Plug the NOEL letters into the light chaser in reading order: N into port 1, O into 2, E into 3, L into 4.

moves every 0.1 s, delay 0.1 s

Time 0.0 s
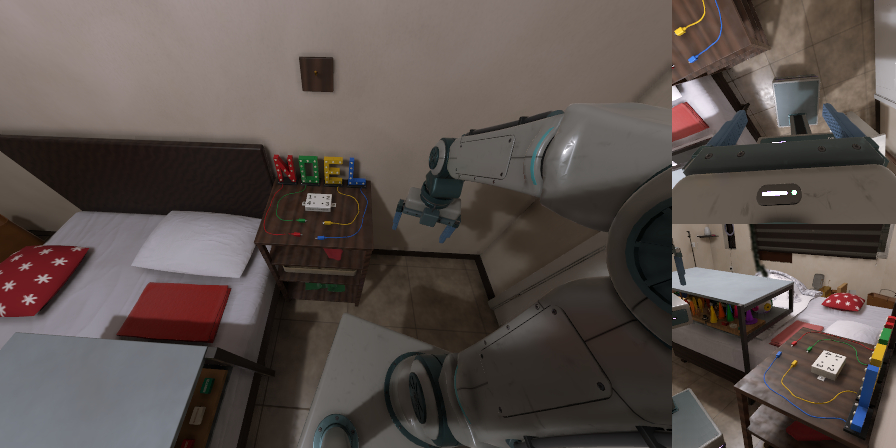C552 R555621337500600501593500464110e548518261

hold
B502500504
B507500514
B515500529
B522501543
B528501554
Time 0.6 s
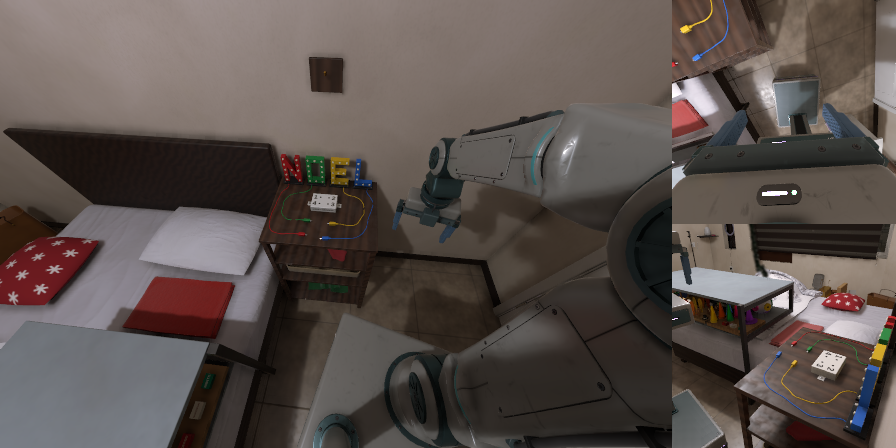C552 R555620337500600501593500464110e548518261

R499500500 B533502563
B537502569
R499500501 B539503574
B540503574
B539503573
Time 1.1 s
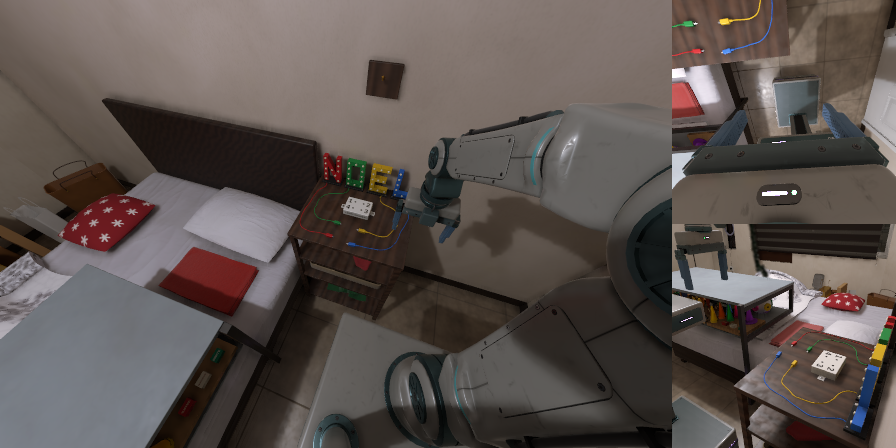C552 R555620338500600501593500464110e548518261

B536502567
B532502561
R500500499 B527502551
B522501540
B515501525
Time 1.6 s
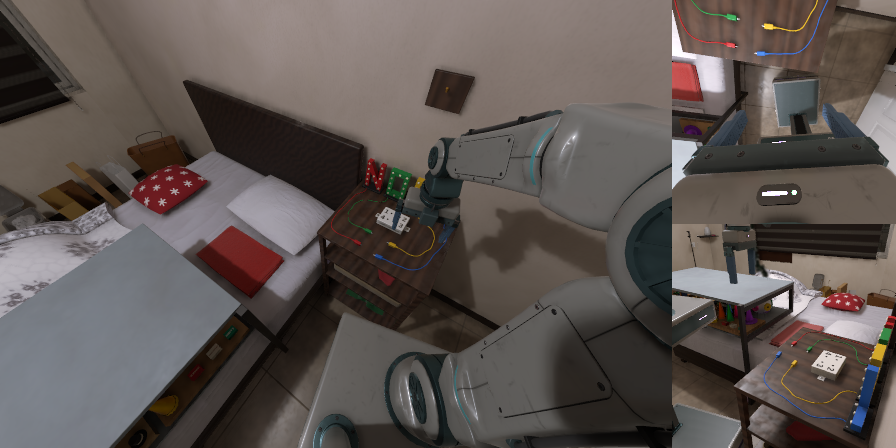C552 R555621337500600500593500464110e548518261

B507501512
R501499499
hold
R501500500
hold
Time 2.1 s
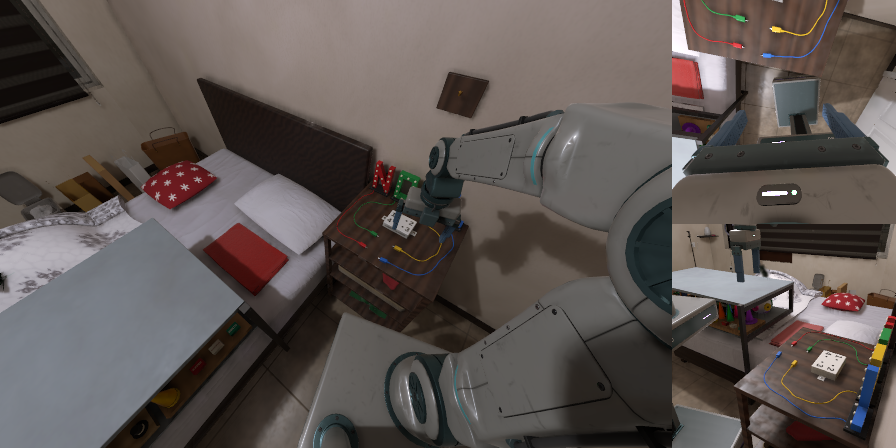C552 R555620337500600501593500464110e548518261

hold
R497506504499499500460 B500500500
R494514509498498500460
R490523516497496499460
R487529520496494499460
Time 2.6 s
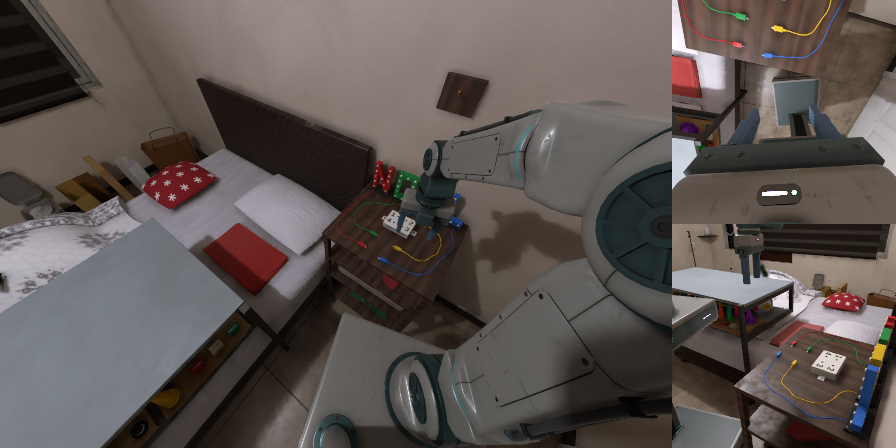C552 R553626341501600498595499467062e548519269

R484535524494491498467
R483541527492488498500
R482544529491485497500
R482544529489483497500
R482543527488481497500
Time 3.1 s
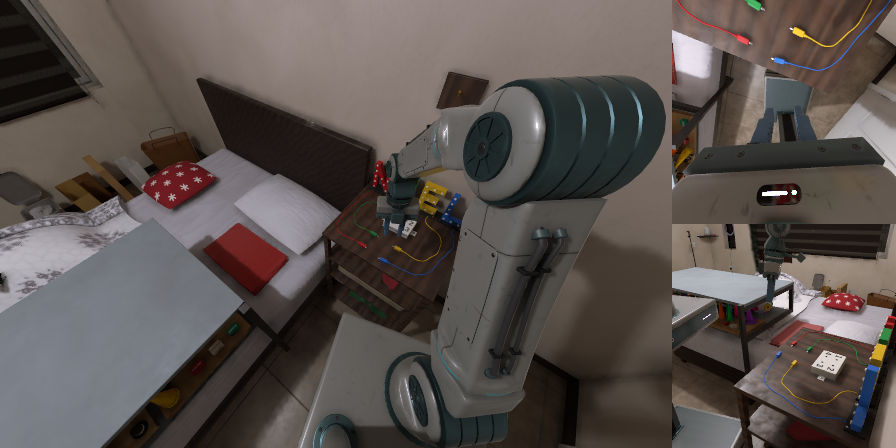C552 R543648356508598482599491492029e543531301

R483542526487480496500
R484539524486479496500
R486535521486479496500
R488532519486480496500
R490531518487480496500
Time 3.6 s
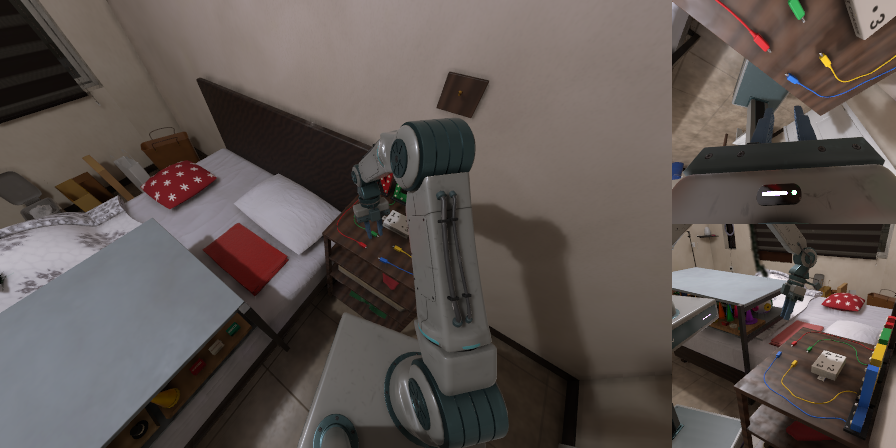C552 R535669368525589463594487533029e534556327

R491529516487479497500
R491527514486479497500
R492525512487480496500
R494523510488482496500
R496518507490485497500
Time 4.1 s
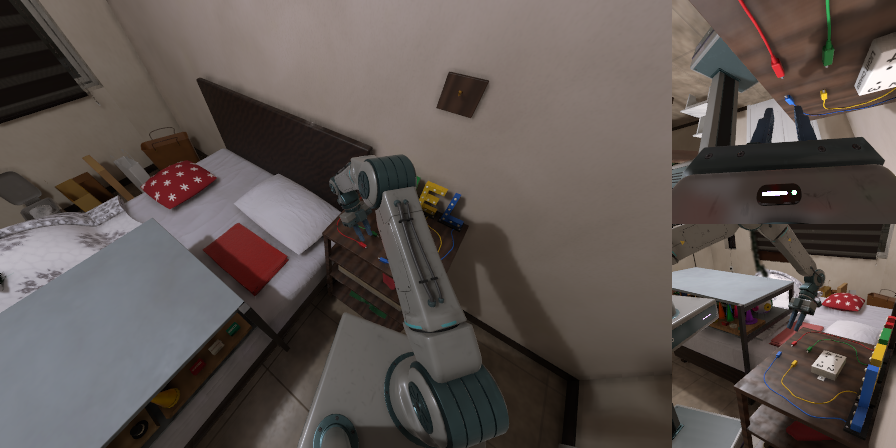C552 R531683376546576455574495567029e524580339

R498515505492488498500
R499511503495491498500
R499508502497495499500
R500504501
R500501500500499500500
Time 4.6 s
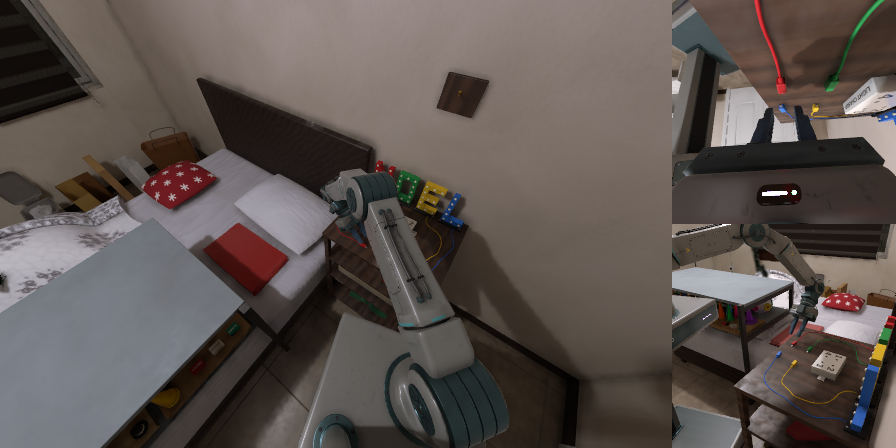C552 R530689377554571455564500577029e521590341

hold
R500500499500500500500
hold
hold
R500507500
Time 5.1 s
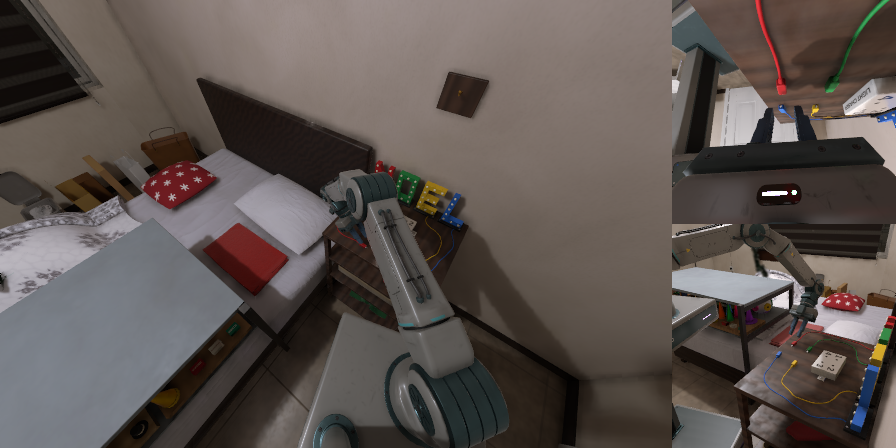C552 R530689377555571455564500577029e521590341

R500514500
R500519500
R500519499
R500515499
R500509500
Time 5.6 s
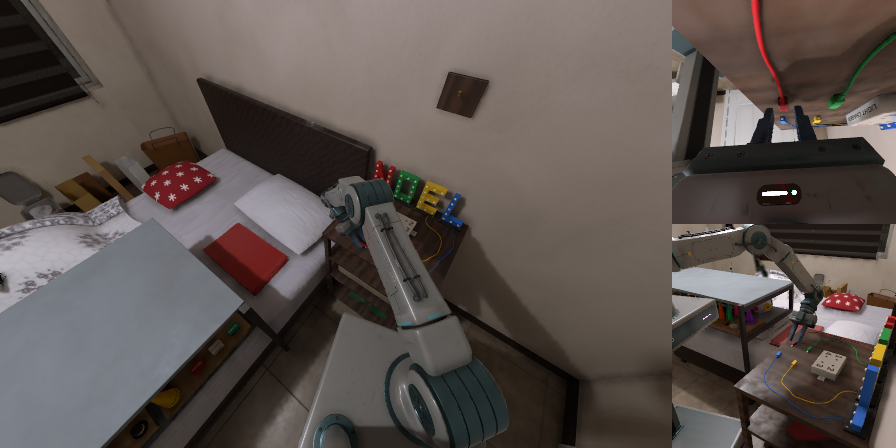C552 R530697377555571455564500577029e520597342

R500504500
hold
hold
R500500500500500500471
hold
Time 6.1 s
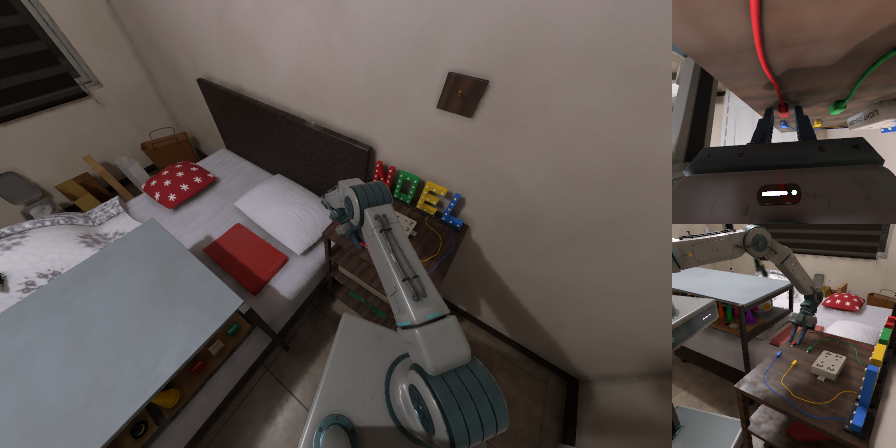C552 R530698377555571455564500577013e520597342

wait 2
R500499501
R497493504
R494486508500500501500
R494479516504501503500
R497474524508503504500
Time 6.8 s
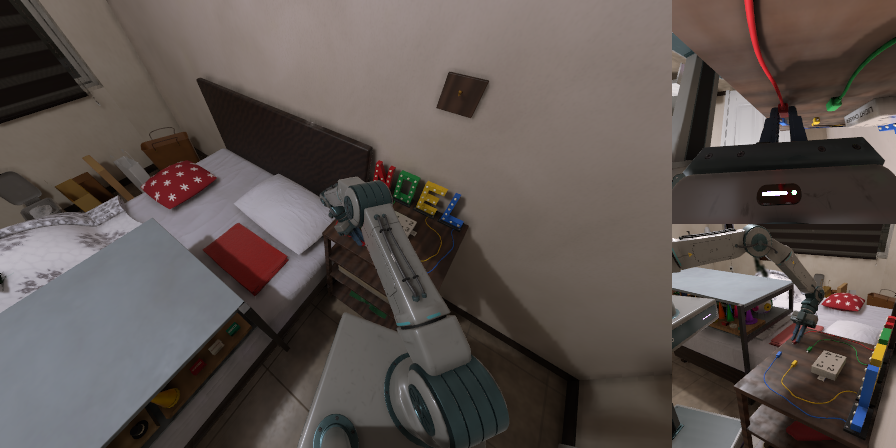C552 R528694380554572456564500577013e520595342

R504471533513506507500
R511472539518508510500
R519476540520509512500
R523481537520508512500
R525486533521508512500
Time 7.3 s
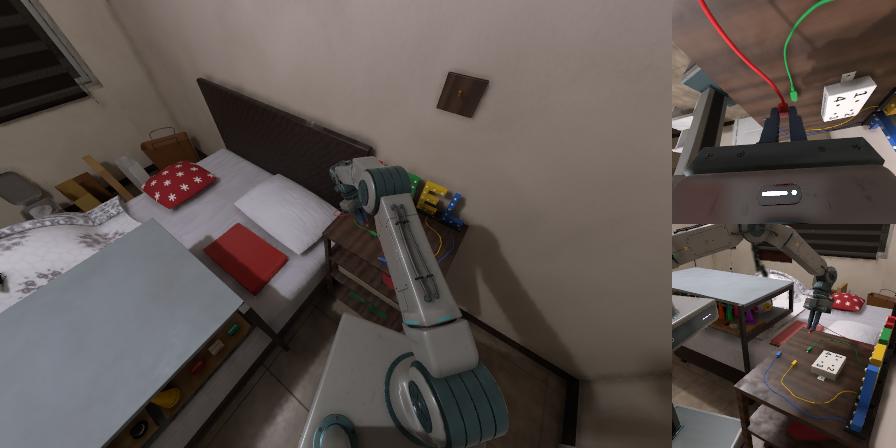C552 R534680399536589474574490567013e532581341

R525489528521509512500
R527492524521509512500
R528495520521509512500
R528497516521508512500
R527499512521508512500
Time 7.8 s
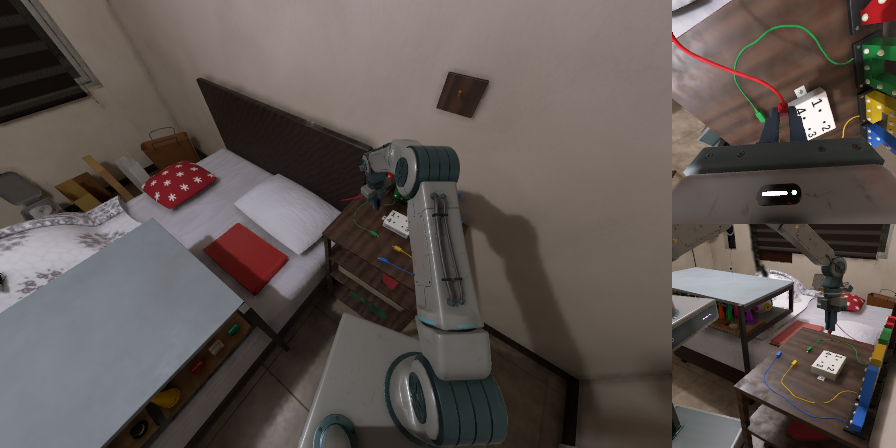C552 R548676412514599507586485548013e549566335

R527501508521509512500
R526503505521509512500
R526505501521508512500
R525507498520508512500
R523509494519508512500
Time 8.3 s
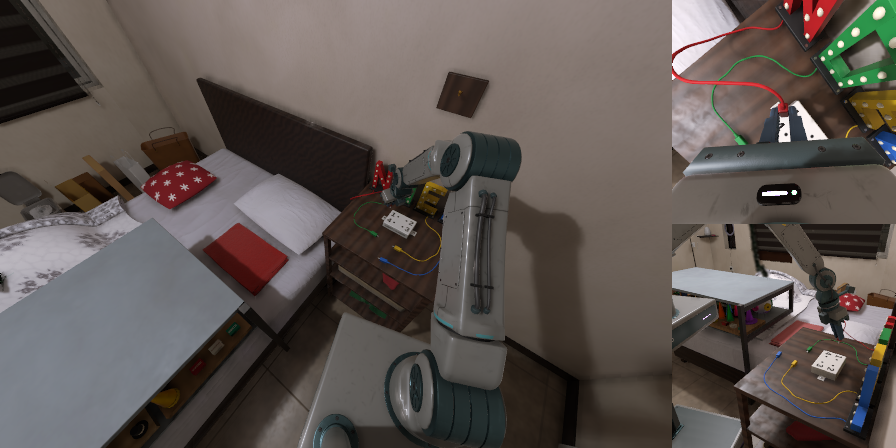C552 R563677415497590544595490528013e568560329

R519510492518507511500
R514510492516506509500
R510510493513505507500
R506510494508503504500
R503509496504502502500
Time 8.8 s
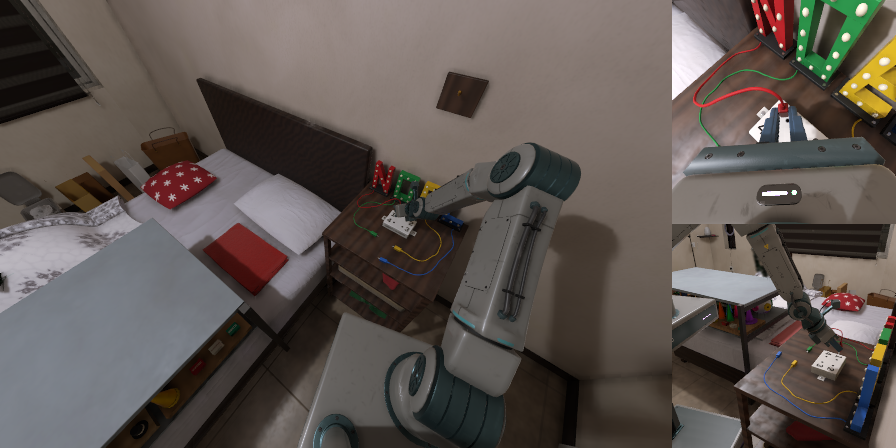C552 R571683411490572568599500515013e587566325

hold
R501502499
hold
hold
hold
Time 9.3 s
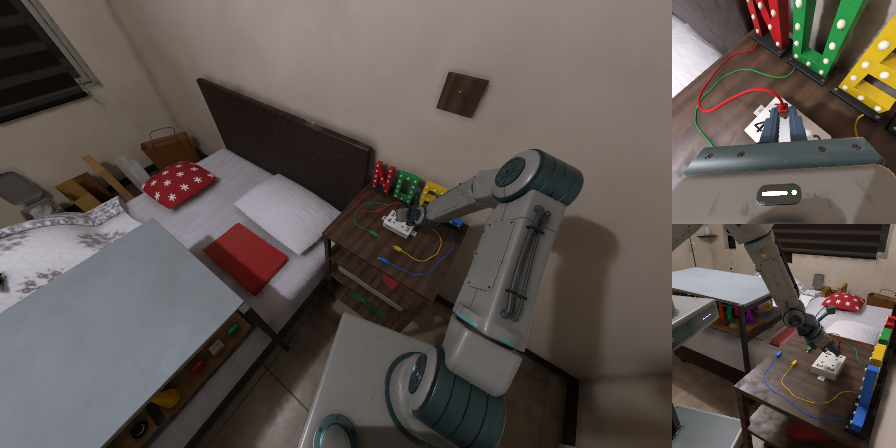C552 R572685410490571570599500514013e588567326

hold
hold
hold
hold
R500502500
R500504500
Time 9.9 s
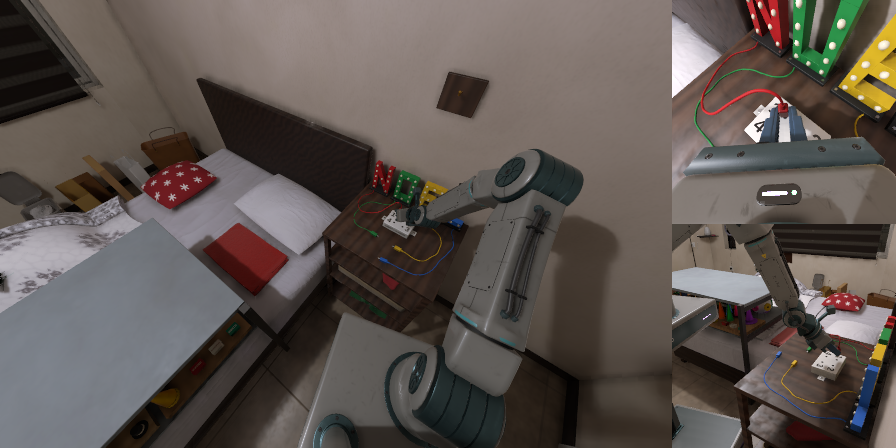C552 R572685410490571570599500514013e588567326

R500504500
R500504500
R500505499
R500506500
R500506500
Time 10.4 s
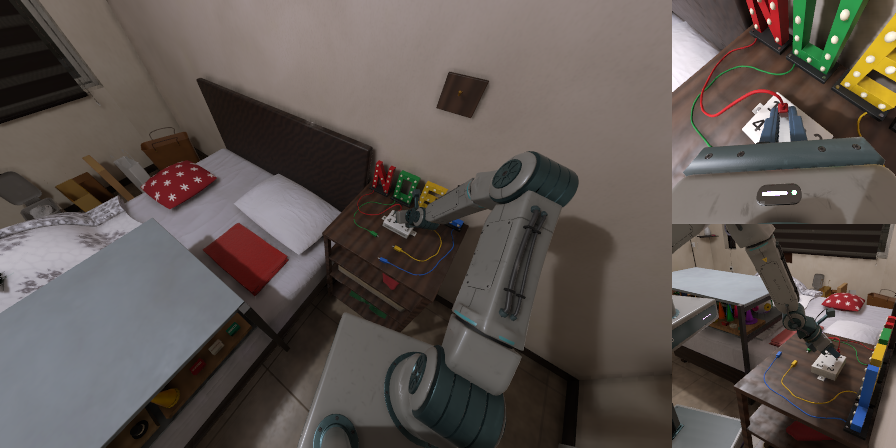C552 R572688410490571570599500514013e588569327

R500507500
R500509500
R500511500
R500513500
R500514500
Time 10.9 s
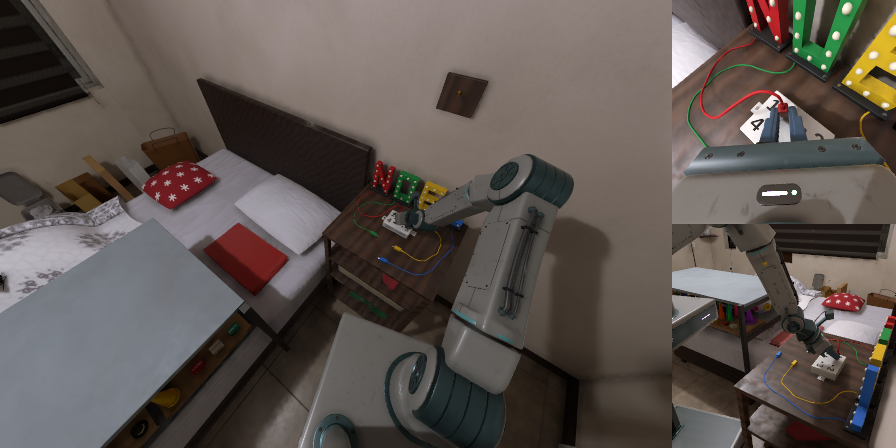C552 R572690411490570571599500514013e589572328

R500511500
hold
R500507500
R500504500
R500501500
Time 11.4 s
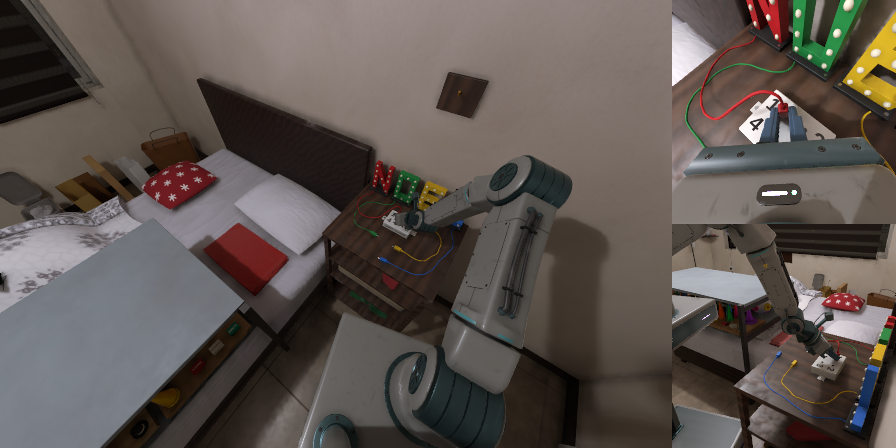C552 R572690410490570571599500514013e589571328

R500499500
R500498500
hold
hold
R500498500500500500516
hold
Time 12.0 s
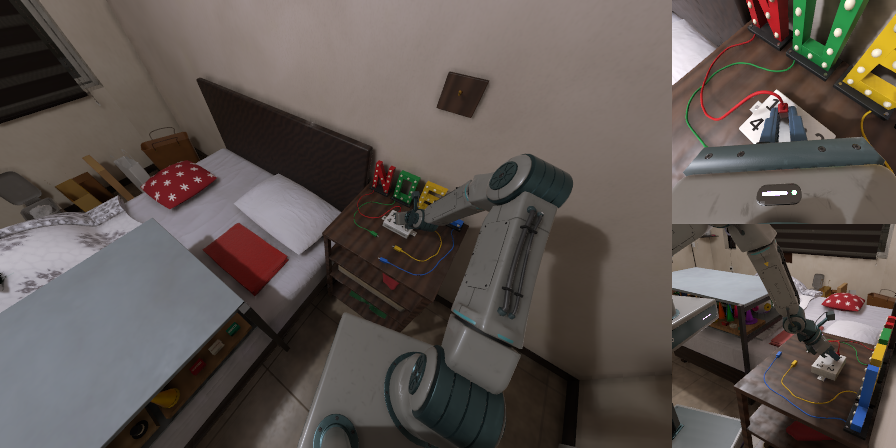C552 R572690410490571569599500514013e588571328

R500499499
hold
R501497496
R501490490
R502482485497498499500
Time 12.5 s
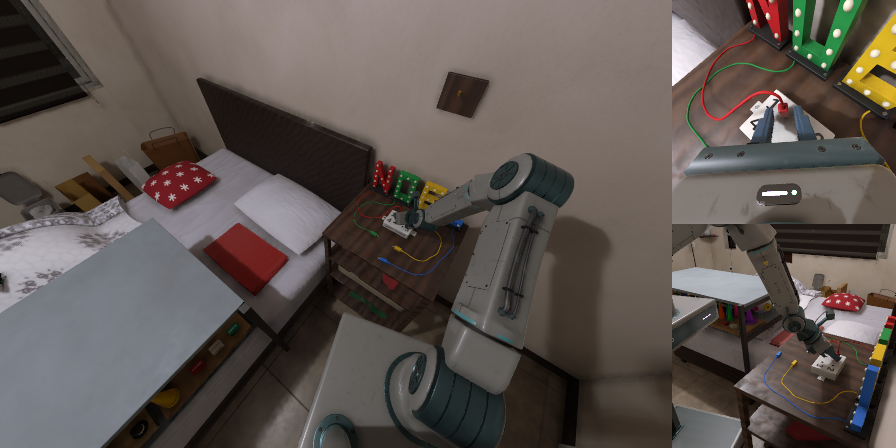C552 R572688409490571570599500514029e588568326

R502477481492496495500
R499476481486494492500
R495478483481492489500
R493481486478491487500
R491485488477491487500
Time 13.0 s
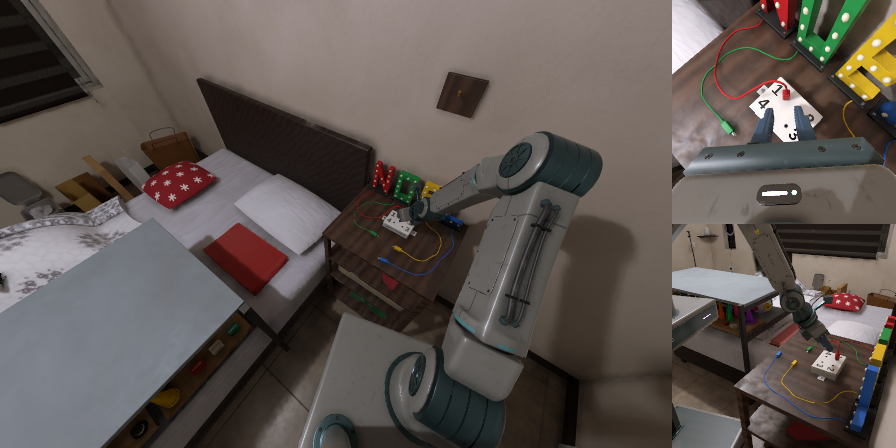C552 R571677400494586551596492525029e574552321

R488489491477490487500
R486493492476490486500
R484497493476491486500
R482500494477491486500
R481503495477490486500
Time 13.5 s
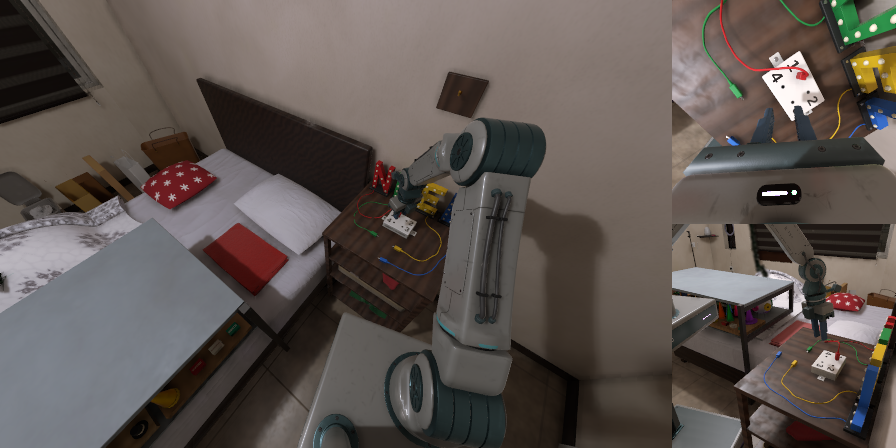C552 R564672395511599510587485547029e555554327

R480505495477490487500
R477508495477491487500
R477511495478491486500
R477515496478491487500
R478518496479491488500
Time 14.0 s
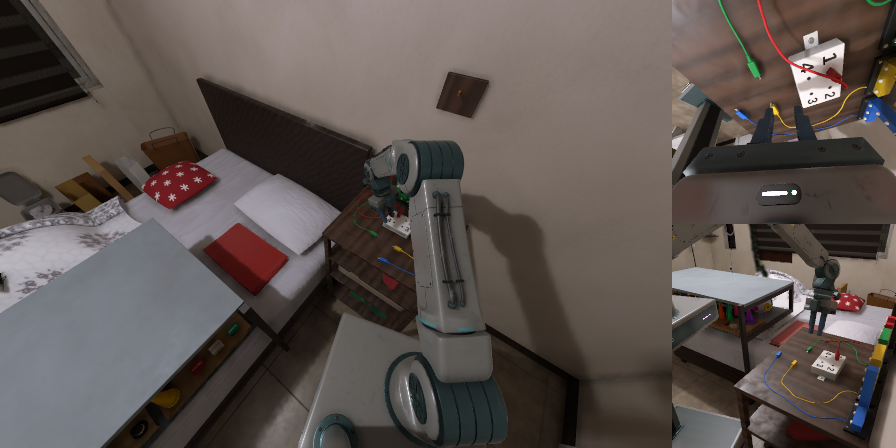C552 R552676392537589474573490567029e538574339

R481520496481492489500
R485520497485493491500
R491518498489495494500
R496514499494498496500
R498510499498499498500
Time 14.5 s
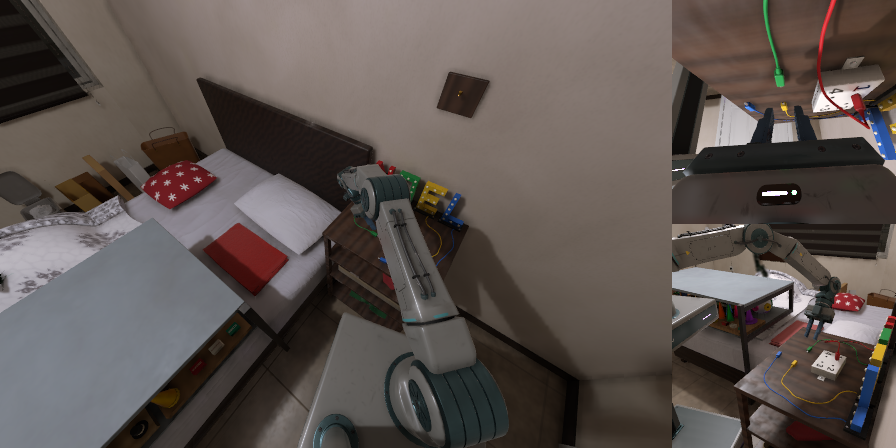C552 R544686391554572456564500577029e528598344

hold
R500501500500500500500
R501500500
hold
hold
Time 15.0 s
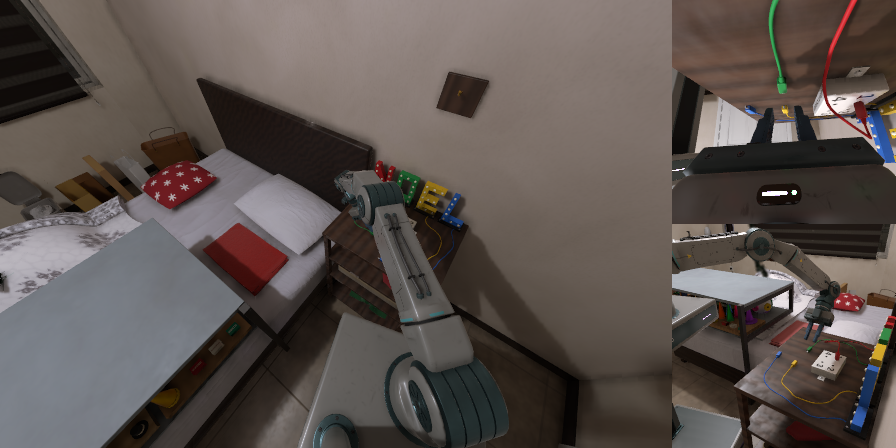C552 R544688391555571456563500578029e528599344

R500507500
R500515501
R500520501
R500519500
R500515499
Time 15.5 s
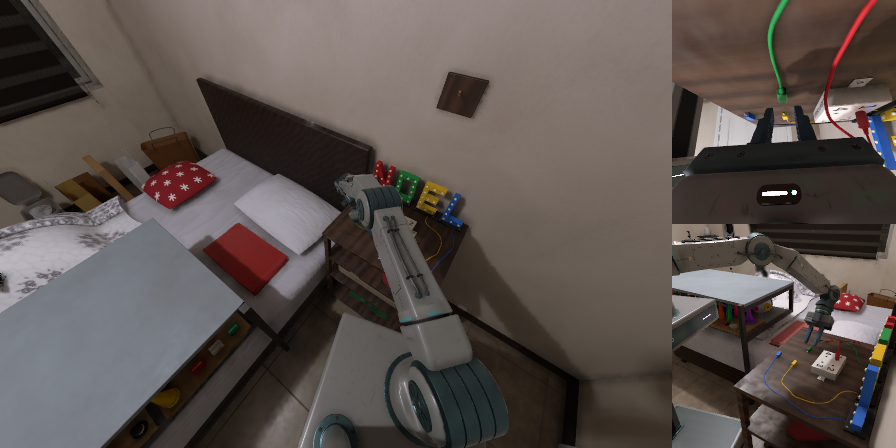C552 R544695391555571455563500577029e528606345

R500510500
R500505501
hold
hold
hold
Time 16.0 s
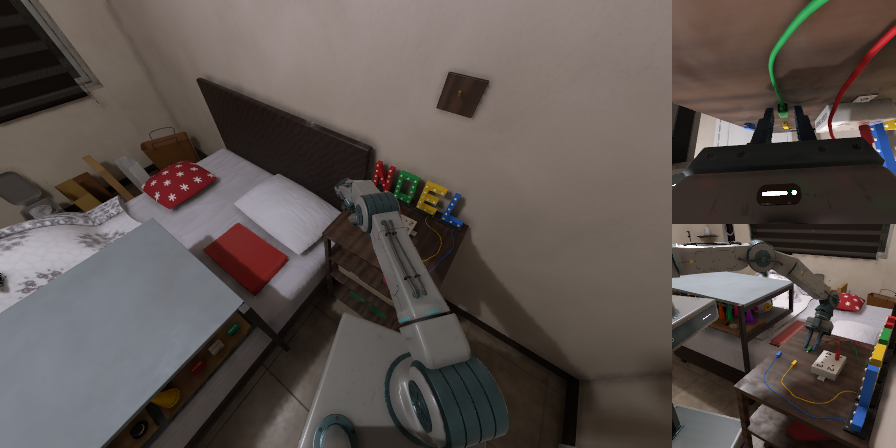C552 R543698391555571456563500578029e527609345

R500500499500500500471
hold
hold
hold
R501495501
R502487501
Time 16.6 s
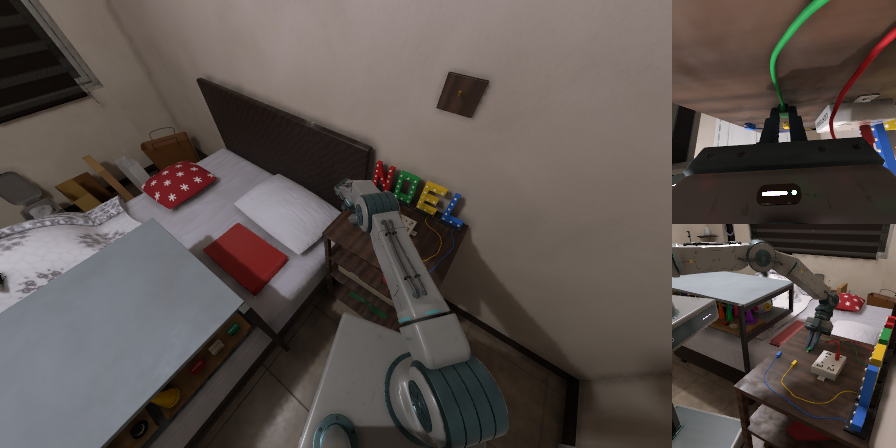C552 R543698391555571456563500578013e527608345

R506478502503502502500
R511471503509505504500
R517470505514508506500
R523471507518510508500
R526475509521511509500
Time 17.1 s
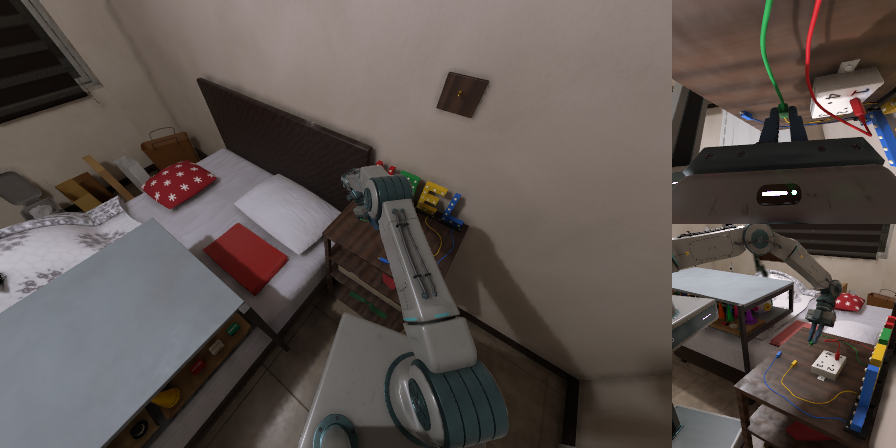C552 R549685393546580463570493571013e536585343

R527480510522511509500
R526485509522511509500
R524489509521511509500
R523491508521511509500
R522494508522511509500
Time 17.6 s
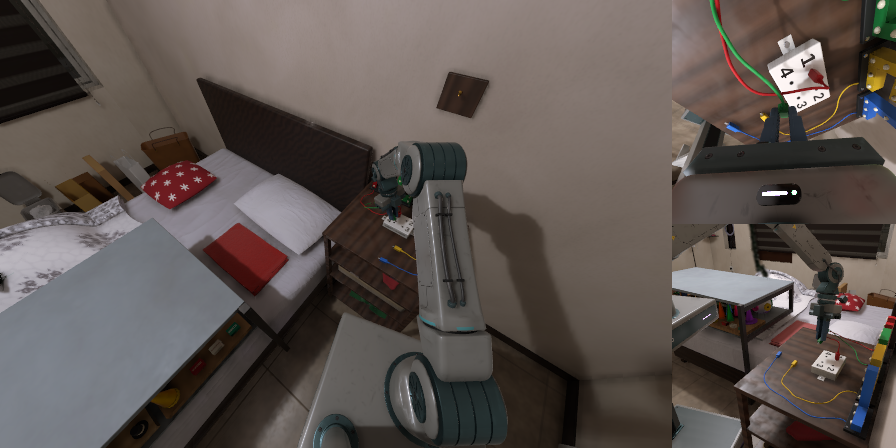C552 R563677398527596492585481549013e550563334

R520496508522512509500
R518498507522512509500
R517500506522511509500
R516502506522511509500
R514504506522511509500
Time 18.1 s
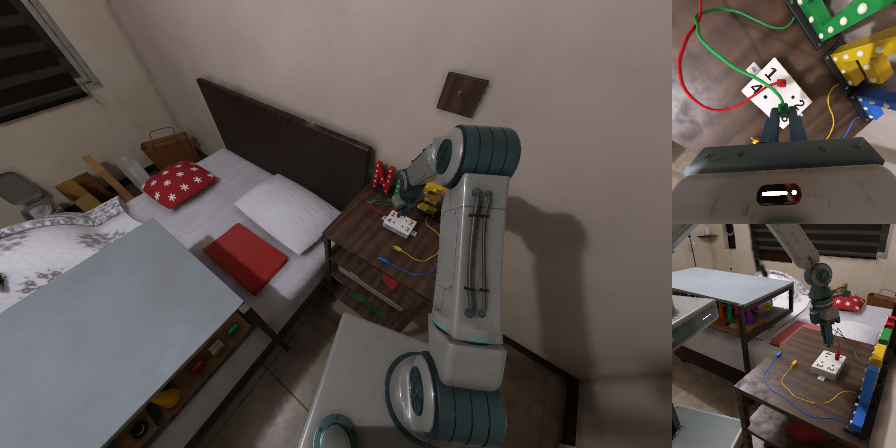C552 R574675402513595528596481521013e559554326

R511506505522511509500
R509507504521511508500
R507509504520510508500
R505510503518509507500
R503510501515508506500
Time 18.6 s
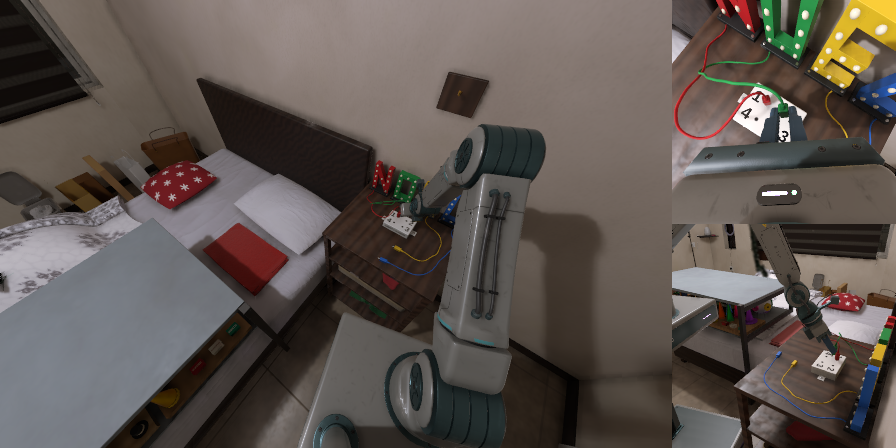C552 R579679404508580560600494495013e566556327

R501510500511505504500
R501509501506503502500
R501507500
R500503500501500501500
hold
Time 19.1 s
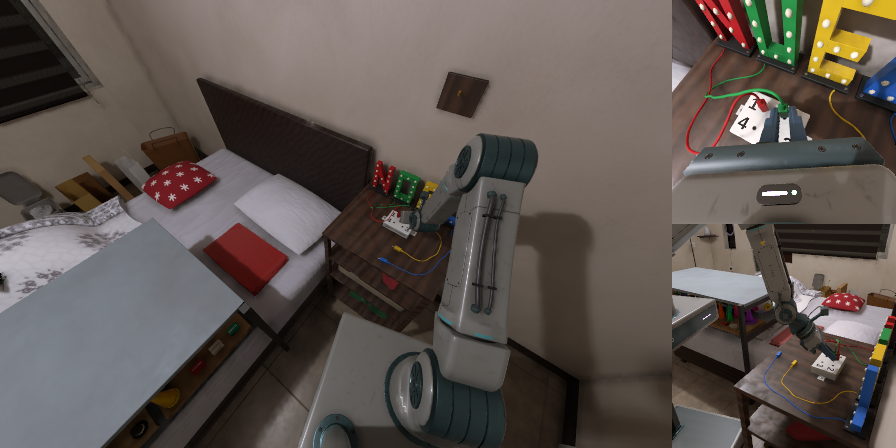C552 R580684404509571570599500488013e568561330

R500500500500500500500
R500500500
hold
hold
hold
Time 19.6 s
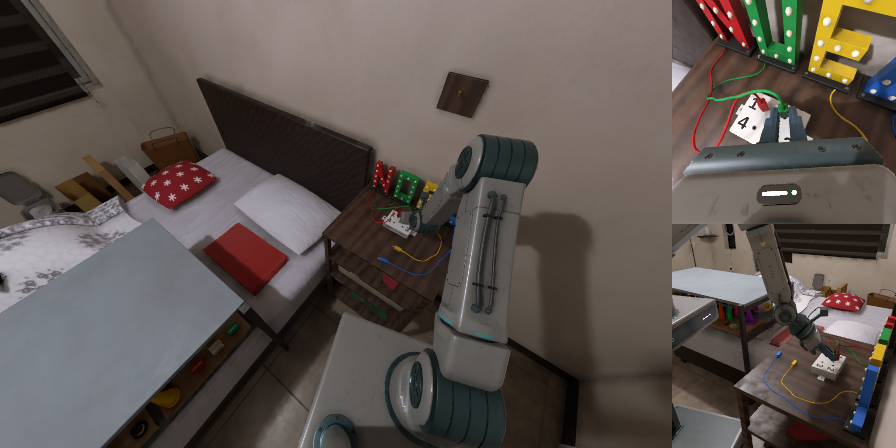C552 R580684404508571570599500488013e568561330

hold
R500503500
R500505500
R499506500
R499505500
R500506500
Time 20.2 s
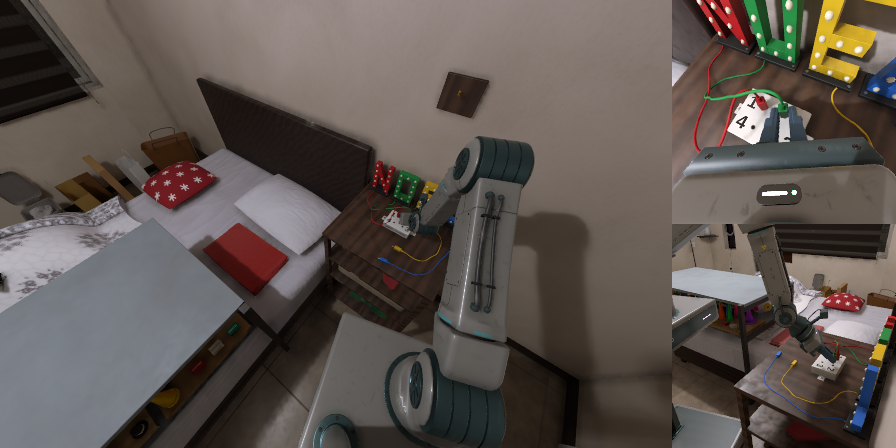C552 R579686404508571570599500488013e568563331

R501507500
R501507500
R500507499
R500509500
R500511500
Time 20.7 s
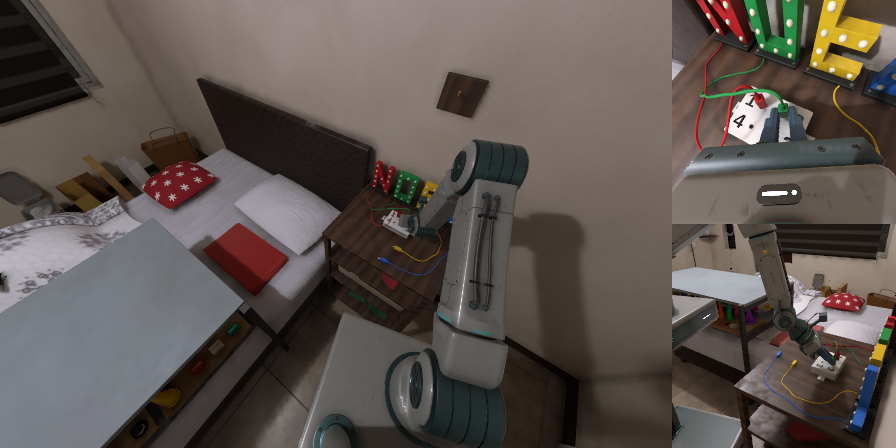C552 R580689405509570571599500488013e568565333

R500513500
R500514500
hold
hold
R500508500
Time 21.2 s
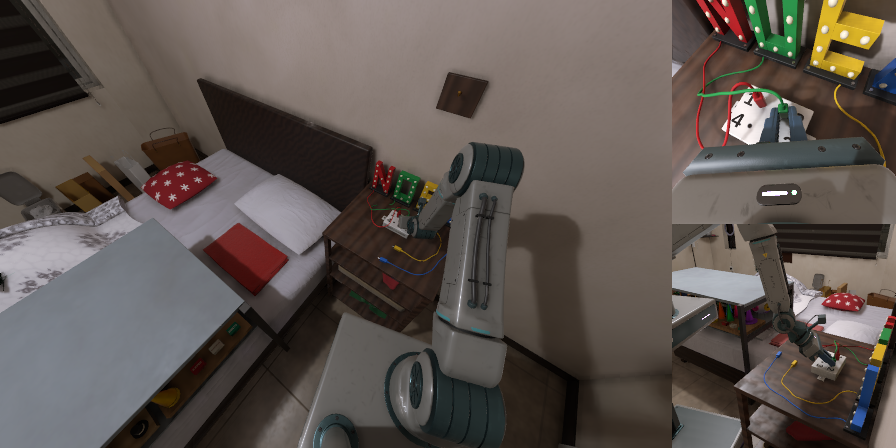C552 R580690405509569572599500488013e569567334

R500504500
R500501500
R500499500
hold
hold
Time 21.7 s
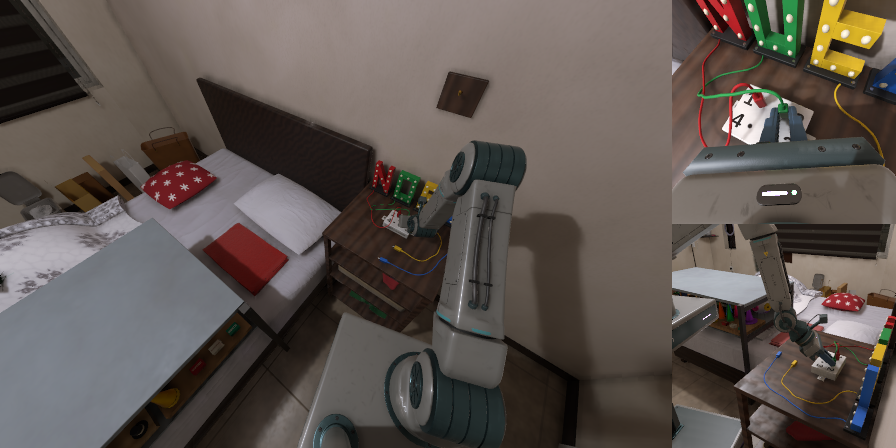C552 R579690404508571570599500488013e568566332

hold
R500499499500500500516
hold
hold
hold
R500496497
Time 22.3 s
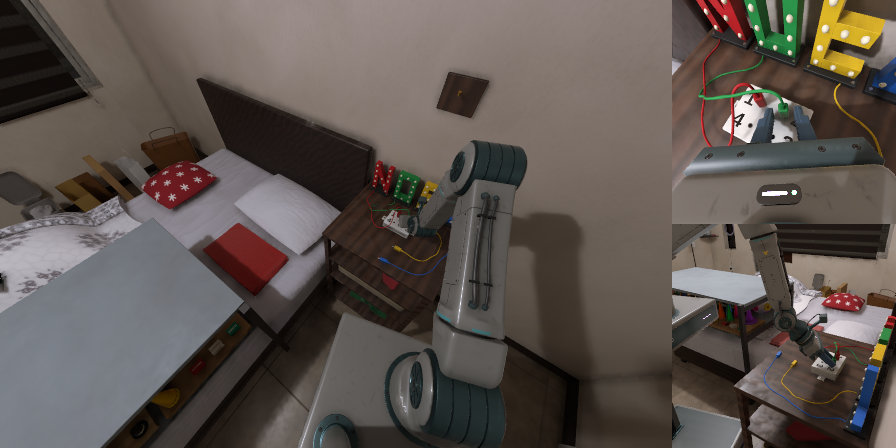C552 R579690404508571570599500488029e568565332

R500490491
R499484486499502502500
R497481484497506507500
R497480484495511511500
R497481484493514515500
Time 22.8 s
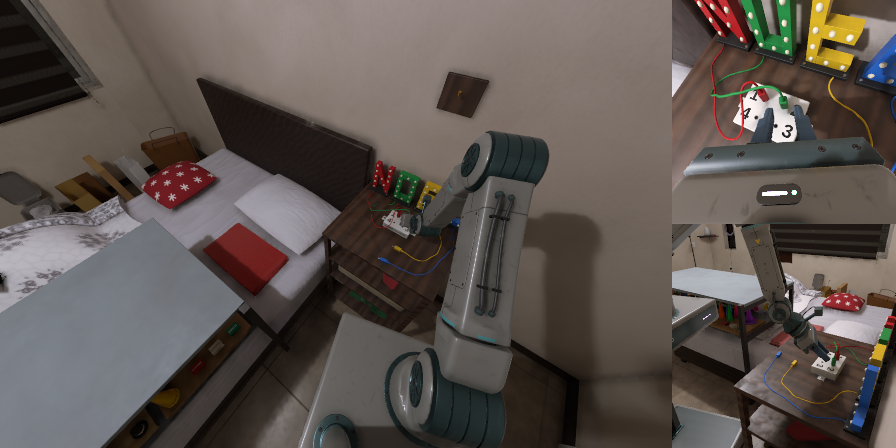C552 R578681397508574566597509479029e569556326

R496484486492516518500
R496487487492517518500
R496489489492517518500
R495491490491517518500
R496493491491517518500
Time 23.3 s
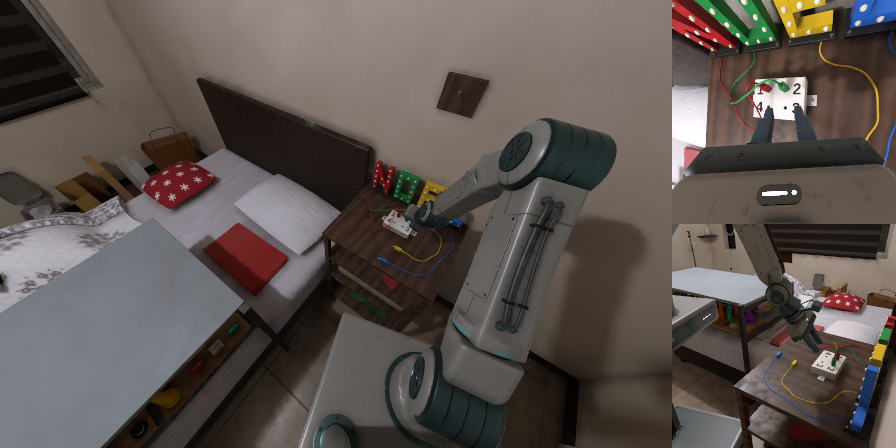C552 R576674391500585553578533447029e577548316

R495495491492517518500
R495496491492517519500
R496498491492517519500
R496499491492516518500
R494500491492516518500
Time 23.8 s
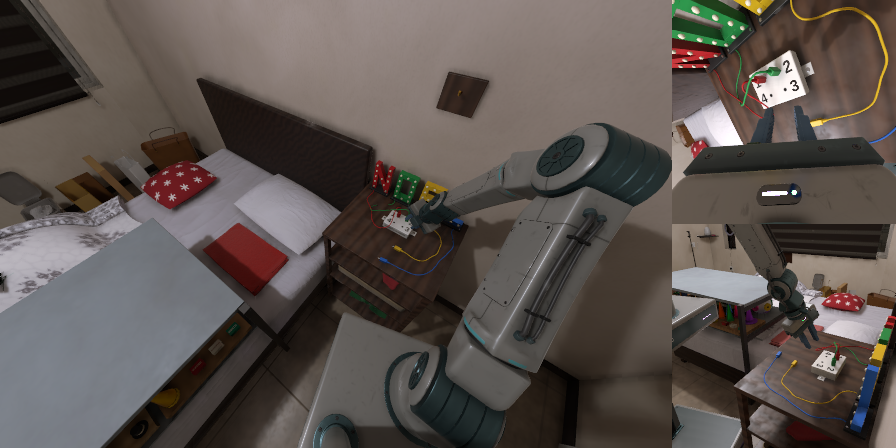C552 R574672386485589542543544421029e587548310

R494502491492517518500
R494503491492517518500
R494504491492516518500
R494505490492517519500
R495507491492517519500
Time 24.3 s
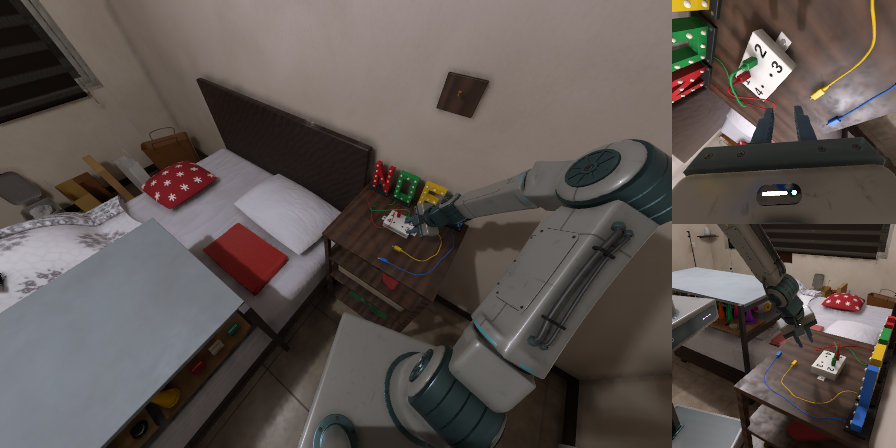C552 R571674381467587537500539408029e598553306

R494509491492516518500
R493510491492516518500
R494511490491517518500
R495513490492517518500
R495515491493516517500
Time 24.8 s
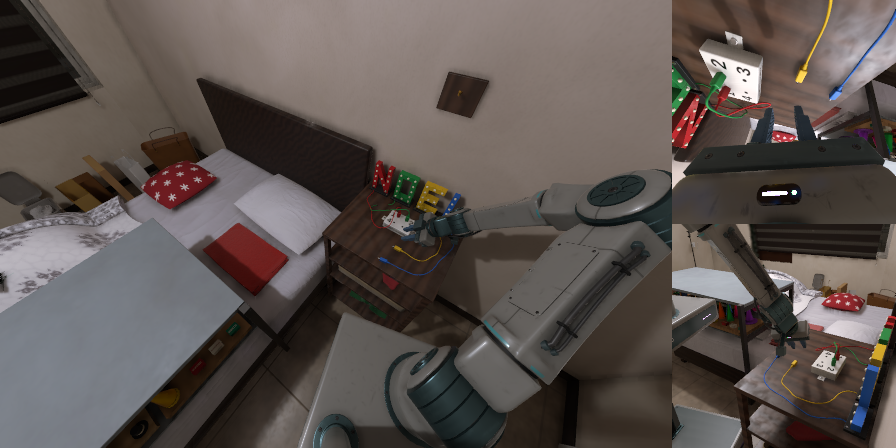C552 R567680375450578537460517410029e612564303

R495515493494514515500
R496515495495511512500
R498514496496508508500
R499512498498504505500
R499508499499502502500
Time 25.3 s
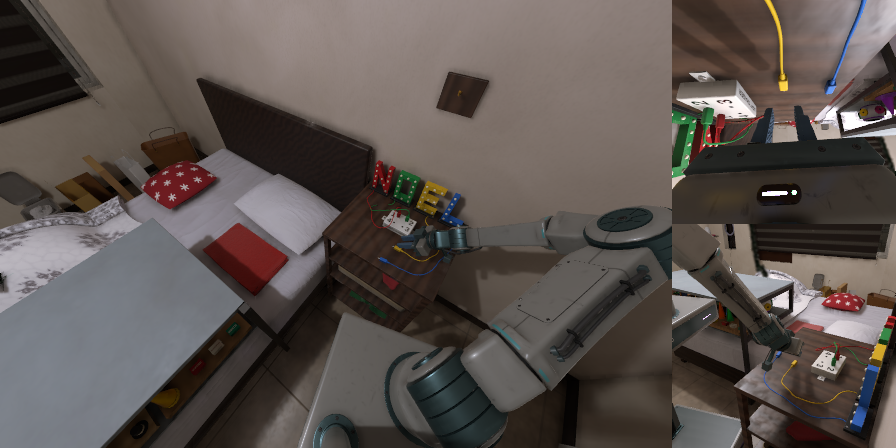C552 R565688373442571541442500418029e622577300

hold
R500500500500500500500
R500500500
hold
R500504500
R499510500
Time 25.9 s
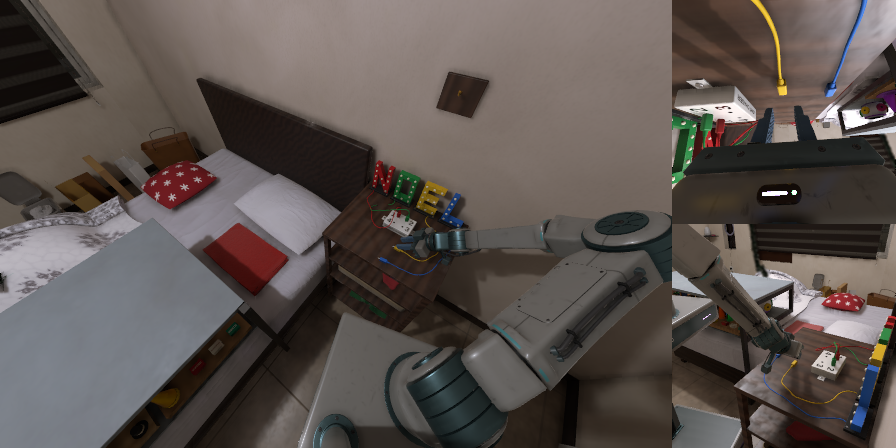C552 R566689373442571541442500419029e623578300

R499516501
R500519501
R500517500
R500512500
R500507500
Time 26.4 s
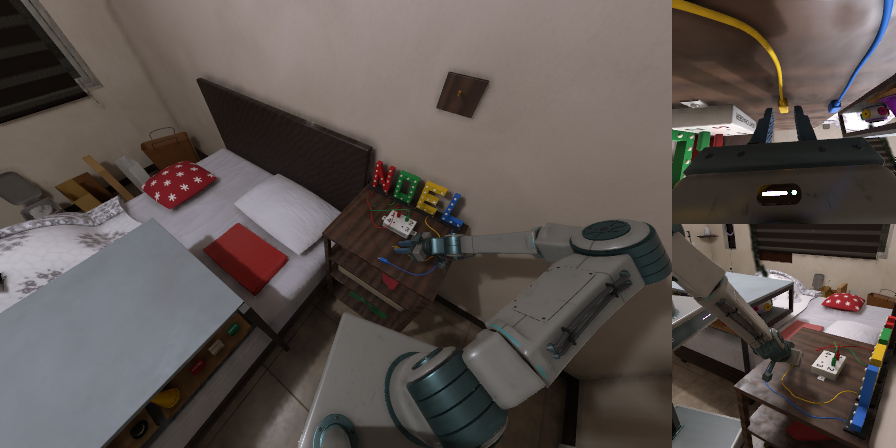C552 R565698373442571541442500419029e625586302

hold
hold
hold
R500500500500500500471
hold
hold
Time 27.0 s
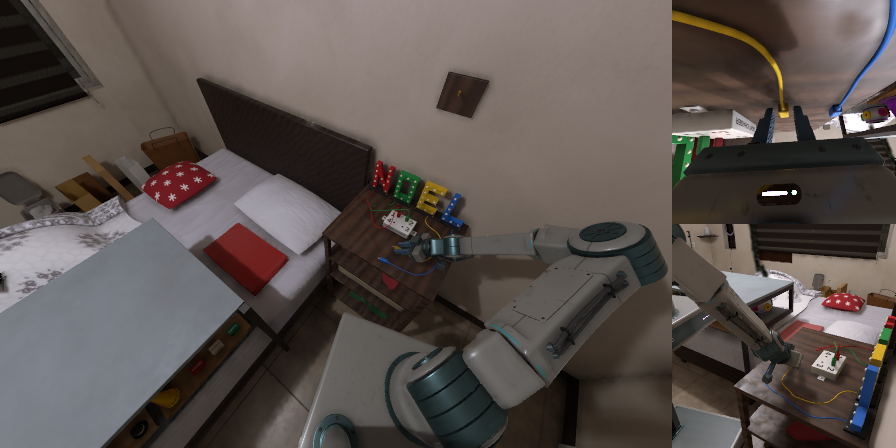C552 R565699373442571541442500419013e625587302

hold
R500495500
R501486501
R501477504499498496500
R502471507497495489500
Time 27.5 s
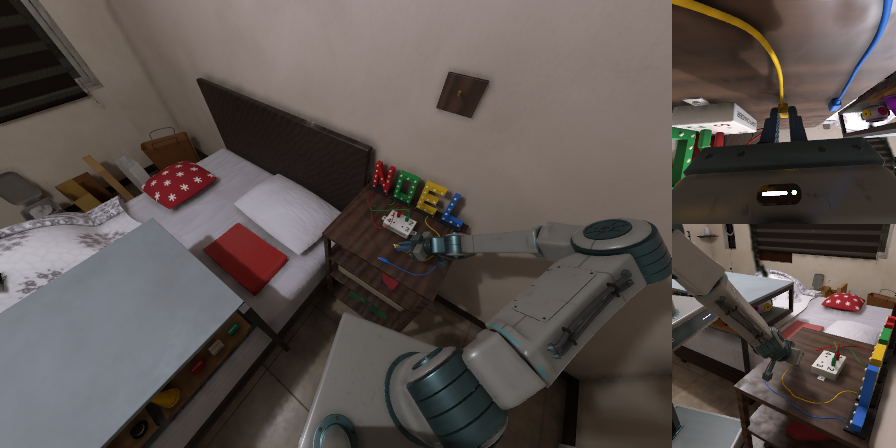C552 R565693374444572540443501418013e621580303

R503470512496493483500
R504472517495492478500
R506476519494491475500
R506480520494490474500
R506484520494490474500
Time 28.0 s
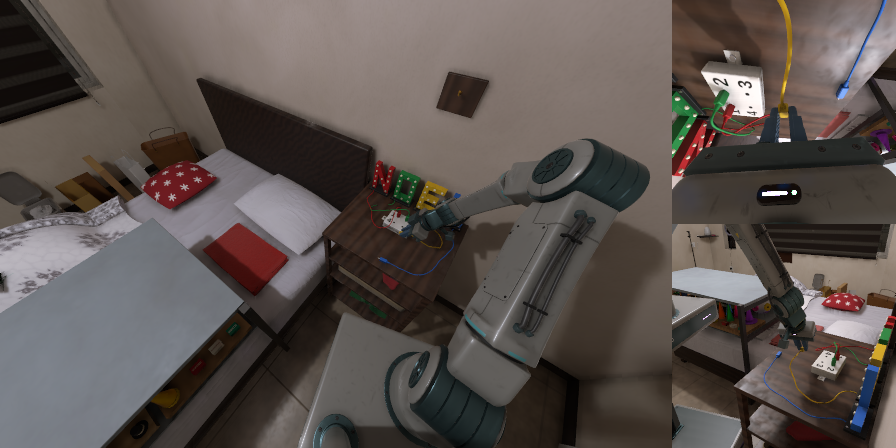C552 R568679382471592525459512410013e582552317

R507489518494491474500
R506493517494491473500
R506496516494490473500
R506498514494490473500
R506501512494491473500
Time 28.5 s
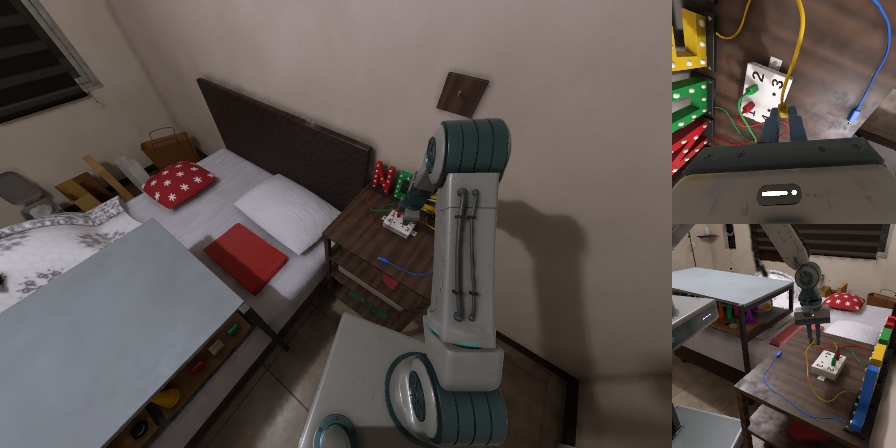C552 R571675391514598513483515403013e543553326

R505504511494491473500
R504506510494490474500
R504508508494490474500e446538506
R504510506495491475500e449542504
R503512504495492478500
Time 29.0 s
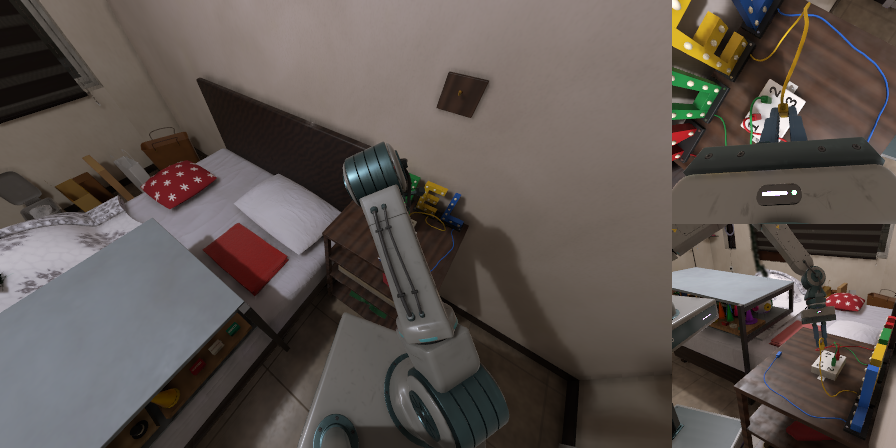C552 R573678396555583509506507400013e513571331

R502512502496493482500
R502512501497495487500
R501511500499497492500
R501508500
hold
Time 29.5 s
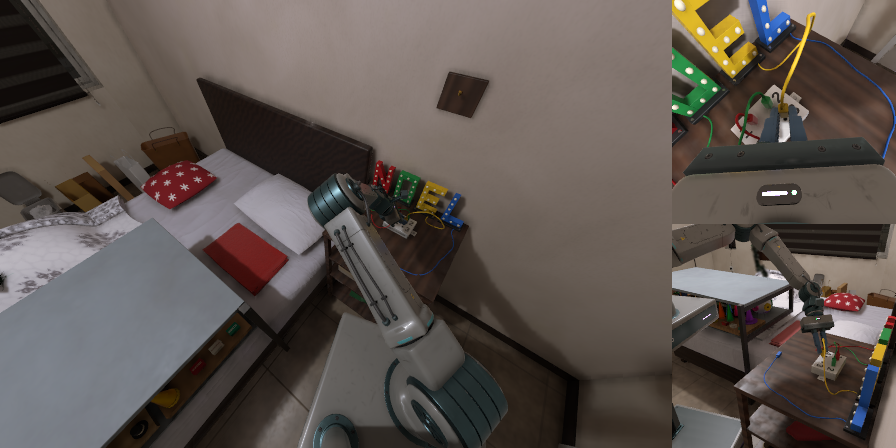C552 R573684397570571511514501401013e501585331

hold
hold
hold
R499504500
R498507500
R499507500
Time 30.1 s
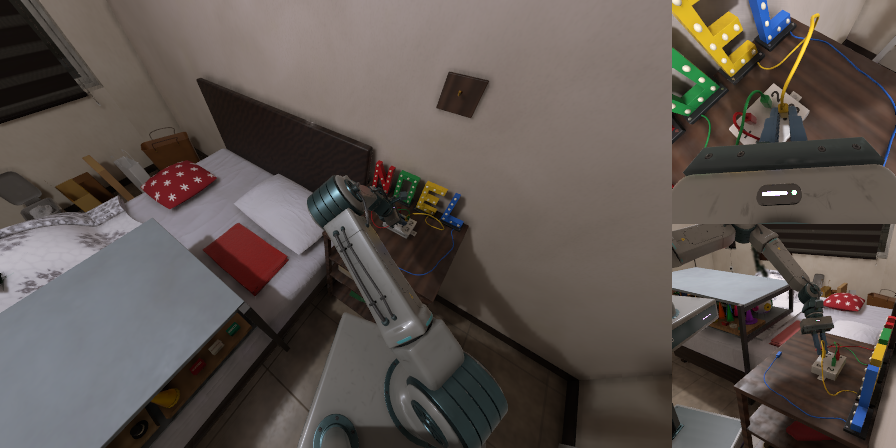C552 R573685397570571510514501401013e501586331

R500505500
R500505500
R500507500
R500507500
R501508500
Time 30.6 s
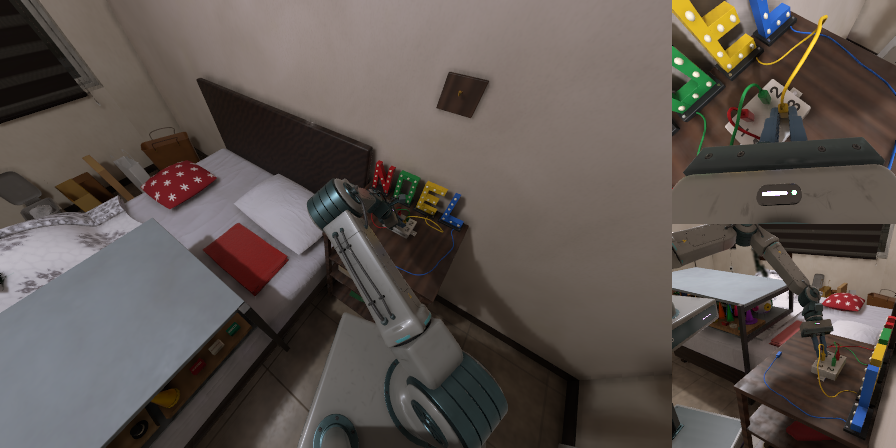C552 R573688397570571511514501401013e501589332

R501510500499500500500
R501511500
R501513500
R501512500
hold
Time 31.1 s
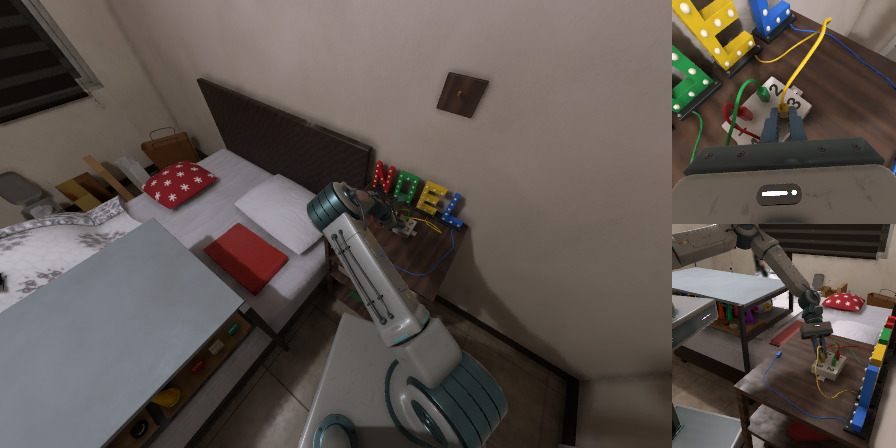C552 R573690398571570510514500401013e500592333

hold
R501508500
R501505500
R501502500
R501500500
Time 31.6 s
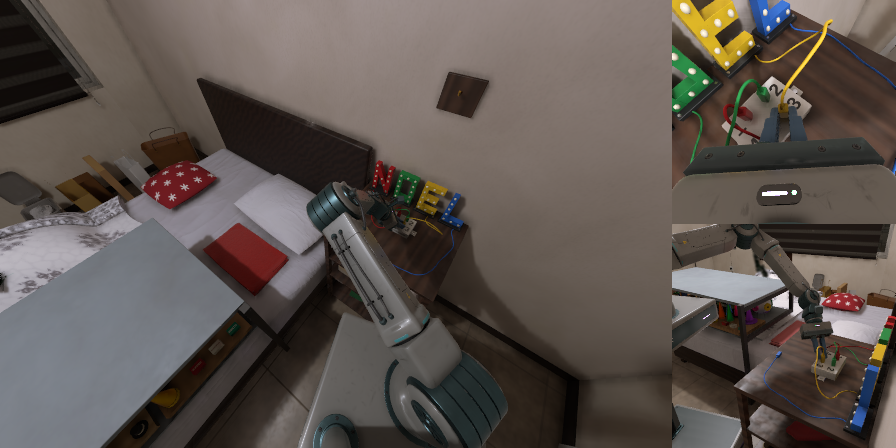C552 R573690397571570510514500401013e500591332

hold
hold
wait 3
R502499500
hold
hold
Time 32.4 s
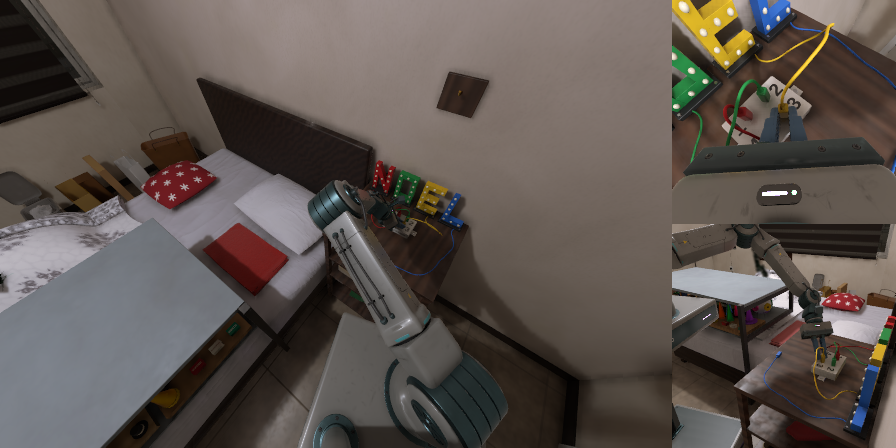C552 R573690397570571510514500401013e501590332

R500500500
hold
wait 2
R500500500500500500516
hold
hold
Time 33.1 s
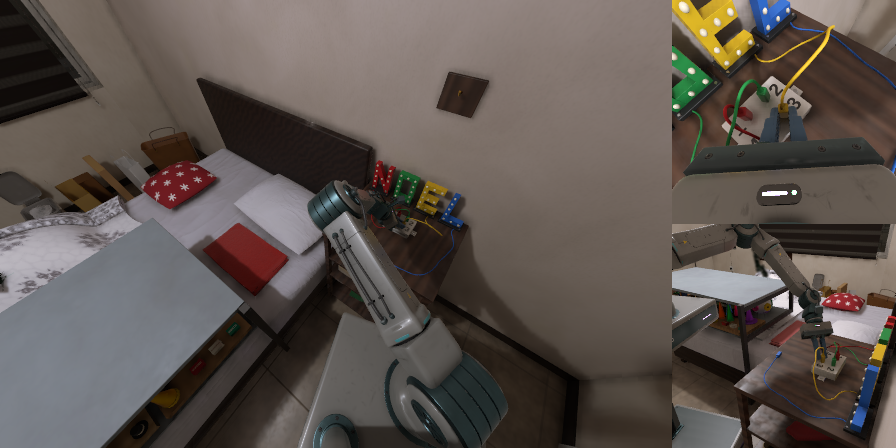C552 R573690397570571510514500401026e501590332

hold
R498497499
R493491498
R487484497501500502500
R482478496502502508500
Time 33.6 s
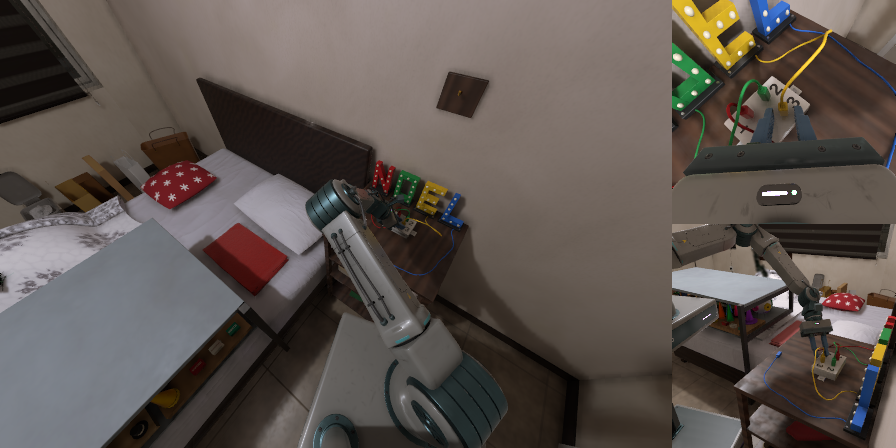C552 R570686396569571511514501401029e499586330

R481476493502505515500
R483477490503507521500
R484481488504508524500
R486485486504509526500
R488489484504509527500
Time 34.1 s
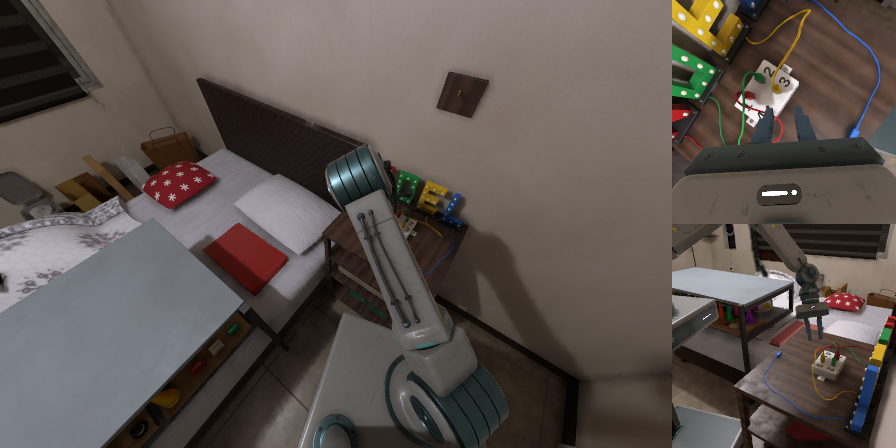C552 R561675391540591509500510401029e516560325

R490493482505509527500
R490496480505508526500
R491499478504508526500
R491502477504508527500
R492505476505509527500e574491488
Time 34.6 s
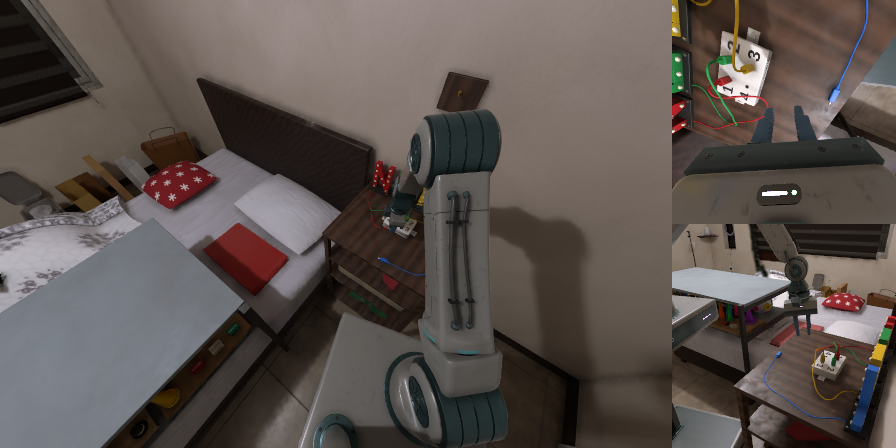C552 R555674380495599515478514403029e549545319

R492507475505509526500e574499487
R492510474505508525500e578509487
R493513474504507525500e583520486
R494516475504507525500e588534483
R494519477504508523500e591547478
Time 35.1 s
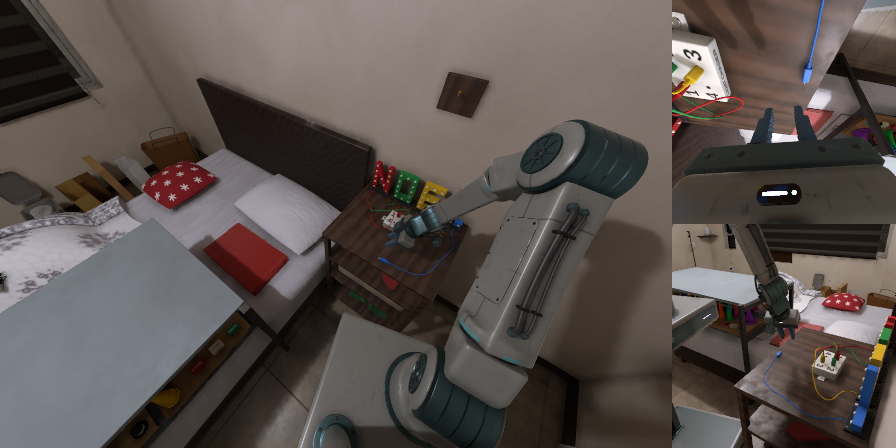C552 R551680366456585527459507409029e590552312

R495519481504507520500e583555475
R496517486504505516500
R498515492503503510500
R498511496501501505500
R498506499
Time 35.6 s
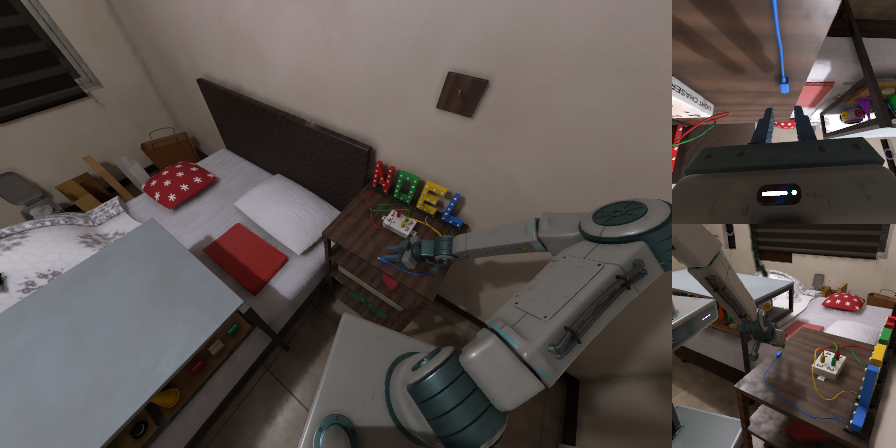C552 R549688360439571535451501413029e619575302

R500503500500500501500
hold
hold
R499507500
R498514500
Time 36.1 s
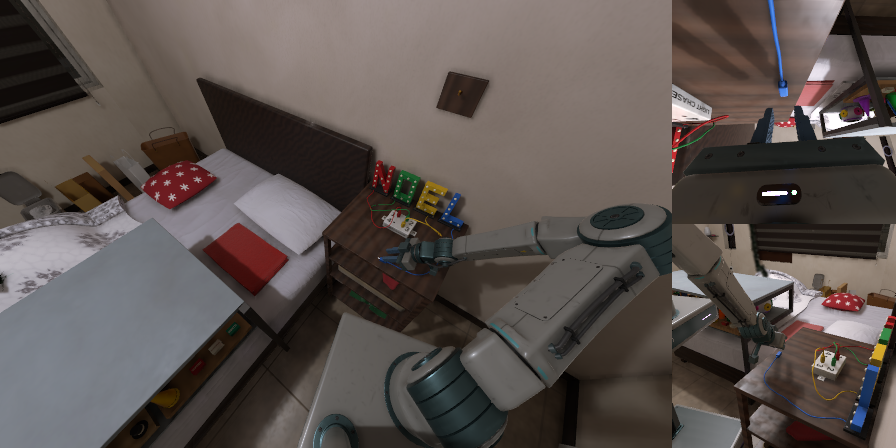C552 R549690360439571535451501413029e621577302

R499517500500501500500
R500518500
R500514499
R500509500
R500504500
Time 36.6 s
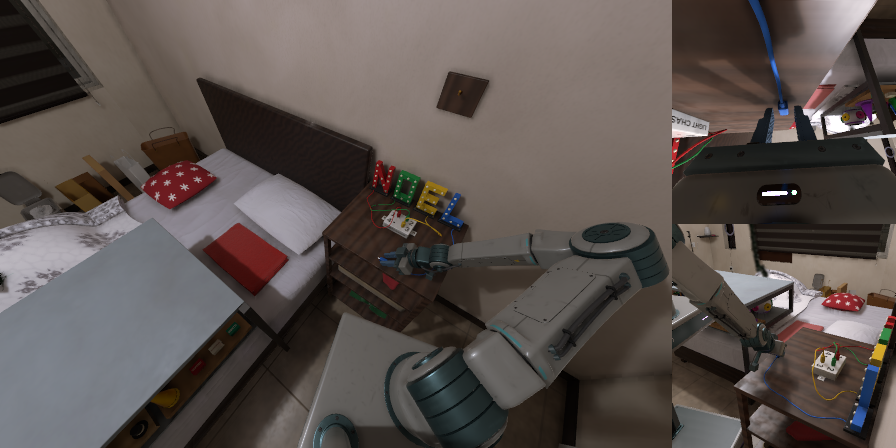C552 R549698359439571536450500413029e625588301

hold
R500500500
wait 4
R499500500
hold
hold
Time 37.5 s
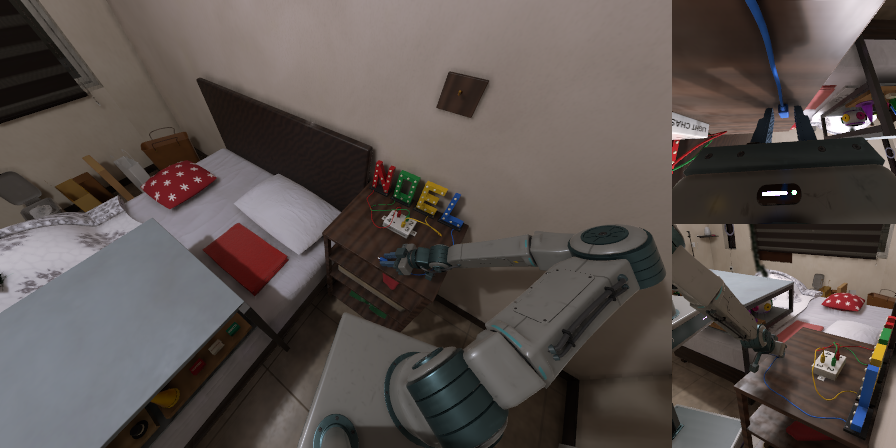C552 R549699359439571536450501413029e626589301

hold
R500500500499500500471
hold
R500500500500500500500
hold
R500495500
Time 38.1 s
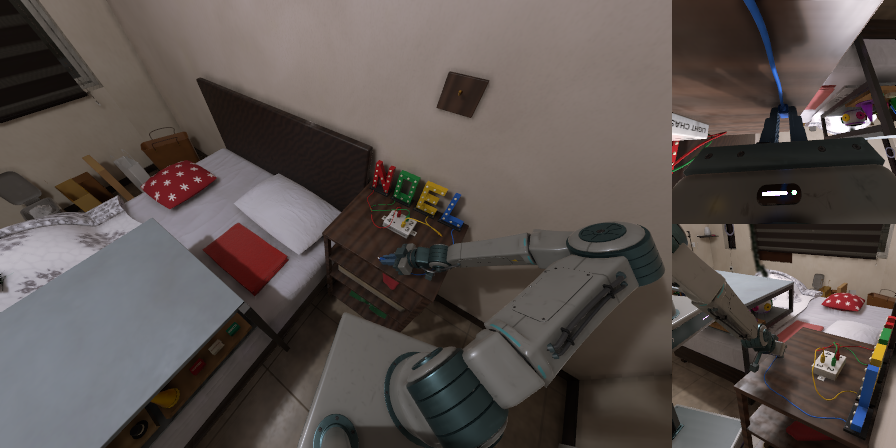C552 R549699359439571535450500414013e625588302

R500487501
R501477503499499497500
R503470505498497492500
R504469509497495485500
R505470513496493480500e412426525
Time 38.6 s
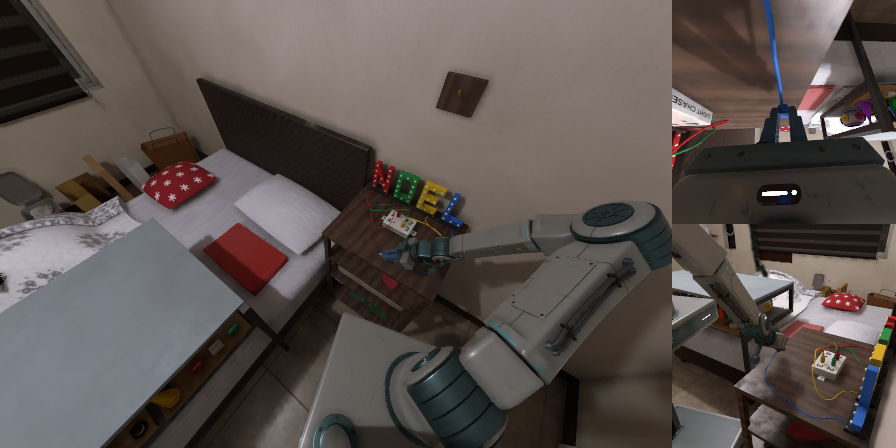C552 R550688361444576532452502412013e608564308

R507474516496492477500e403438521
R508481517495492476500e407457516
R509487517495492476500e414474513
R509492517495492475500e419487512
R510496517496492474500e423497511
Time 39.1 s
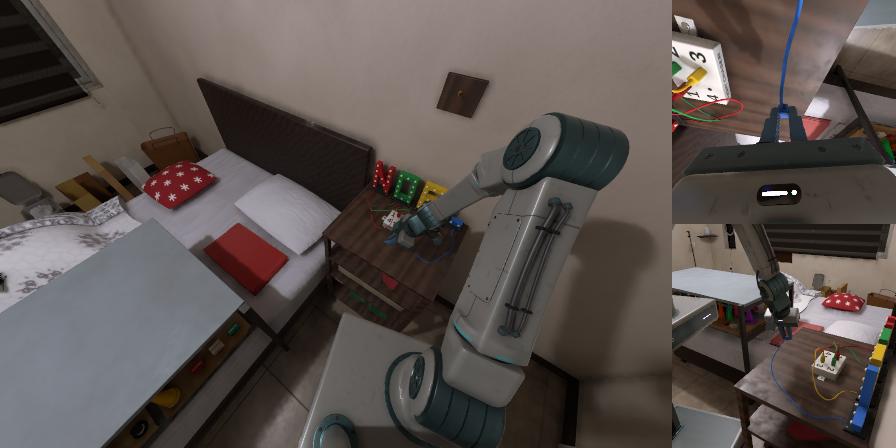C552 R554677370476595519469511406013e562544316

R510500517496492475500e425507512
R510503517495492475500e426516512
R510505516495492474500
R510507516496492474500
R510509517496492474500
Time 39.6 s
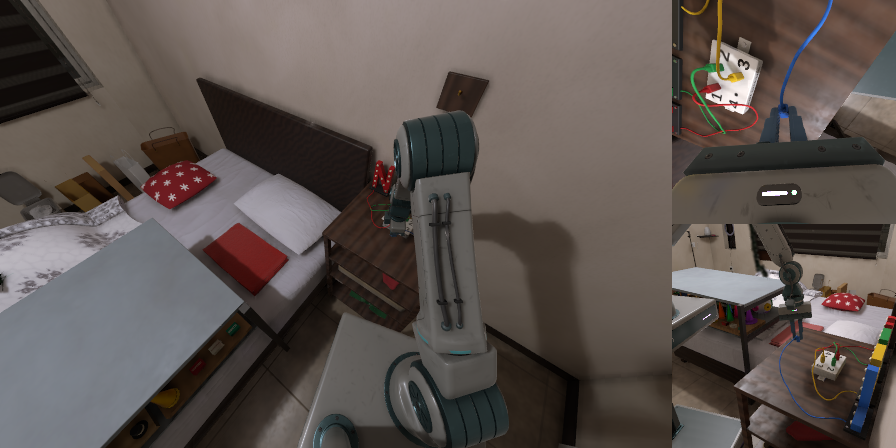C552 R559677379519598510490512401013e524552322

R511510517495492474500
R510511518495491474500
R510512519496491474500
R509512522496492475500
R508511525496493479500
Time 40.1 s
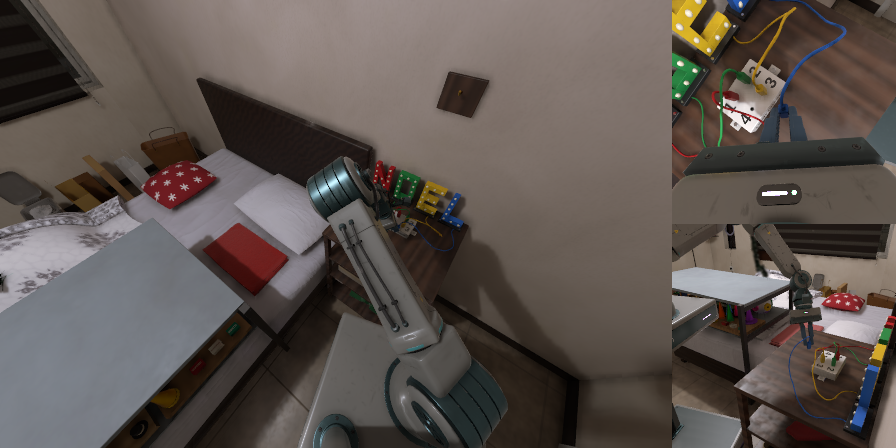C552 R563682388559580509509504400013e496580325

R506508529498496488500
R503505529
R501503522
R500502514
hold
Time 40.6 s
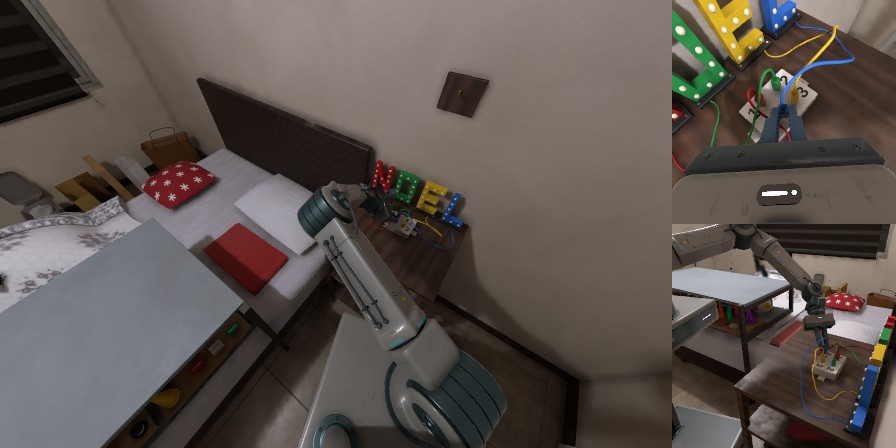C552 R565685402570571509514500401013e496593330

hold
hold
hold
R500501501
R500503501
R500505500
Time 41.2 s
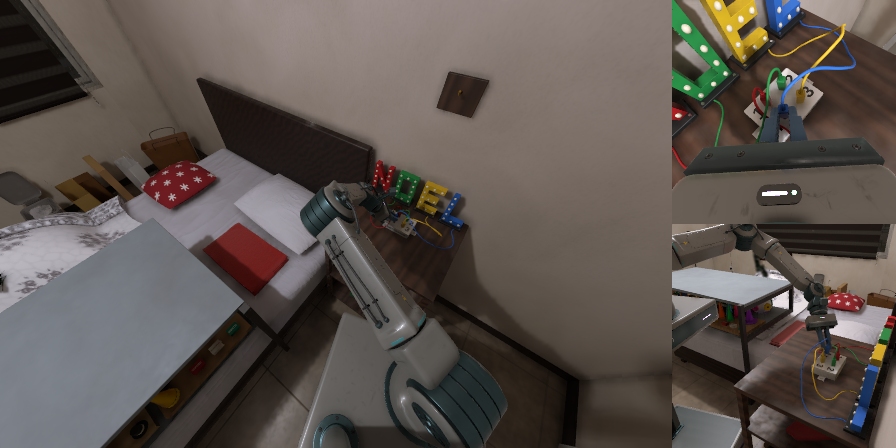C552 R565686403570571510514500401013e497593331

R500507500
R501507500
R501508500
R501509500
R501511500
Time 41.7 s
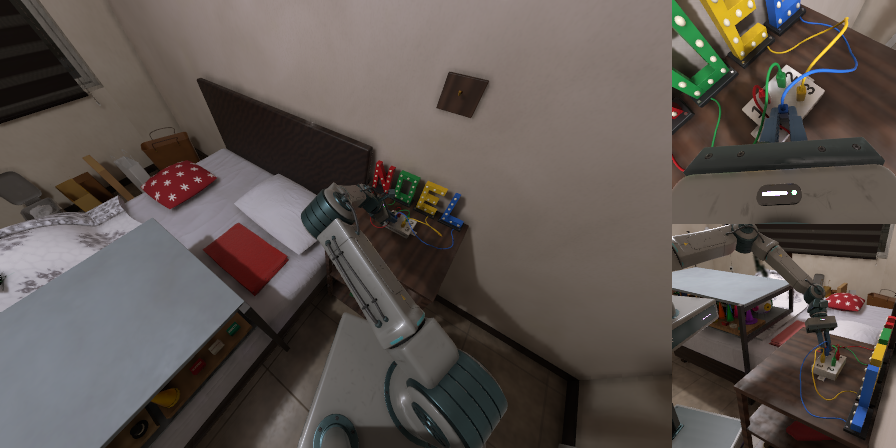C552 R565688403570570510514500401013e497596331

R501513500
R501514501
hold
hold
R501508500
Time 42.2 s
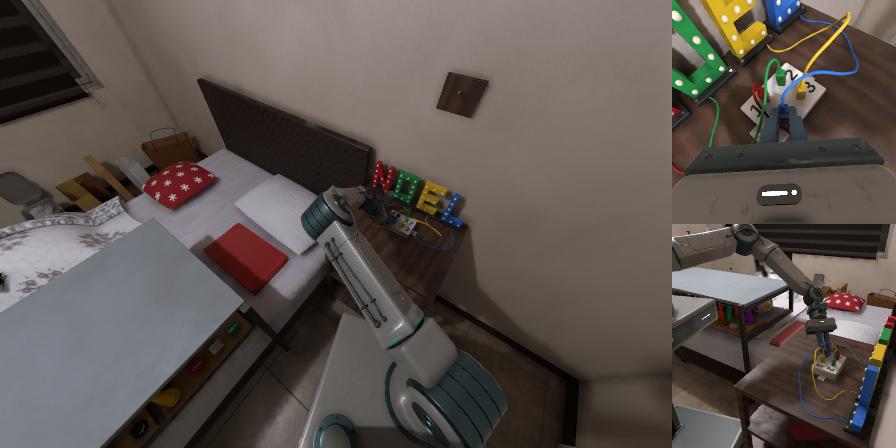C552 R565690404571570510514500401013e496597332

R501504500
R501501500
R501499500
hold
hold
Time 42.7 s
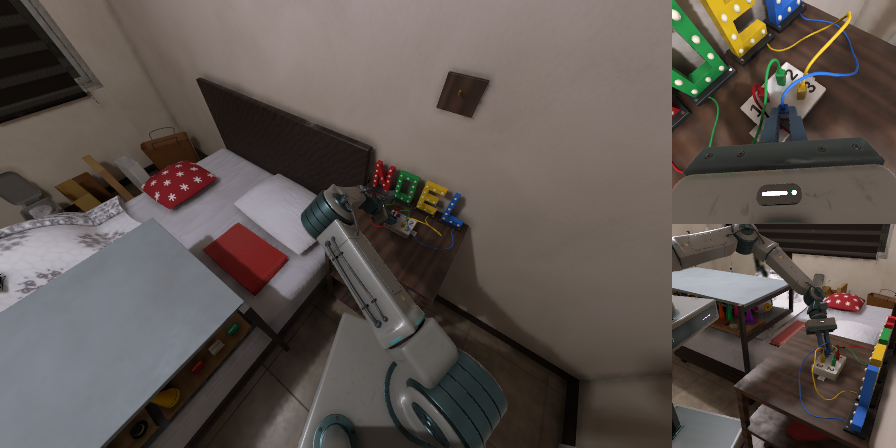C552 R565689403570571510514500401013e497596331

R501499500500500500516
hold
hold
hold
R496496500
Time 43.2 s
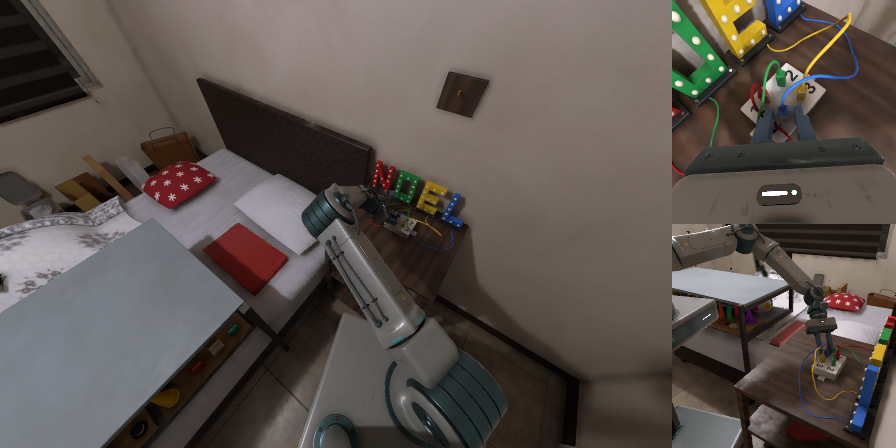C552 R565689403570571510514500401029e497596331

R490490499
R484481498
R478473496
R474465496
R473458496
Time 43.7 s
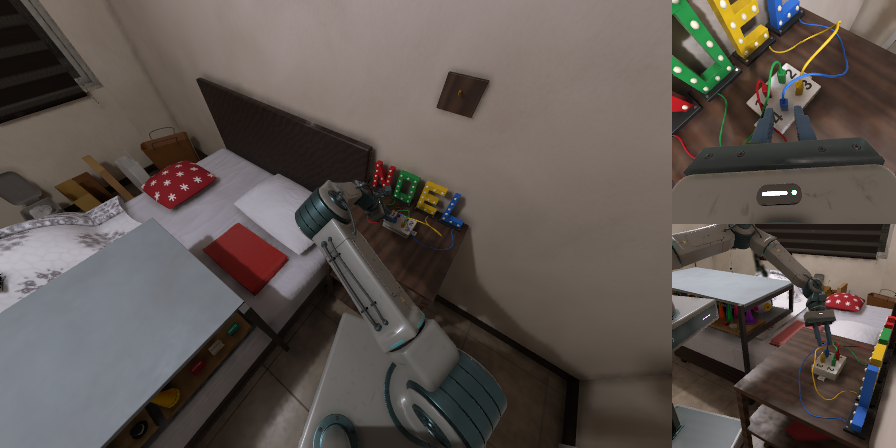C552 R557680402570571510514500401029e492587325

R476457496
R481463497
R487472498
R493481499
R496489500
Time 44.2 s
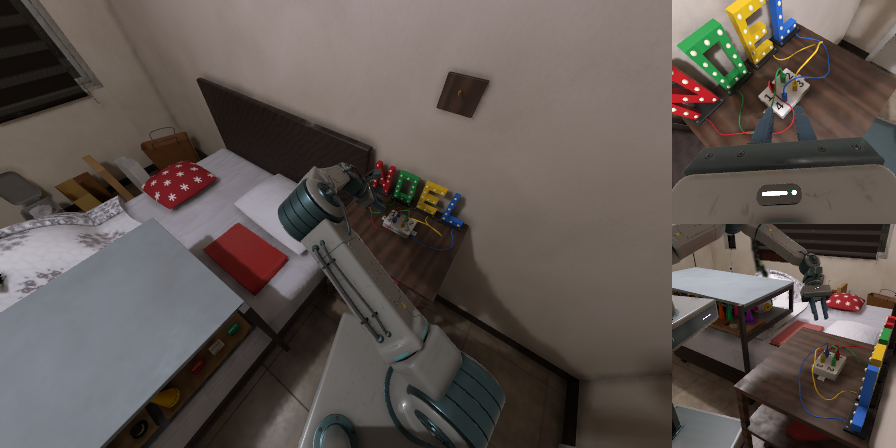C552 R547660400570571510514500401029e490576318

R498496500
hold
hold
hold
hold
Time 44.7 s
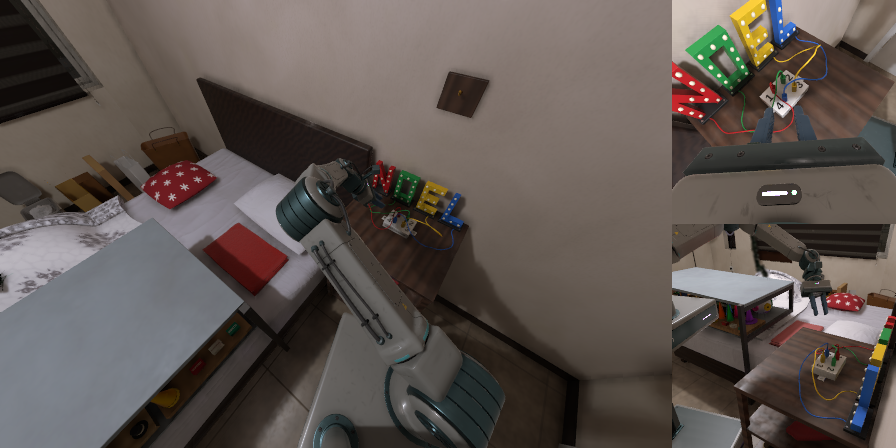C552 R546659400570571510514500401029e489575318

hold
hold
hold
hold
hold
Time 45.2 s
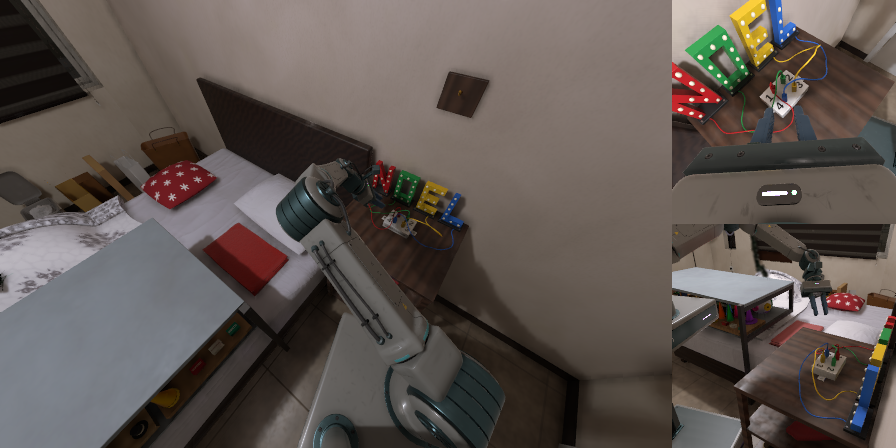C552 R546659400570571510514500401029e489576318

done
